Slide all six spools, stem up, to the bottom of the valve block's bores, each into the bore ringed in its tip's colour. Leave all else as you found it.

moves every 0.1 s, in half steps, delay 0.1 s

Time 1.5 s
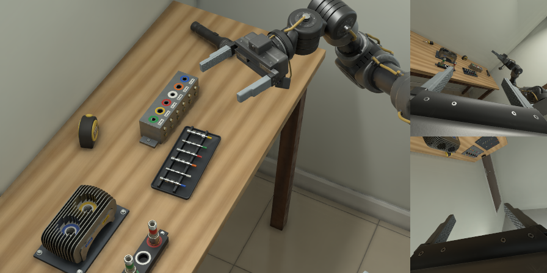C550 R504739489420507440559491420110e590782550 L548747376443507582572456554110e604774268

hold
L500498500
Re502500496 L500494500e500494500
L500488500e500488500
Re508500490 L500480500e500482500
R502502499e512500488 L500476500e500476500
Re515498486 L500470500e500470500
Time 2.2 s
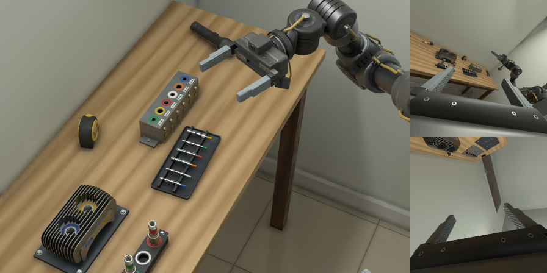C550 R504739489420507440559491420110e591782549 L548745376443507582572456554110e604771268

Re516496484 L502466499e502466499
R500502500e517494481 L502460499e502462499
Re520494479 L500458500e500458500
Re522492478 L500456500e500456500
Re521492476 L500454500e500456500
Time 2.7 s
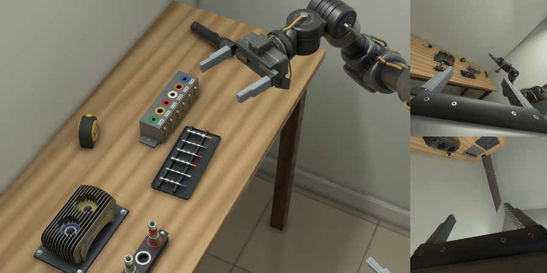C550 R504739489420507440559491420110e595781545 L548736376443507582572456554110e604762268

Re520490474 L500454500e500454500
Re521488476 L500456500e500454500
Re521486476 L500456500e500456500
Re521486476 L502458499e503458501
R500498500e517486478 L502462499e503462501
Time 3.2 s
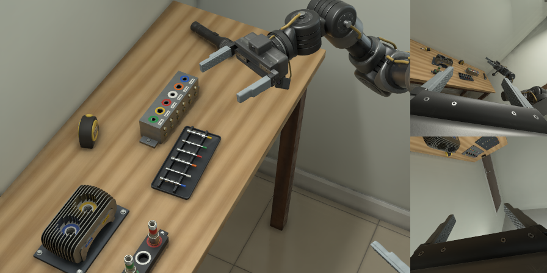C550 R504739489420507440559491420110e600779539 L548724376443507582572456554110e604751268

Re515486482 L500466500e500466500
Re513488483 L500470500e500470500
Re511490487 L500476500e500476500
L500480500e500482500
R502498499 L500488500
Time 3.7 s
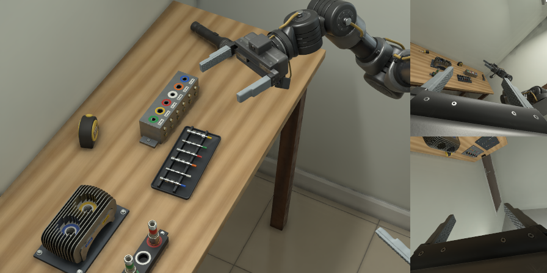C550 R504739489420507440559491420110e604775534 L548716376443507582572456554110e605743268

hold
hold
hold
R500506504500500500460
R501514509501502497460
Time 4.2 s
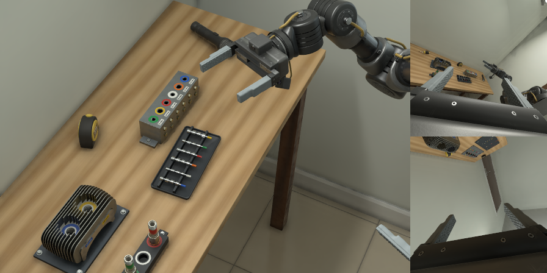C550 R504739489420507440559491420110e605775534 L548715376443507582572456554110e604741268

R501532518501508490460
R501550525503516482460
R502572536505528469460
R506588545508536458460
R506604554511542452460
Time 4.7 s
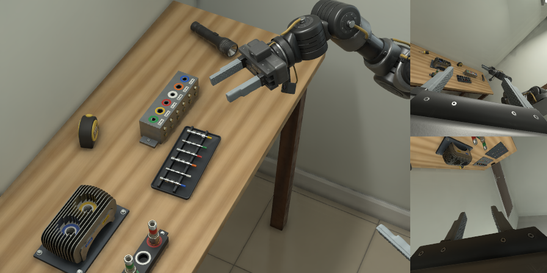C550 R504751495415521452545484412049e609775534 L548714376443507582572456554110e604741268

R505612560512544449500
R505622564511546447500
R506626566510548446500
R505628564511548445500e454428555
R505622560512546446500e429400568
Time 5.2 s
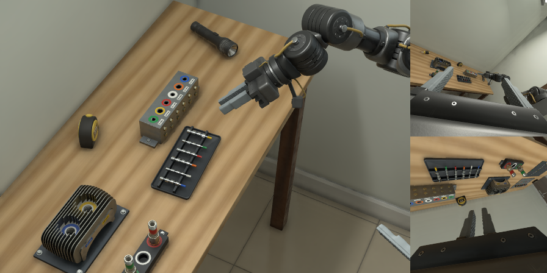C550 R506780510422562488500482402016e610768541 L548714376443507582572456554110e604741268

R505618555511544447500e402386562
R504608551509540453500e388398538
R502588543508532463500e402422518
R503570533507524473500e426452504
R502548520503514485500e460482496
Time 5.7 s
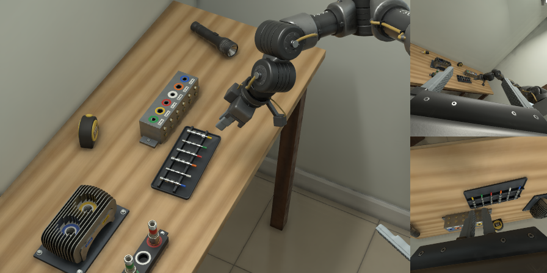C550 R506807523452586516463497407016e588745552 L547715376443507582572456554110e604741268

R502532511500506493500
R500518504
R501508502
R500502500
hold
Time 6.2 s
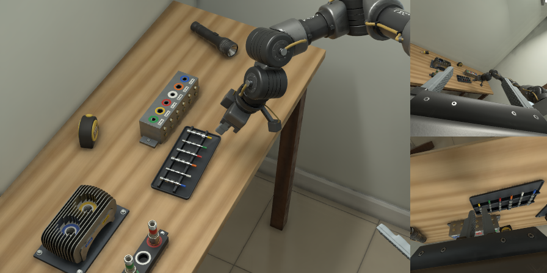C550 R506813525458589519459500409016e583744551 L548714376443507582572456554110e605741268

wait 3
R500500500
hold
hold
R494510501
R489522504
R483536507
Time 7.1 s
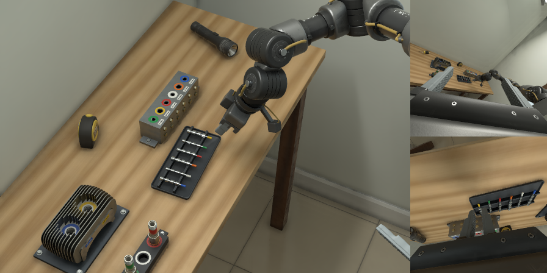C550 R506814525457589519459500409016e584744551 L548714376443507582572456554110e605741268

R480542509502498499500
R480544509
R482538508500498500500
R487530505
R489520504
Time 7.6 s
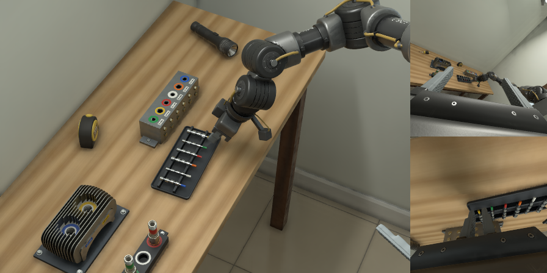C550 R501824528458589519460500408016e583751548 L548714376443507582572456554110e605741268

R494510501
R498506501
hold
R500502500
hold
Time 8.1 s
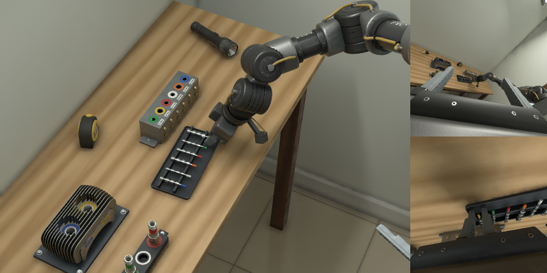C550 R499827528458589518460500408016e583753547 L548714376443507582572456554110e605741268

R500500500500498500484
hold
hold
hold
hold
hold
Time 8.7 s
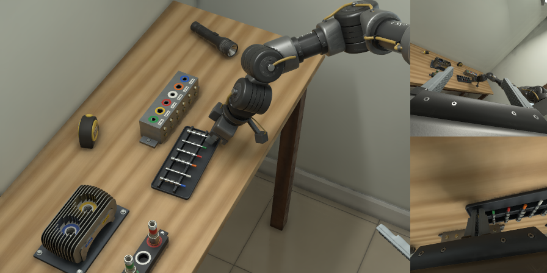C550 R499827528458589518461500408004e583752547 L548714376443507582572456554110e605741268

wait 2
R499490498498502501500
R499478498496504500500
R495466496489512502500
R489458493480520502500
R478452487464536505500
R469448483447550505500e490506494
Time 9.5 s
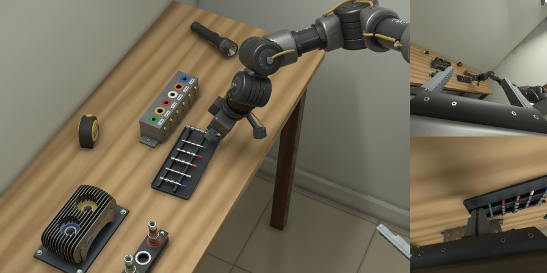C550 R498822527458589515454493411004e582751547 L548714376443507582572456554110e605741268

R460446484434562506500e491514489
R453444488426570509500e495520487
R446442495423576511500e498524485
R445446502423576511500e498530480
R443448510422576509500
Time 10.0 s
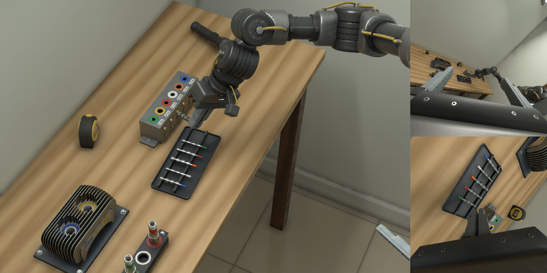C550 R488808524452587488421451464004e581754545 L548714376443507582572456554110e604741268

R444454519423576511500
R445458528421576512500
R450466534423576511500
R455474543423576511500
R462482546424574510500
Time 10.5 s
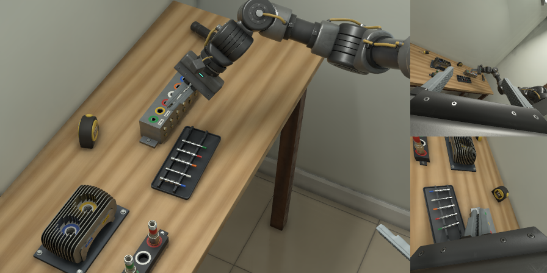C550 R474797529431567473431451553004e581763538 L548714376443507582572456554110e604741268

R471492545431568508500e503560442
R478502541440560508500e500554442
R485512530455546506500
R492514521473530505500
R495514512485518502500
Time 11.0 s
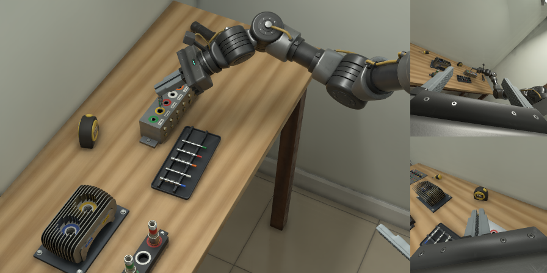C550 R467796540414548483477493597004e581776526 L548714376443507582572456554110e604741268

R499510505492508502500
R499506503
R500504500500502500500
hold
R502500499500500500500
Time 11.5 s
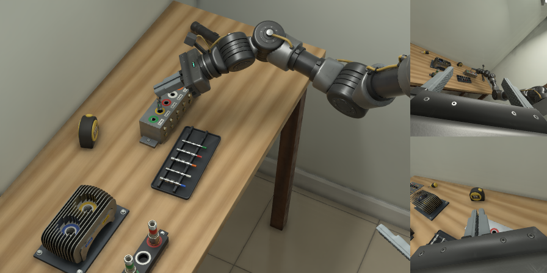C550 R467798542412546487485500599004e581779522 L548714376443507582572456554110e604741268

hold
R500500500
hold
hold
hold
R501504502
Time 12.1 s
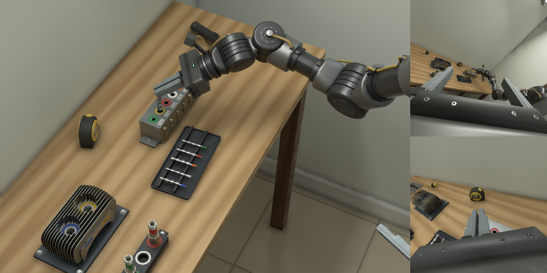C550 R467798541412546487485500599004e581779522 L548714376443507582572456554110e604741268

R499510503
R499512503
R500510500
R502508499
R501508497
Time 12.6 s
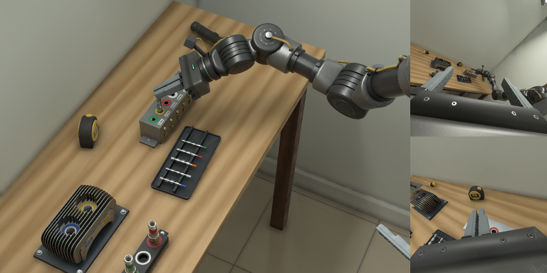C550 R467801542412546487485500599004e581779522 L548714376443507582572456554110e604741268

R500508500
R498508501
R500508500
R500508500
R500512500
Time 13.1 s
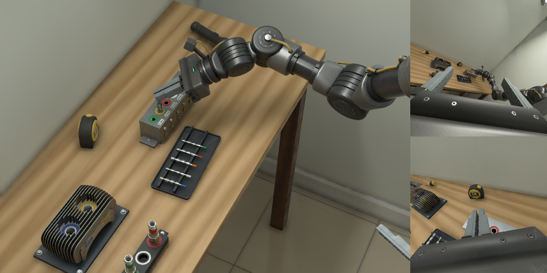C550 R467802542412546487485500599004e581779522 L548714376443507582572456554110e604741268

R500512500
hold
hold
hold
R500510500
R500518500
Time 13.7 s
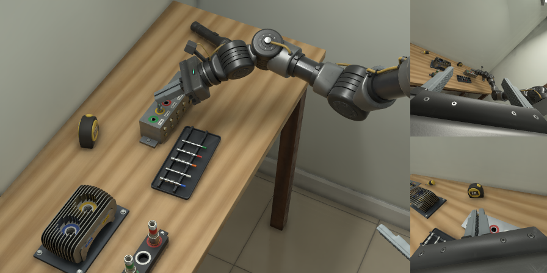C550 R467804542412546487485500599004e582779521 L548714376443507582572456554110e604741268

R500524500
R500524500
R500524500
R500522500
R500518500
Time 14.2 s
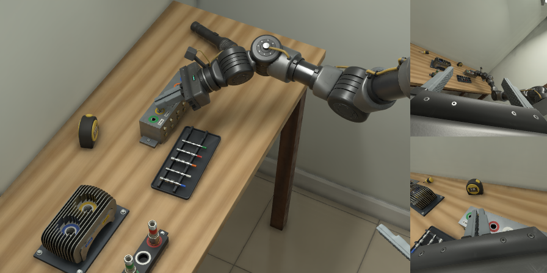C550 R467810542412546487485500599004e582780520 L548714376443507582572456554110e604741268

R500514500
R500508500
hold
hold
R500500500500500500512
hold
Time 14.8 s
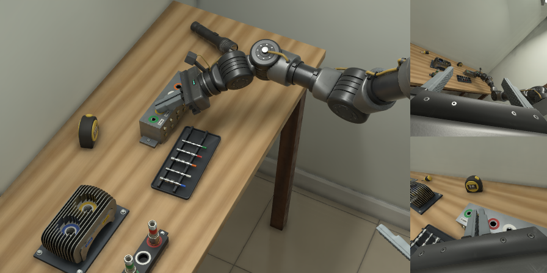C550 R467813542412546487485500599004e581780520 L548714376443507582572456554110e604741268

hold
hold
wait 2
R504492500502498499500
R511484498504496500500
R519478496511490498500
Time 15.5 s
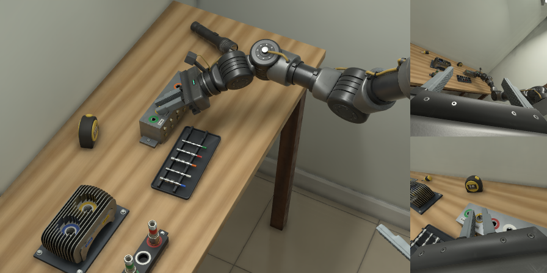C550 R467813542412546486485500599016e582780520 L548714376443507582572456554110e604741268

R524478490521480497500
R531476486536464495500
R539480479552450493500
R545486474565436492500e513450562
R548492467574428491500
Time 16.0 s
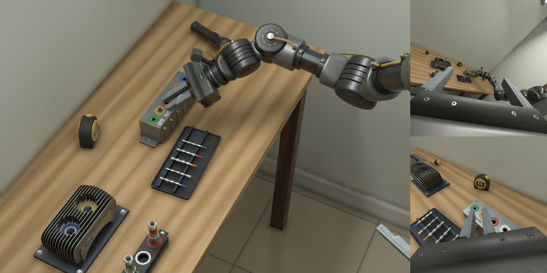C550 R473807539418553479463477590016e586775529 L548714376443507582572456554110e604741268

R549496464577424489500
R550502463577422489500
R550506463577422489500
R550512463577424489500
R550514463577424489500e485450530
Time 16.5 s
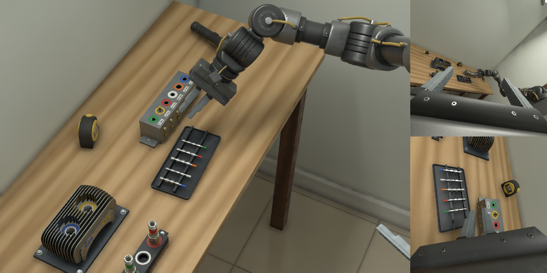C550 R485807530439576475421443521016e588761543 L548714376443507582572456554110e604741268

R547516465579424488500e478454522
R542518468577424489500e471460515
R537520471576426490500e467468508
R534524475568432490500e469484499
R527522479560440492500
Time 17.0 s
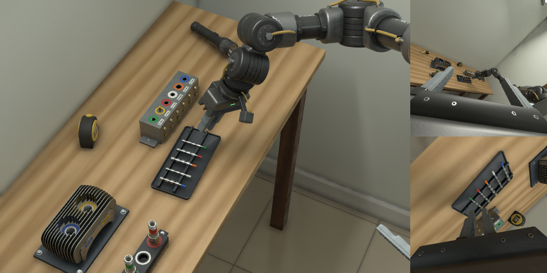C550 R497811522456590500432467435016e583750548 L548714376443507582572456554110e605741268

R519522484545456494500
R511520491530470496500
R506518494517484497500
R502512499
R499508498502498499500
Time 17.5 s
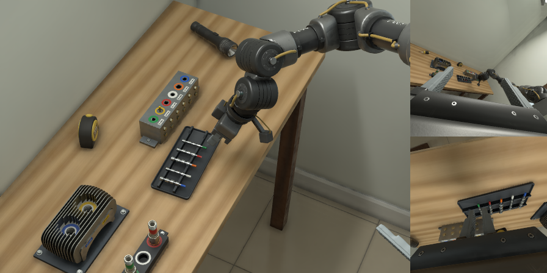C550 R501816519458589518460499408016e578751546 L548714376443507582572456554110e604741268

hold
hold
R500500500
hold
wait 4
R495510503
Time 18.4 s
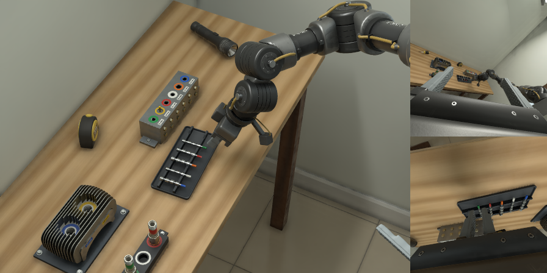C550 R501818519458589518461500408016e578751546 L548714376443507582572456554110e604741268

R490524506
R485534506
R483538507
R483532507
R489526504501500502500
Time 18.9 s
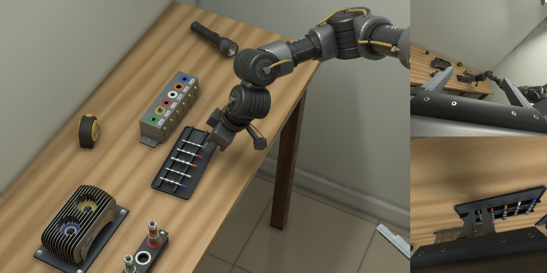C550 R498825520458589518461500408016e579755544 L548714376443507582572456554110e604741268

R492514502
R498508501
hold
hold
R500500500
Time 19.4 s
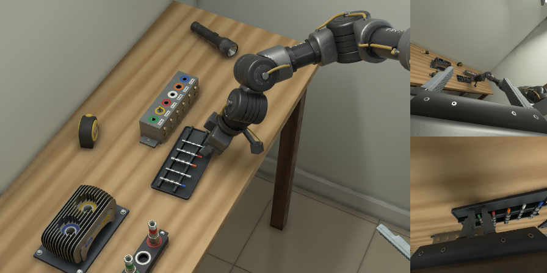C550 R496827521458589518461500408016e579756543 L548714376443507582572456554110e604741268

R500500500500500500484
hold
hold
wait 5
R500490500498500501500
R497478499496504500500
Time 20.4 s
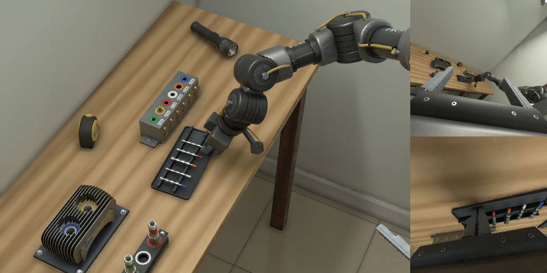C550 R496828521458589518461500408004e579756543 L548714376443507582572456554110e604741268

R494466497488512500500
R489458493478520502500
R480454489464534502500
R470448485449548504500
R459444485436562505500e487490501
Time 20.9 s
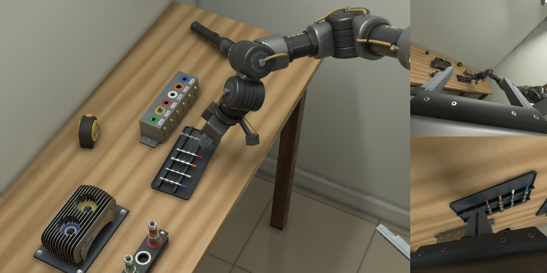C550 R494819519458590511449486415004e577754543 L548714376443507582572456554110e604741268

R453444488428570508500e495492503
R446442495423574508500e501504497
R445446502422574509500e506520490
R443448513422574509500e506530483
R445452521423574508500e507538477
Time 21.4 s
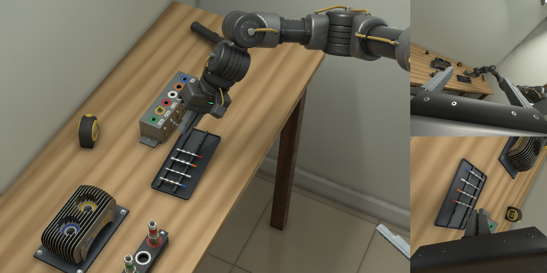C550 R482805517450585482417447480004e575754542 L548714376443507582572456554110e604741268

R446458530423574508500
R449466535422576509500
R455476543423576508500
R462482546425574507500
R469492546431568508500
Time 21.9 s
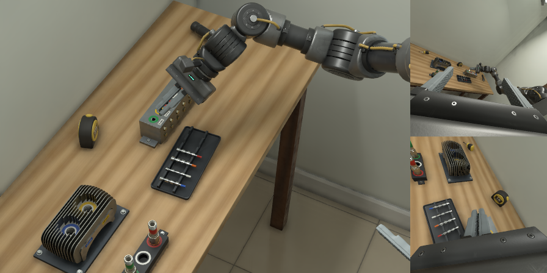C550 R469796525428563470437459566004e578765535 L548714376443507582572456554110e604741268

R476502542440560508500
R485510530456544505500
R491514519470530504500
R495514512485516502500
R497512506494508501500
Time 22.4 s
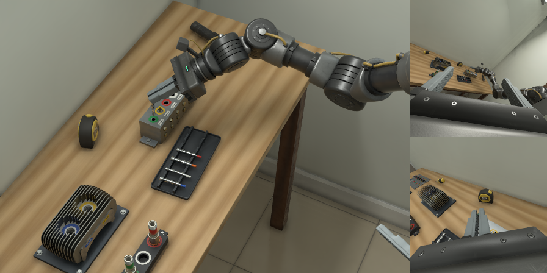C550 R464796534414547481477497597004e580776525 L548714376443507582572456554110e604741268

R499506503
hold
R500502500500500500500
hold
hold
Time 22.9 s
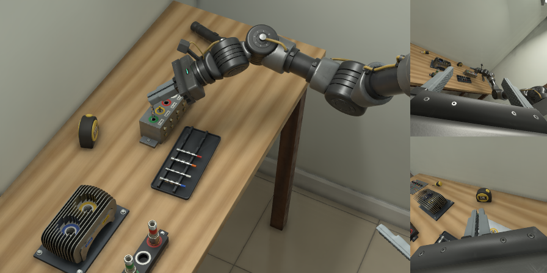C550 R463798535413546483480500598004e580778523 L548714376443507582572456554110e604741268

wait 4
R502504499
R503508498
R503510498
R502510499
R499508498
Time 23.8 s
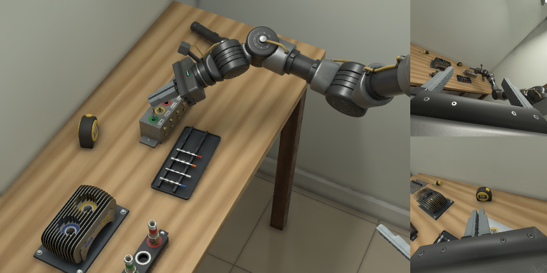C550 R464800535413546483480500598004e580778523 L548714376443507582572456554110e604741268

R497508499
R500508500
R500508500
R500508500
R500510500
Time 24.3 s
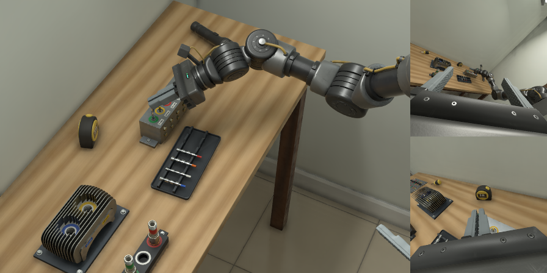C550 R463802535413546483480500598004e580778522 L548714376443507582572456554110e604741268

R500510500
R500510500
R500506500
hold
hold
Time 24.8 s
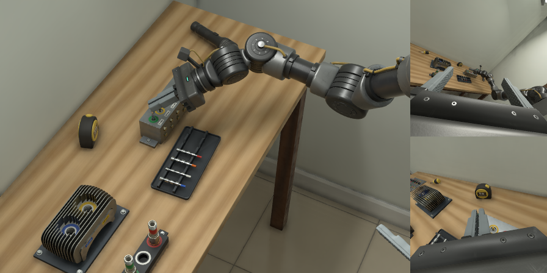C550 R463804535413546483480500598004e580779522 L548714376443507582572456554110e604741268

R502508499
R502516499
R502524499
R500528500
R500530500
R500526500
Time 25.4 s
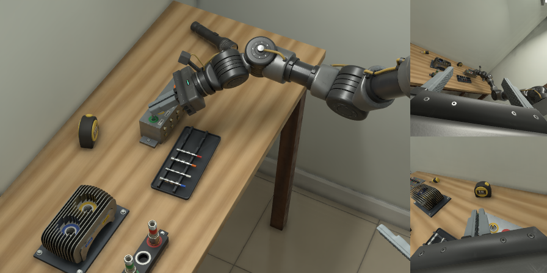C550 R463808535413546483480499598004e580779521 L548714376443507582572456554110e604741268

R500520500
R500514500
hold
hold
hold
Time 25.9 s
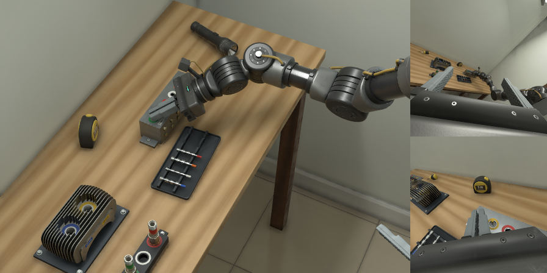C550 R463812535413546483480500598004e580780520 L548714376443507582572456554110e604741268

R502500499500500500512
hold
hold
hold
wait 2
R503492501500498500500e499502498
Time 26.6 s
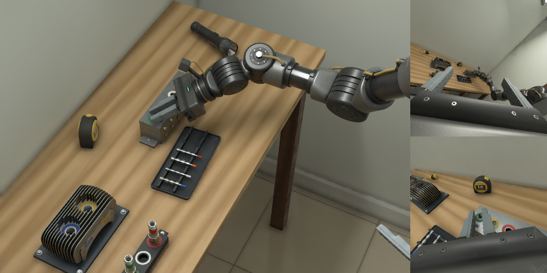C550 R464813535413546483480500598016e580780520 L548714376443507582572456554110e604741268

R509484499504496500500e504500502
R519478496511490498500
R525476492521480497500
R531476486536464498500
R537482480551450496500
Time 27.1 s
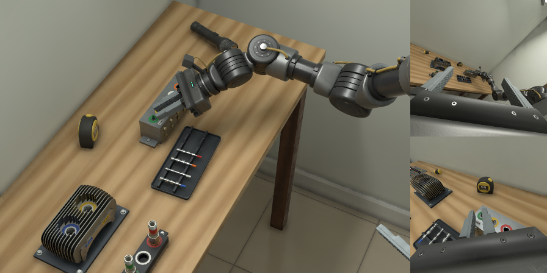C550 R467808534415549479471490595016e582779523 L548714376443507582572456554110e604741268

R542488473564438495500
R548492467574430491500
R550498463577426492500
R550502463577424492500
R552506462578424491500e487442540
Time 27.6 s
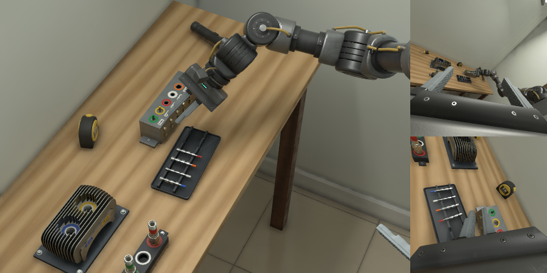C550 R479806526434569471427449545016e585766538 L548714376443507582572456554110e605741268

R550508463578426491500e482448532
R550514463578424491500
R547518465576426490500
R542518468577426492500
R537520469575426493500e457464502
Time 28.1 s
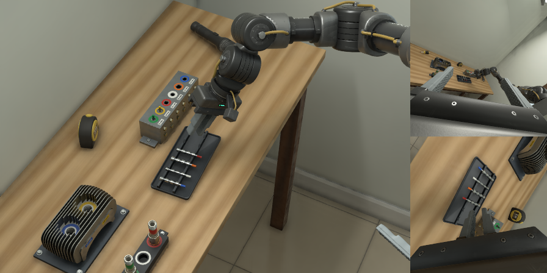C550 R491809517454588490422455456016e580753546 L548714376443507582572456554110e604741268

R531522475569432492500e455474494
R527524479560442492500e458480492
R519522484545458494500e471494489
R513520490530472496500
R506516494515484498500
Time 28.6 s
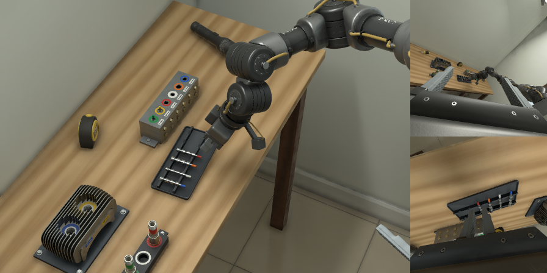C550 R497815512458589516456495410016e571747545 L548714376443507582572456554110e604741268

R503514498507492500500
R500508500
R500504500
R499500498500500500500
hold
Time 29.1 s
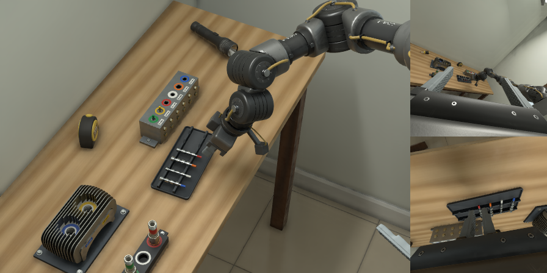C550 R498817511457589518461500408016e571749543 L548714376443507582572456554110e605741268

R500500500
hold
hold
hold
hold
R494512501
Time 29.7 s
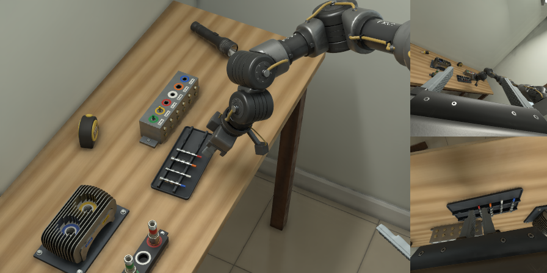C550 R498817511458589518461500408016e570749543 L548714376443507582572456554110e605741268

R489524504
R485534506
R482536508
R484534509
R490526506
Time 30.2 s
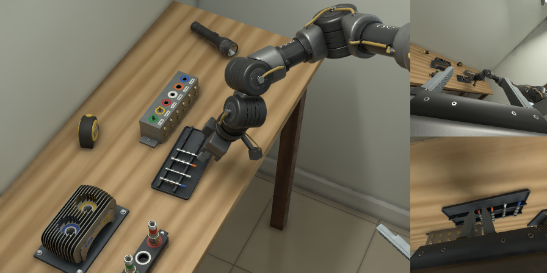C550 R494824513458589518461500408016e571752542 L548714376443507582572456554110e605741268

R493516504
R496508500
hold
hold
R500500500500500500484
hold
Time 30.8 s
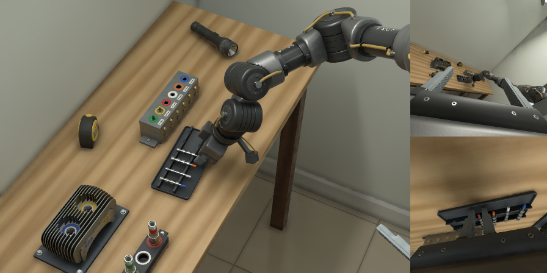C550 R493827513458589518461500408016e571753541 L548714376443507582572456554110e605741268

hold
hold
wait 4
R500490500498500501500
R500478500496504500500
R497466502489512502500
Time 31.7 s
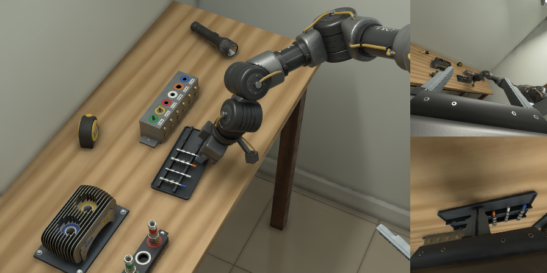C550 R493827513458589518461500408004e571753541 L548714376443507582572456554110e605741268

R493460500479520503500
R486454499464536505500
R480450502448550507500
R470446508435564508500e520486518
R464444514425570511500e529494518
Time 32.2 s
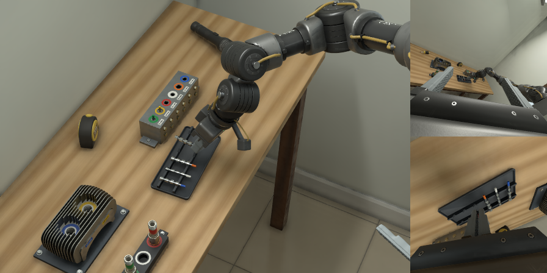C550 R490817514457590506440477423004e572749544 L548714376443507582572456554110e605741268

R460444523421576512500e537504515
R459446533421576512500e540514509
R458448543423576511500e539528500
R458452555421578512500
R460458563422578513500
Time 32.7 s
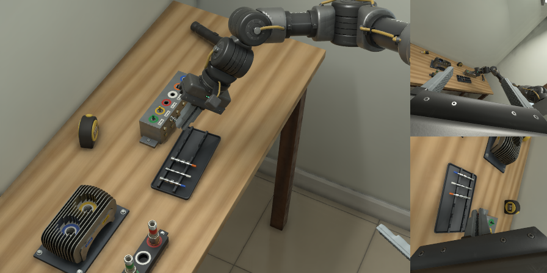C550 R481803520443580479418442501004e580750547 L548714376443507582572456554110e605741268

R463466568424578512500
R471476573424578512500
R475482575423576511500
R483494570430570511500
R487500564439562511500
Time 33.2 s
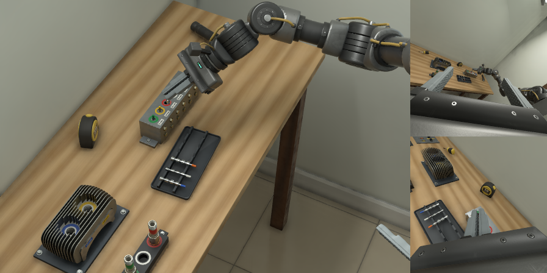C550 R472795537421557479454466582004e587764540 L548714376443507582572456554110e604741268

R492512546456546508500
R496514533470530504500
R499514517483518503500
R499510510492510502500
R499508503
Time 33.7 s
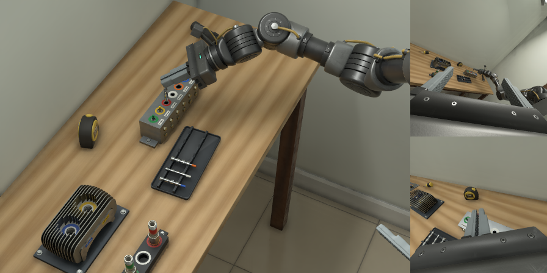C550 R471797549412546490489499599004e589773532 L548714376443507582572456554110e604741268

R500504500
hold
hold
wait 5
R501504502
R501508502
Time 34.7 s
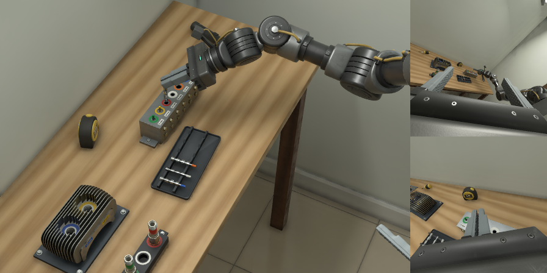C550 R470798549411546491490500600004e589774531 L548714376443507582572456554110e604741268

R502512499
R502510499
R500510500
R500508500
R500508500
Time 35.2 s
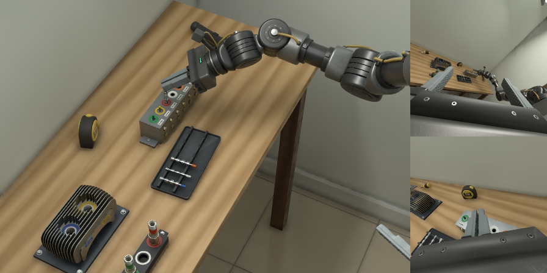C550 R471801549411546491490500600004e589775531 L548714376443507582572456554110e604741268

R498506501
R498508501
R499508498
R500512500
R500516500
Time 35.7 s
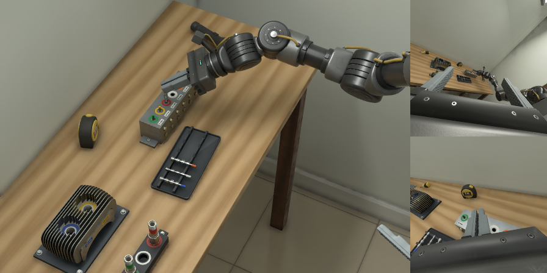C550 R471803549411545492490500600004e589775530 L548714376443507582572456554110e604741268

R500510500
hold
hold
R500510500
R500518500
R500528500
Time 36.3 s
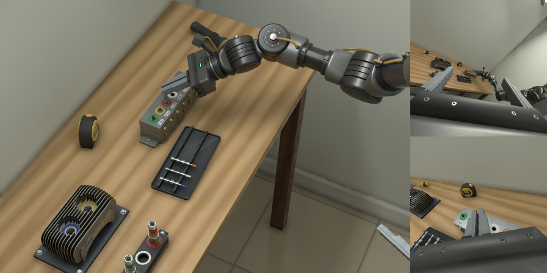C550 R471804549411545491490500600004e589775530 L548714376443507582572456554110e604741268

R500530500
R500526500
R500524500
R500518500
R500512500
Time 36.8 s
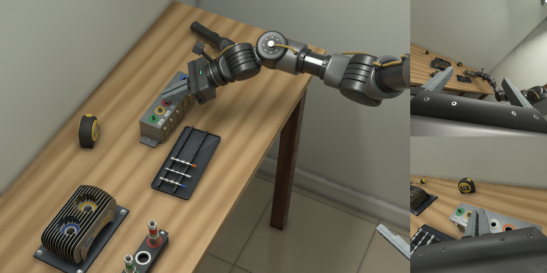C550 R471811549411546491490500600004e588776528 L548714376443507582572456554110e604741268

R500506500
hold
hold
R500500500500500500512
hold
hold
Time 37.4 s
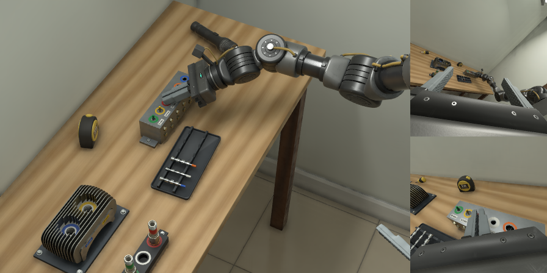C550 R471813549411546491490500600004e588777528 L548714376443507582572456554110e604741268

hold
hold
R500498500
hold
hold
hold
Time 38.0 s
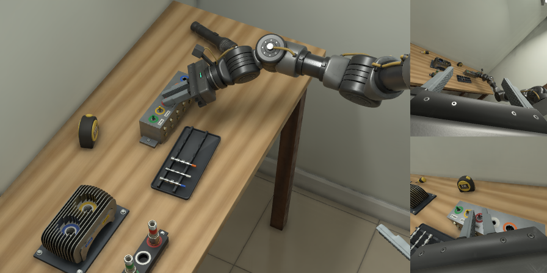C550 R471813549411546491490500600016e588777528 L548714376443507582572456554110e604741268

R501484497502498499500
R502468496504496500500
R506452490511488498500
R512448481521478497500
R518444471536464495500e510462541
R524450458552450493500
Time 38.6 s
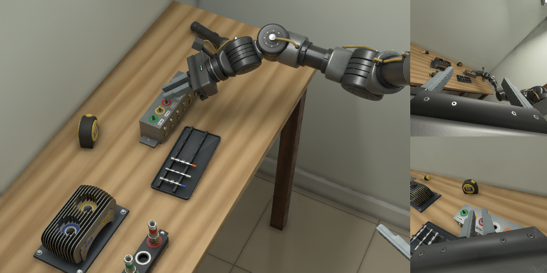C550 R472804547413548488482492598016e590774532 L548714376443507582572456554110e604741268

R530460448564436490500
R534472440575426489500
R539482433578422487500
R542492429578422487500
R542504429578422487500
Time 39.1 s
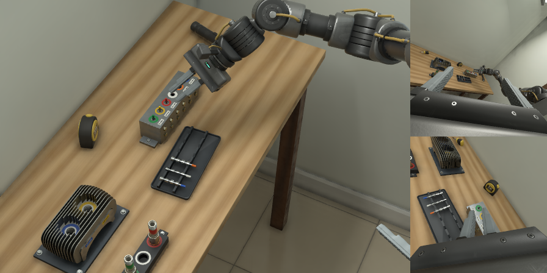C550 R479795534428565476435450557016e590757546 L548714376443507582572456554110e605741268

R543512428579420488500
R541520432579422488500e448438514
R539526433579422488500e437454500
R536532439578424487500e431484481
R532538444576424488500e429510463
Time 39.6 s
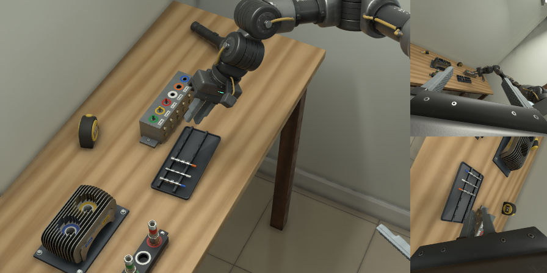C550 R489799516450586488421449467016e579740551 L548714376443507582572456554110e604741268

R524544451570430489500e433516461
R520550458561438489500e435508461
R512550472546456491500e450506471
R508548482529470494500e471512475
R504542491517484497500e487512487
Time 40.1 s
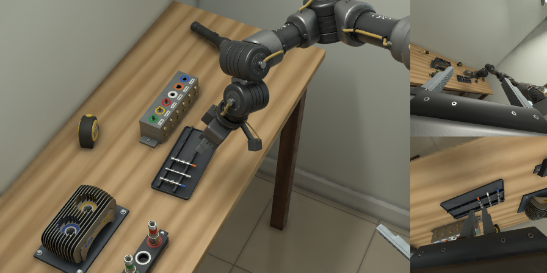C550 R495810505458589514454492412016e563742543 L548714376443507582572456554110e604741268

R501532497509492499500e494506494
R499520498
R500510500
R500504500
hold
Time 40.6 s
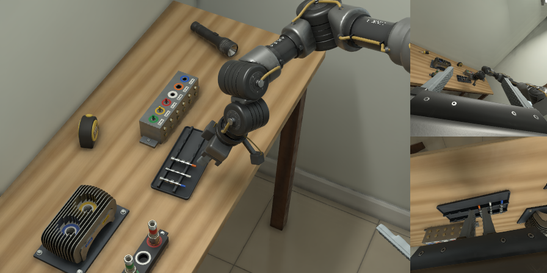C550 R495817504457589518461500408016e561744541 L548714376443507582572456554110e604741268

hold
hold
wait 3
R494510501
R489524504
R482536506
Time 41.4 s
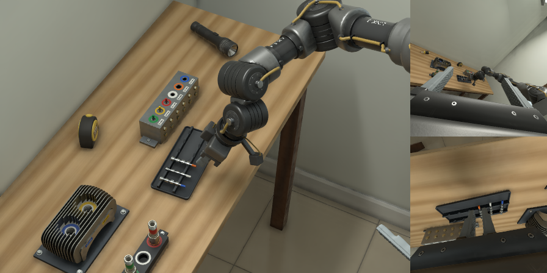C550 R494818504457589518461500408016e561744541 L548714376443507582572456554110e604741268

R481538507
R482532506
R489524504
R495514503
R498508501
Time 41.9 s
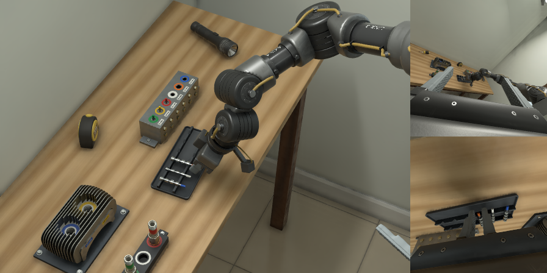C550 R490826506458589518461500408016e562748539 L548714376443507582572456554110e604741268

R498504501
hold
R500500500
R502498499500500500484
hold
hold
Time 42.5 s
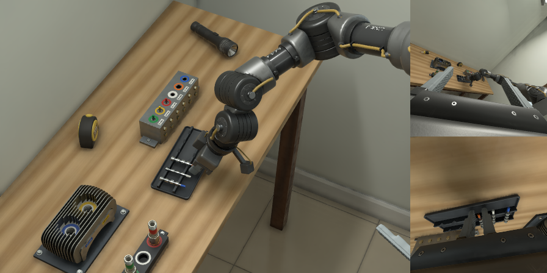C550 R490827506457589518461500408016e562749538 L548714376443507582572456554110e604741268

hold
hold
hold
R500492500
R498482501497504502500
R498472504489512504500
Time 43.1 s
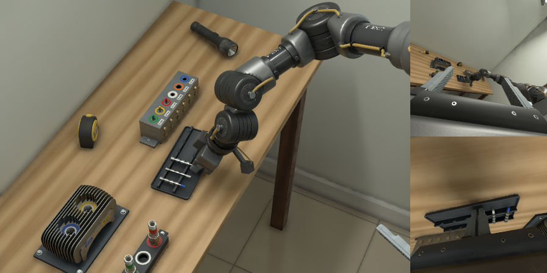C550 R490827506458589518461500408004e562748539 L548714376443507582572456554110e604741268

R497466506481520507500
R492460510469534514500
R488458514456548519500
R483456519443562525500
R476452526433572528500
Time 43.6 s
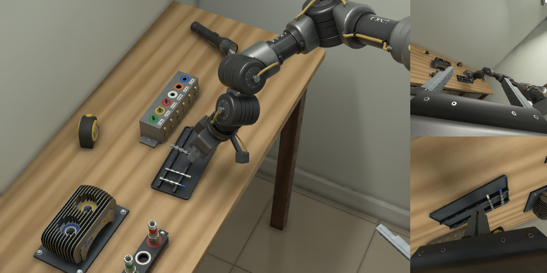C550 R488818508453588510442477422004e566743544 L548714376443507582572456554110e604741268

R472450535428578531500
R470450548428578531500
R469450562427580534500
R471452573427582534500
R474456582426582532500
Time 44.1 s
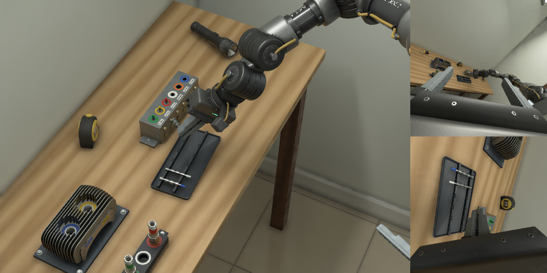C550 R482806518433574498426433498004e577730554 L548714376443507582572456554110e604741268

R477458588426580532500
R481464595427582534500
R486470599427582534500e525504506
R494478601428580531500e533528504
R501486599429578530500e540544502
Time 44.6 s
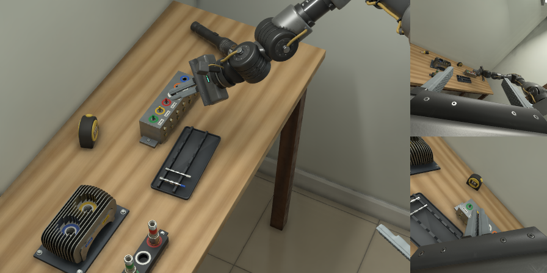C550 R476796540416554511475445579004e582722558 L548714376443507582572456554110e604741268

R508496588437570528500e540556497
R509504574447560524500e535560493
R509510555462544518500
R506514538474530511500
R502512520485516506500
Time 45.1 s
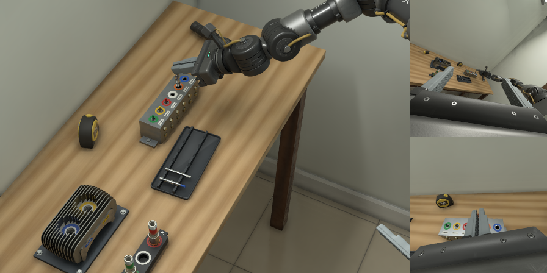C550 R478796561418546533533492594004e591735557 L548714376443507582572456554110e604741268

R503510510493508504500
R501506502
R502504499
hold
R500500500
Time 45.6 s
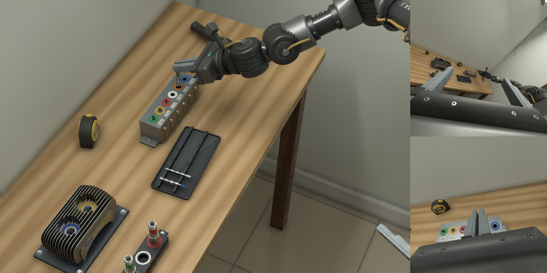C550 R478798564419546536540500591004e592739556 L548714376443507582572456554110e604741268

hold
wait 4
R502504499
R503508501
R503510501
R500508500
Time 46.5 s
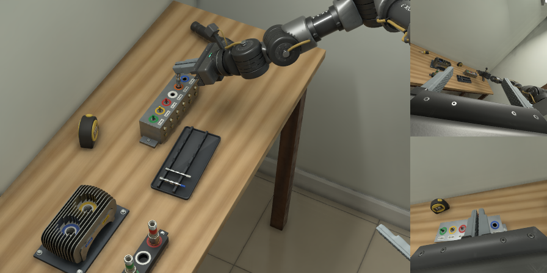C550 R478799564419546536540500592004e592740555 L548714376443507582572456554110e604741268

R499510498
R500510500
R500508500
R500506500
R500506500
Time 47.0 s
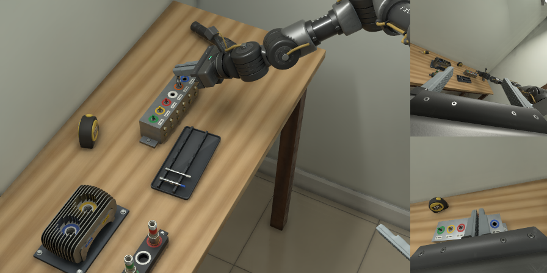C550 R478802564419546536540500592004e592742554 L548714376443507582572456554110e604741268

R499508498
R499510498
R502512499
R502512499499500498500
hold
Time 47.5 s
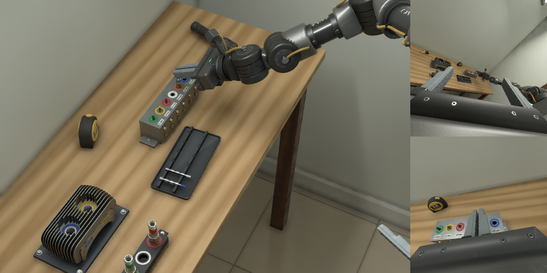C550 R478803564418545536540500591004e592744554 L548714376443507582572456554110e604741268

hold
hold
R502510499
R499516498
R499524498
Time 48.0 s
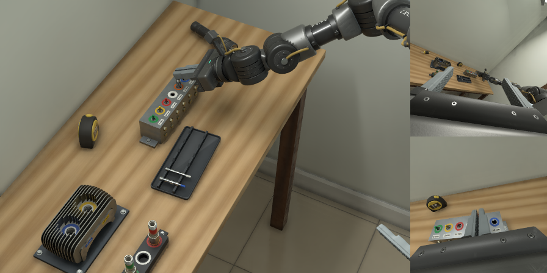C550 R478805564419546536541500591004e592745553 L548714376443507582572456554110e604741268

R499526498
R501528497
R501524497
R501518497
R501512497
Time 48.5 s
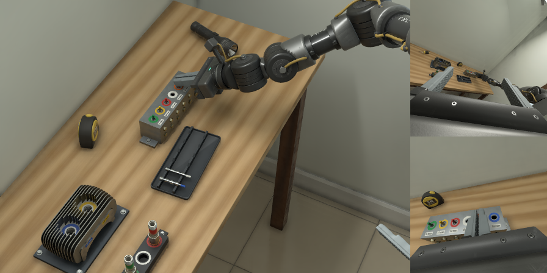C550 R478811564419546536541500591004e592750551 L548714376443507582572456554110e604741268

R501506497
hold
hold
R501500497500500500512
hold
hold
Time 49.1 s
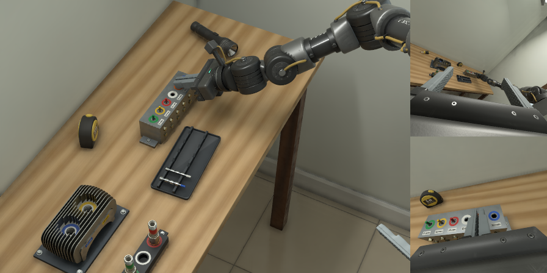C550 R478812564419546536541500591005e592752550 L548714376443507582572456554110e604741268

hold
hold
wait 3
R501500502
hold
hold
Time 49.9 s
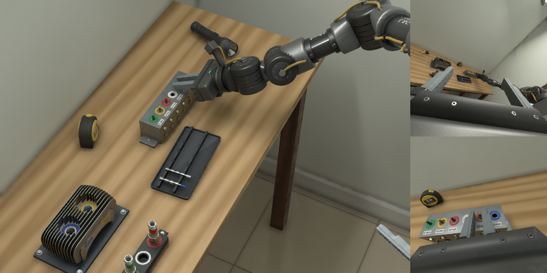C550 R478812564419546536541500591016e592752550 L548714376443507582572456554110e604741268

hold
R503492498498500501500
R508486493497504502500e503484510
R512478486490510503500e510488508
R515476475483520507500e514502501
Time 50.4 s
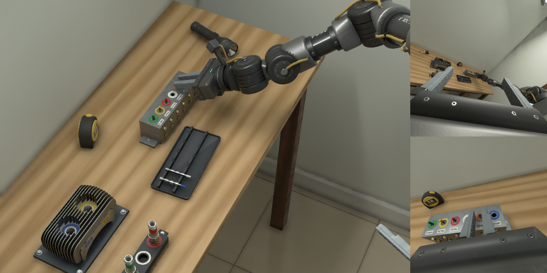C550 R479811563419546537542502591016e592750551 L548714376443507582572456554110e604741268

R517478462469534514500
R517482450456548519500
R518486440443562525500
R519488433436572529500
R520494423429578530500e482594418
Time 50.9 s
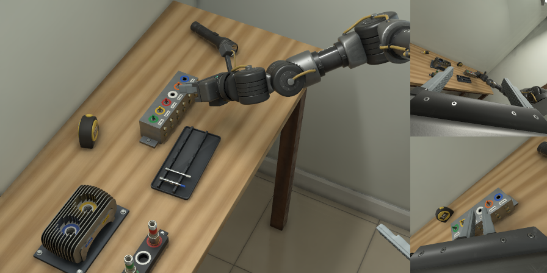C550 R484806552429550549569539561016e596760545 L548714376443507582572456554110e604741268

R517498415428580531500e460572424
R517504411428580531500e443544439
R518508408428580531500
R516512409428580531500
R515514407428580531500
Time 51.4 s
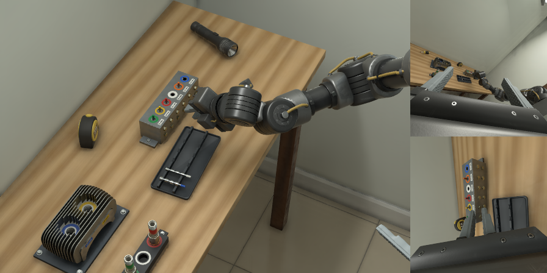C550 R489806530450568554566570473016e587776528 L548714376443507582572456554110e604741268

R514516410428582531500
R512518414428582531500
R509520420428580531500
R507520426429576530500
R505520434436568526500
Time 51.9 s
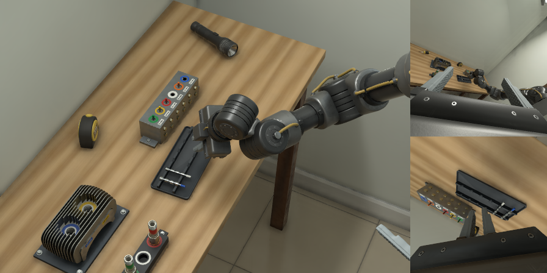C550 R492811508461585535505540408016e576780517 L548714376443507582572456554110e604741268

R502522445448558522500
R502522460463544515500
R500520472474530511500e516532440
R499516487485516506500e518528448
R500514493e514520461
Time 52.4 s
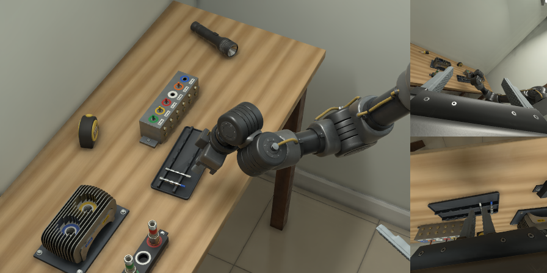C550 R492816497458589518463501407016e577789501 L548714376443507582572456554110e604741268

Re508508482
R500504500500500500500
hold
hold
hold
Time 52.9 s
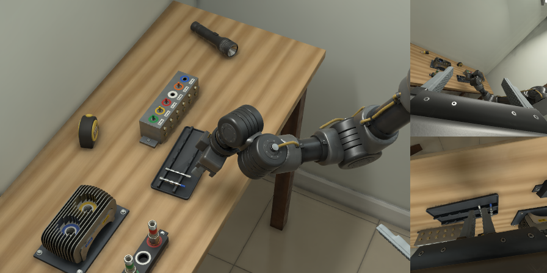C550 R492817497458589517461500408016e579792495 L548714376443507582572456554110e605741268

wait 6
R499500498
hold
hold
hold
R494510501
R487522505
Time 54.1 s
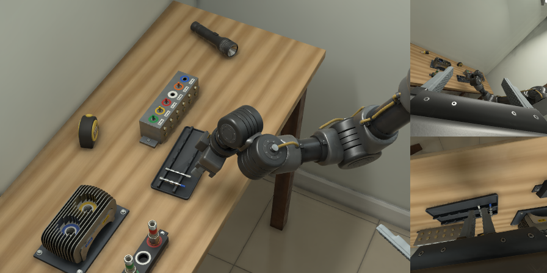C550 R492817496458589518461500408016e579791495 L548714376443507582572456554110e605741268

R482534506
R481538507501502502500
R484534505
R489526504
R493516504
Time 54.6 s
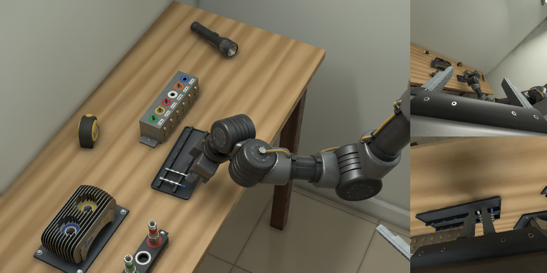C550 R488825498458589517461499408016e577795475 L548714376443507582572456554110e604741268

R497510502
hold
hold
hold
R500500500500500500484
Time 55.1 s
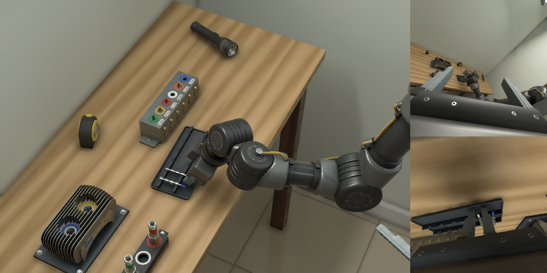C550 R487827498457589518461500408016e577795470 L548714376443507582572456554110e604741268

hold
hold
hold
hold
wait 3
R501490502502498499500
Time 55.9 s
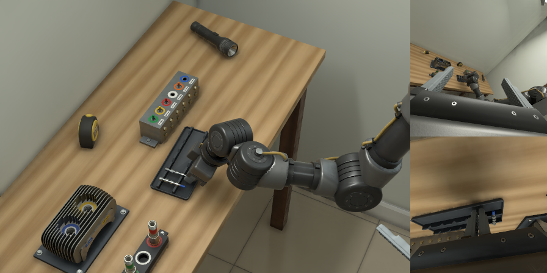C550 R487827498457589518461500408004e577795470 L548714376443507582572456554110e605741268

R500482504503496498500
R503472517510488497500
R505466527517480493500
R507460547531466486500
R508458565544452481500
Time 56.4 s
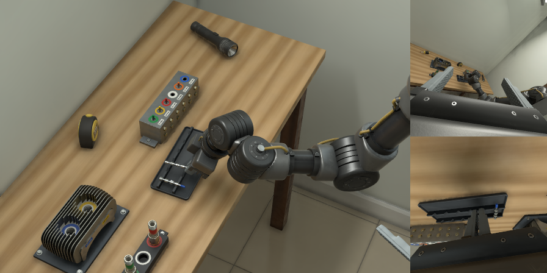C550 R487821502458588522470510405004e577794482 L548714376443507582572456554110e605741268

R507456582557436475500
R503454591565426473500
R497450597572422472500
R491448598573420471500
R485450597573420471500
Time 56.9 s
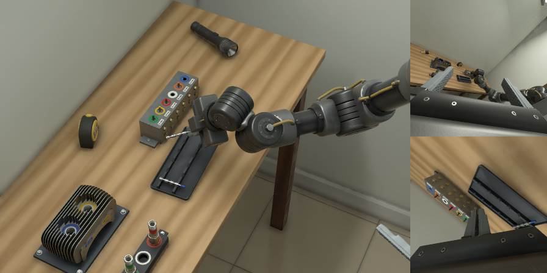C550 R488810524458579544532559426004e579785512 L548714376443507582572456554110e605741268

R481452595573420471500
R476454589576420471500e550492538
R472456579574420472500e548486542
R471462568574418472500e546476550
R471468557573418471500
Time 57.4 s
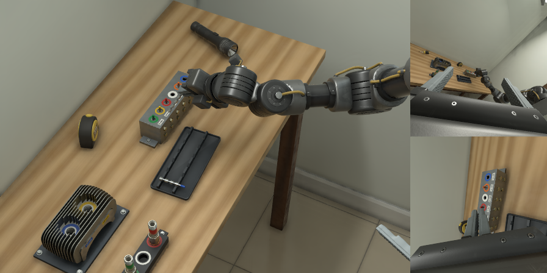C550 R482799546440559554575566510004e589781523 L548714376443507582572456554110e604741268

R472478542573420471500
R474486534572422472500
R479496524564428474500
R484506516554440477500e505422564
R490512511539456484500
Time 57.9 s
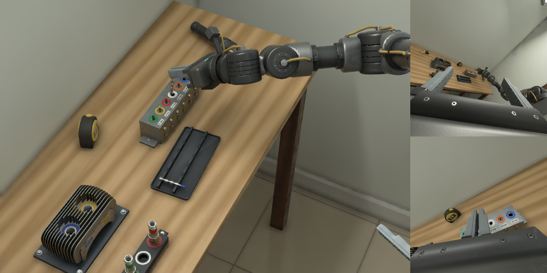C550 R476795555421547540553519583004e596766541 L548714376443507582572456554110e604741268

R493514509526472489500
R498512504513484495500
R498510501505492497500
hold
R500504500
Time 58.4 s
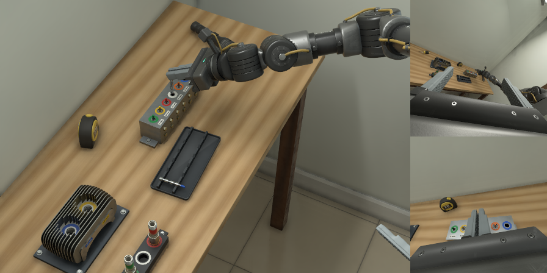C550 R474798557417546532536500593004e596757547 L548714376443507582572456554110e605741268

hold
hold
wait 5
R501504502
R501508502
R501512502
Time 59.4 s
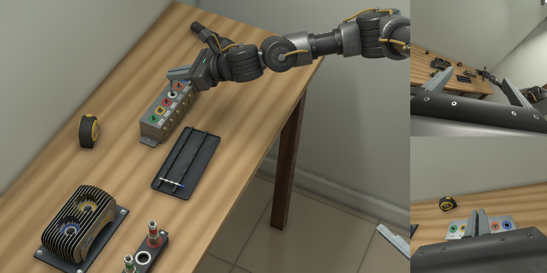C550 R474799557417547532536501593004e596758547 L548714376443507582572456554110e604741268

R500510500
R500508500
R500506500
R500508500
R500508500
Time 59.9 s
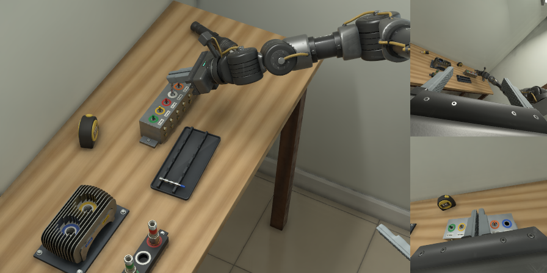C550 R475801557417547532536501593004e596759546 L548714376443507582572456554110e604741268

R500508500
R499510498
R500516500
R500516500
R500508500500500500500
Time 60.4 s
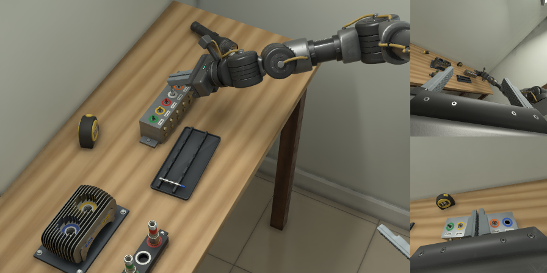C550 R475804557417547532536500593004e595760545 L548714376443507582572456554110e605741268

hold
hold
hold
R500500500
R500504500
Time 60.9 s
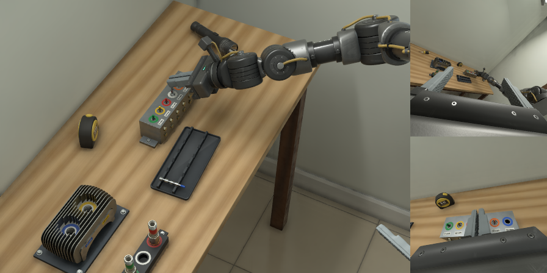C550 R475804557417547532536500593004e595761545 L548714376443507582572456554110e605741268

R500510500
R500520500
R500524500
R500526500
R500526500
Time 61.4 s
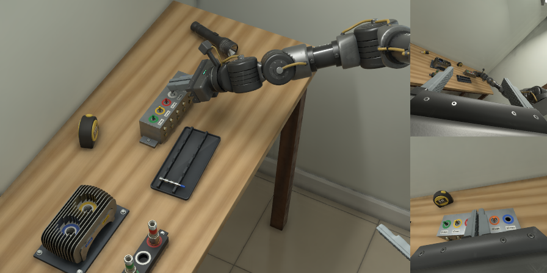C550 R475808557417546532536500593004e595762543 L548714376443507582572456554110e604741268

R500524500
R500516500
R500508500
R500504500
hold
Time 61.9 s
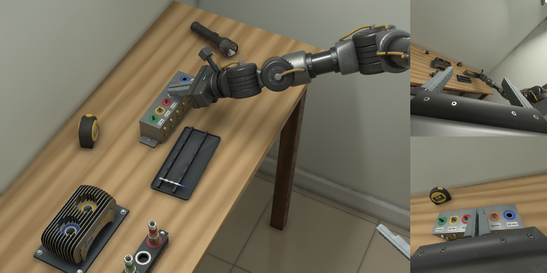C550 R474812557417546532536500593004e595765541 L548714376443507582572456554110e604741268

hold
hold
R502500499500500500512
hold
hold
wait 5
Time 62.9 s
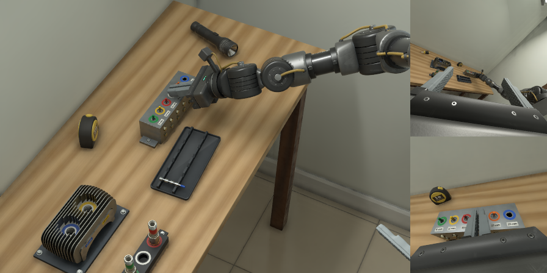C550 R475813557417546532536500593011e595765541 L548714376443507582572456554110e605741268

hold
hold
R502492499502498499500
R506486494503496498500
R511480484510490497500
R514476473518480494500e512466528
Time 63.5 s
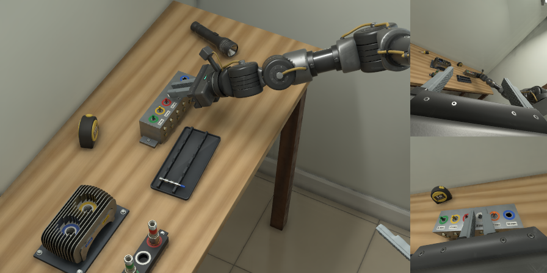C550 R475811556417547531534498594016e595764542 L548714376443507582572456554110e604741268

R516476460532466488500e509448539
R517480446544452484500e500432544
R519486433556438476500
R518490424567428472500
R517494418572422472500
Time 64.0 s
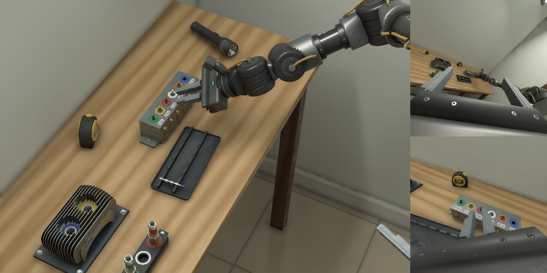C550 R480806544415550516495462592016e597750551 L548714376443507582572456554110e605741268

R517498411573420471500
R519504405575420470500
R519506405575420470500
R517510406572420469500
R516512409572422469500
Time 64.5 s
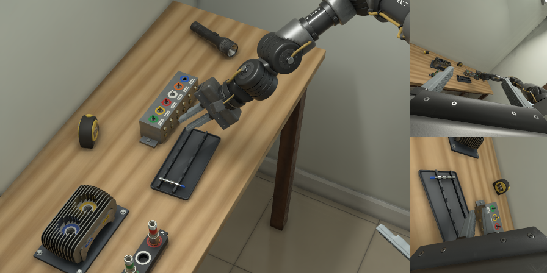C550 R484807521426568498435430527016e584732556 L548714376443507582572456554110e605741268

R515514412572422469500
R515516415572420469500
R512518421572420469500
R508520428571424470500
R506520436564432474500
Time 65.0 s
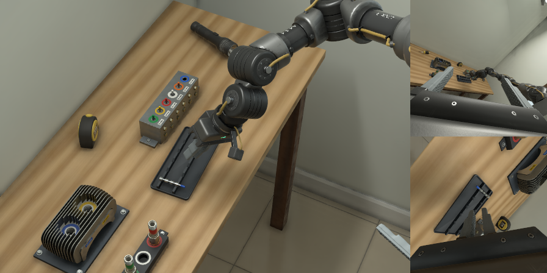C550 R488811500448585504431460439016e569742546 L548714376443507582572456554110e604741268

R503522447554442477500e418526423
R502522460541458483500e430506441
R501518474526474489500e451496460
R501514486515486494500e472496477
R500512493507492496500e485494490
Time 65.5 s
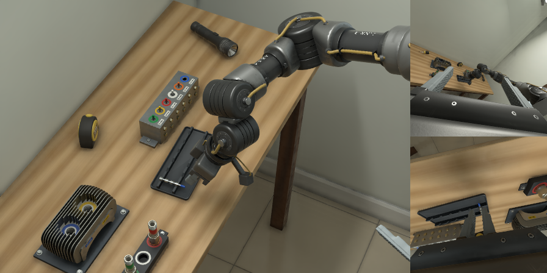C550 R489816489457588517459498409016e551748530 L548715376443507582572456554110e604741268

R499508498e492492498
Re496492500
hold
hold
hold
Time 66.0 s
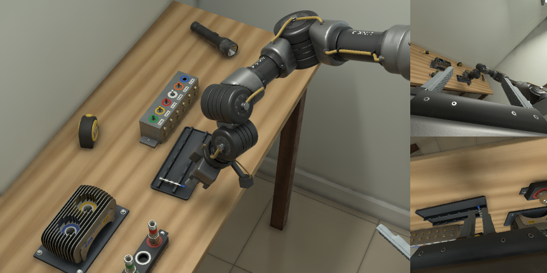C550 R488817489457589518461500408016e549746529 L548714376443507582572456554110e604741268

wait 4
R495512503
R489524504
R483536507
R482538508
R483534507
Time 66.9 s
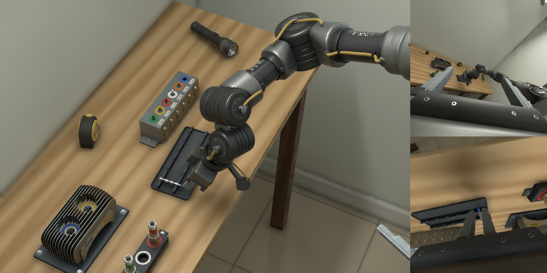C550 R486821490457589518461500408016e549748528 L548714376443507582572456554110e604741268

R487526505
R494516501
R498508501
hold
hold
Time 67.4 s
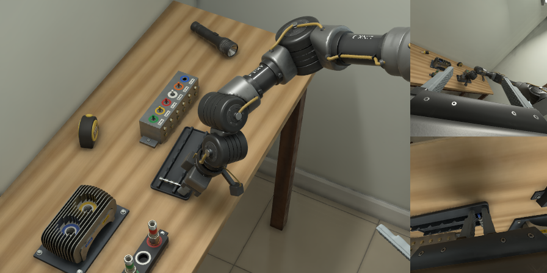C550 R484827491457589518461500408016e550750528 L548714376443507582572456554110e604741268

hold
R500500500500500500484
hold
hold
hold
hold
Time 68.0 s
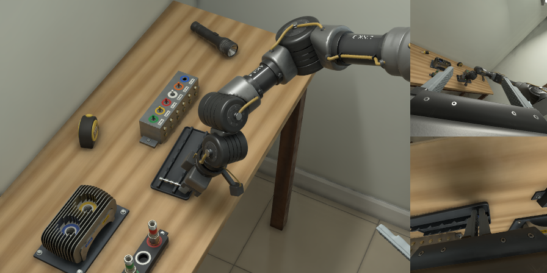C550 R484827491457589518461500408004e550750528 L548714376443507582572456554110e604741268

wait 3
R500488500498502501500
R499474503496504500500
R499460510489512502500
R501452518479520501500
R499446531463536504500
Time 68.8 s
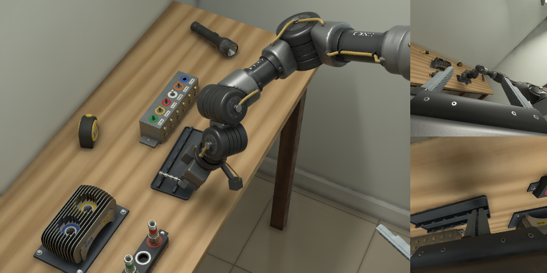C550 R483822492457589516456495410004e550748529 L548714376443507582572456554110e604741268

R497440541447550505500
R495438554435562508500
R491438568426572509500
R489440583422576509500
R488442598423576511500
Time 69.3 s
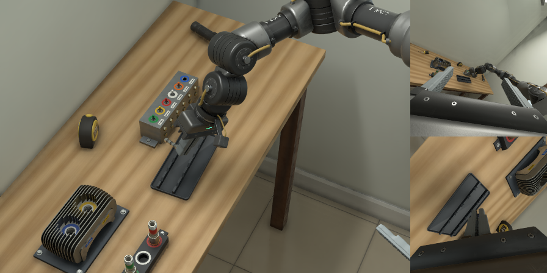C550 R482807505454588492422456455004e561735545 L548714376443507582572456554110e604741268

R489444611421576512500
R490450620421576512500
R492458628421574512500
R494466636421576512500
R498476638421576512500
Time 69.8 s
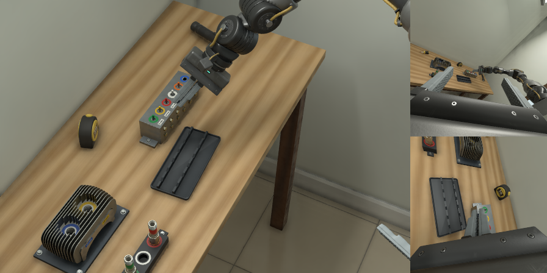C550 R480795534434570473427448544004e576710557 L548714376443507582572456554110e605741268

R500486634423576511500
R506500624429568509500
R510512608440560508500
R509520583456546508500
R508522558471532506500
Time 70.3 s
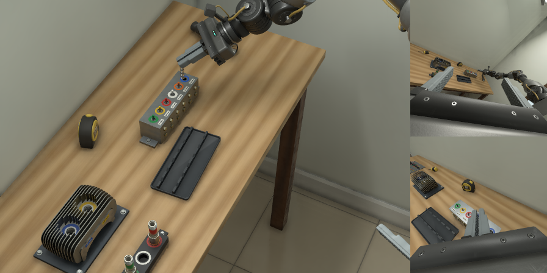C550 R481794564416550481472490595004e578711558 L548714376443507582572456554110e605741268

R506522534483518503500
R503518517491510501500
R501512506
R501506502
hold
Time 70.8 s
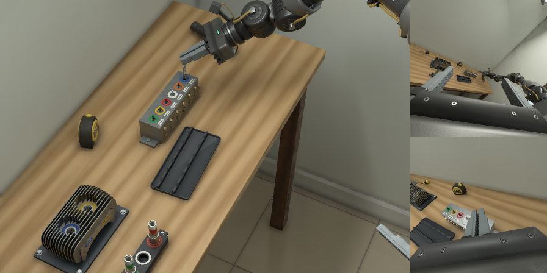C550 R482798570413547486484500599004e579719557 L548714376443507582572456554110e604741268

hold
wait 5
R500504500
R498508501
R498510501
R500508500
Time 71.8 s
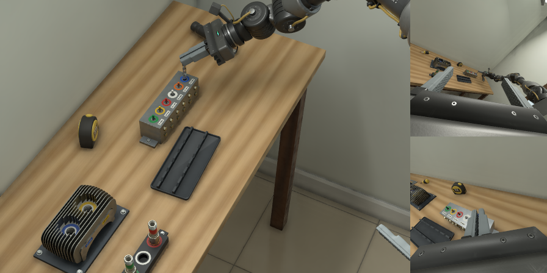C550 R481799570413547486484500599004e579720557 L548714376443507582572456554110e604741268

R502508499
R500508500
R500508500
R500508500
R500508500
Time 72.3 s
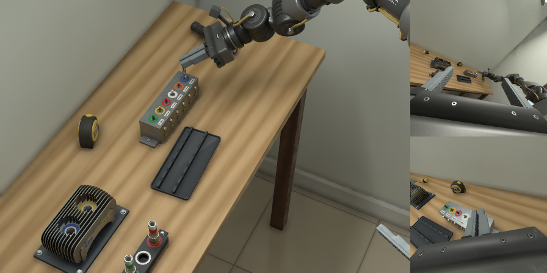C550 R482801570413547486484500599004e579723557 L548714376443507582572456554110e604741268

R499510498
R500514500
R500516500
hold
hold
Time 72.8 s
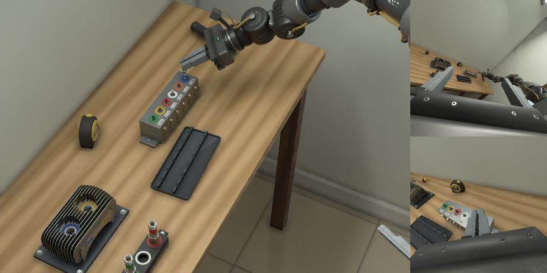C550 R482804570413546486484500599004e580726556 L548714376443507582572456554110e604741268

R500500500
hold
hold
R500508500
R500516500
R500526500
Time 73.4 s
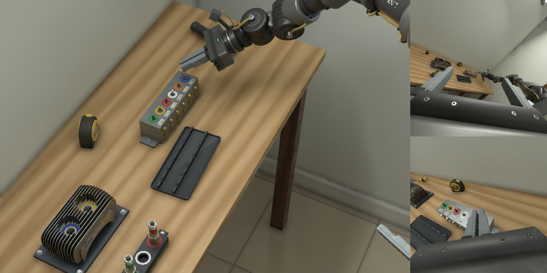C550 R482804570413546486484500599004e580726556 L548714376443507582572456554110e604741268

R499528498
R499526498
R500524500
R500518500
R500514500
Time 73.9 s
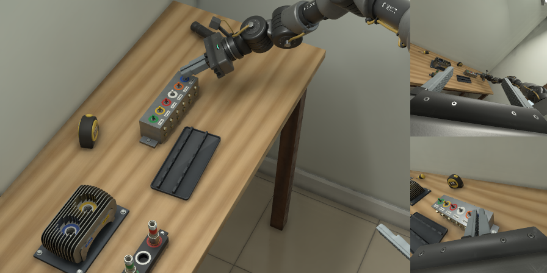C550 R482811570413547486484500599004e580733554 L548714376443507582572456554110e604741268

hold
hold
hold
R500500500500500500512
hold
hold
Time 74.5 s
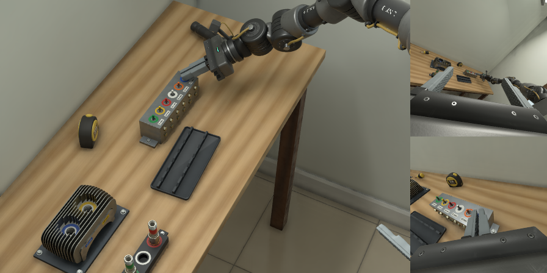C550 R482812570413547486484500599004e580735553 L548714376443507582572456554110e604741268

hold
hold
hold
R502484499
R504468500
R513450502
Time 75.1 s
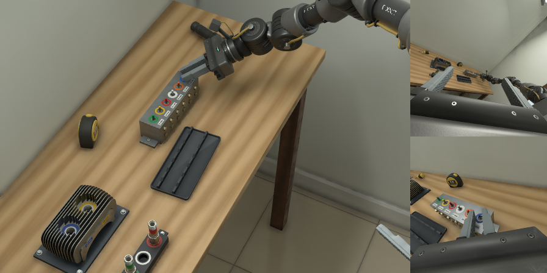C550 R482811570413546486484500599016e580735554 L548714376443507582572456554110e604741268

R523442503
R531434505
R535434505
R533444504
R526458505
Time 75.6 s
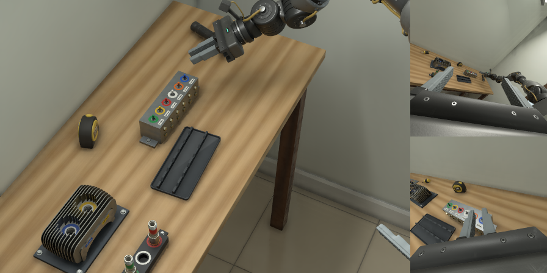C550 R488796571413547486484500599016e580716558 L548714376443507582572456554110e604741268

R516476504
R508488502
R503496501
R502498499
hold
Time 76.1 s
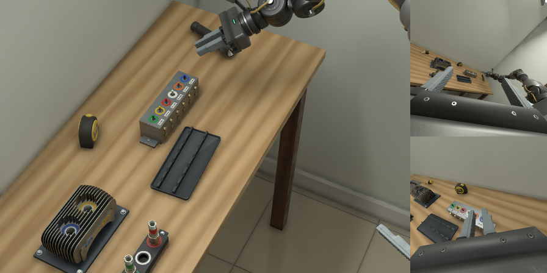C550 R491791572413547486484500599016e578708558 L548714376443507582572456554110e605741268

hold
hold
hold
hold
hold
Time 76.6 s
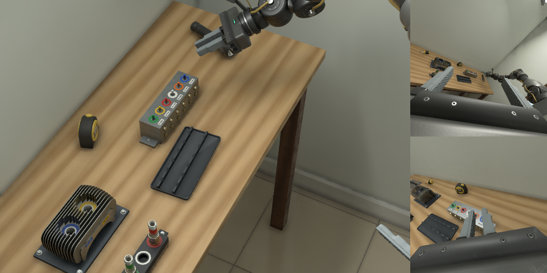C550 R491791572413547486484500599016e578707558 L548714376443507582572456554110e604741268

hold
hold
hold
hold
hold
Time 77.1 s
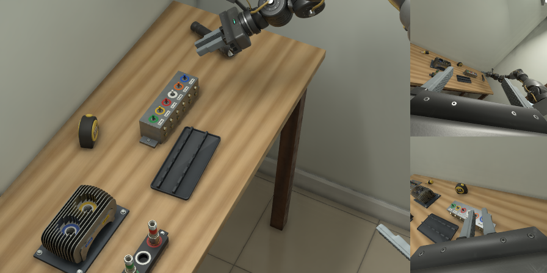C550 R491791572413547486484500599016e578707558 L548714376443507582572456554110e604741268

done
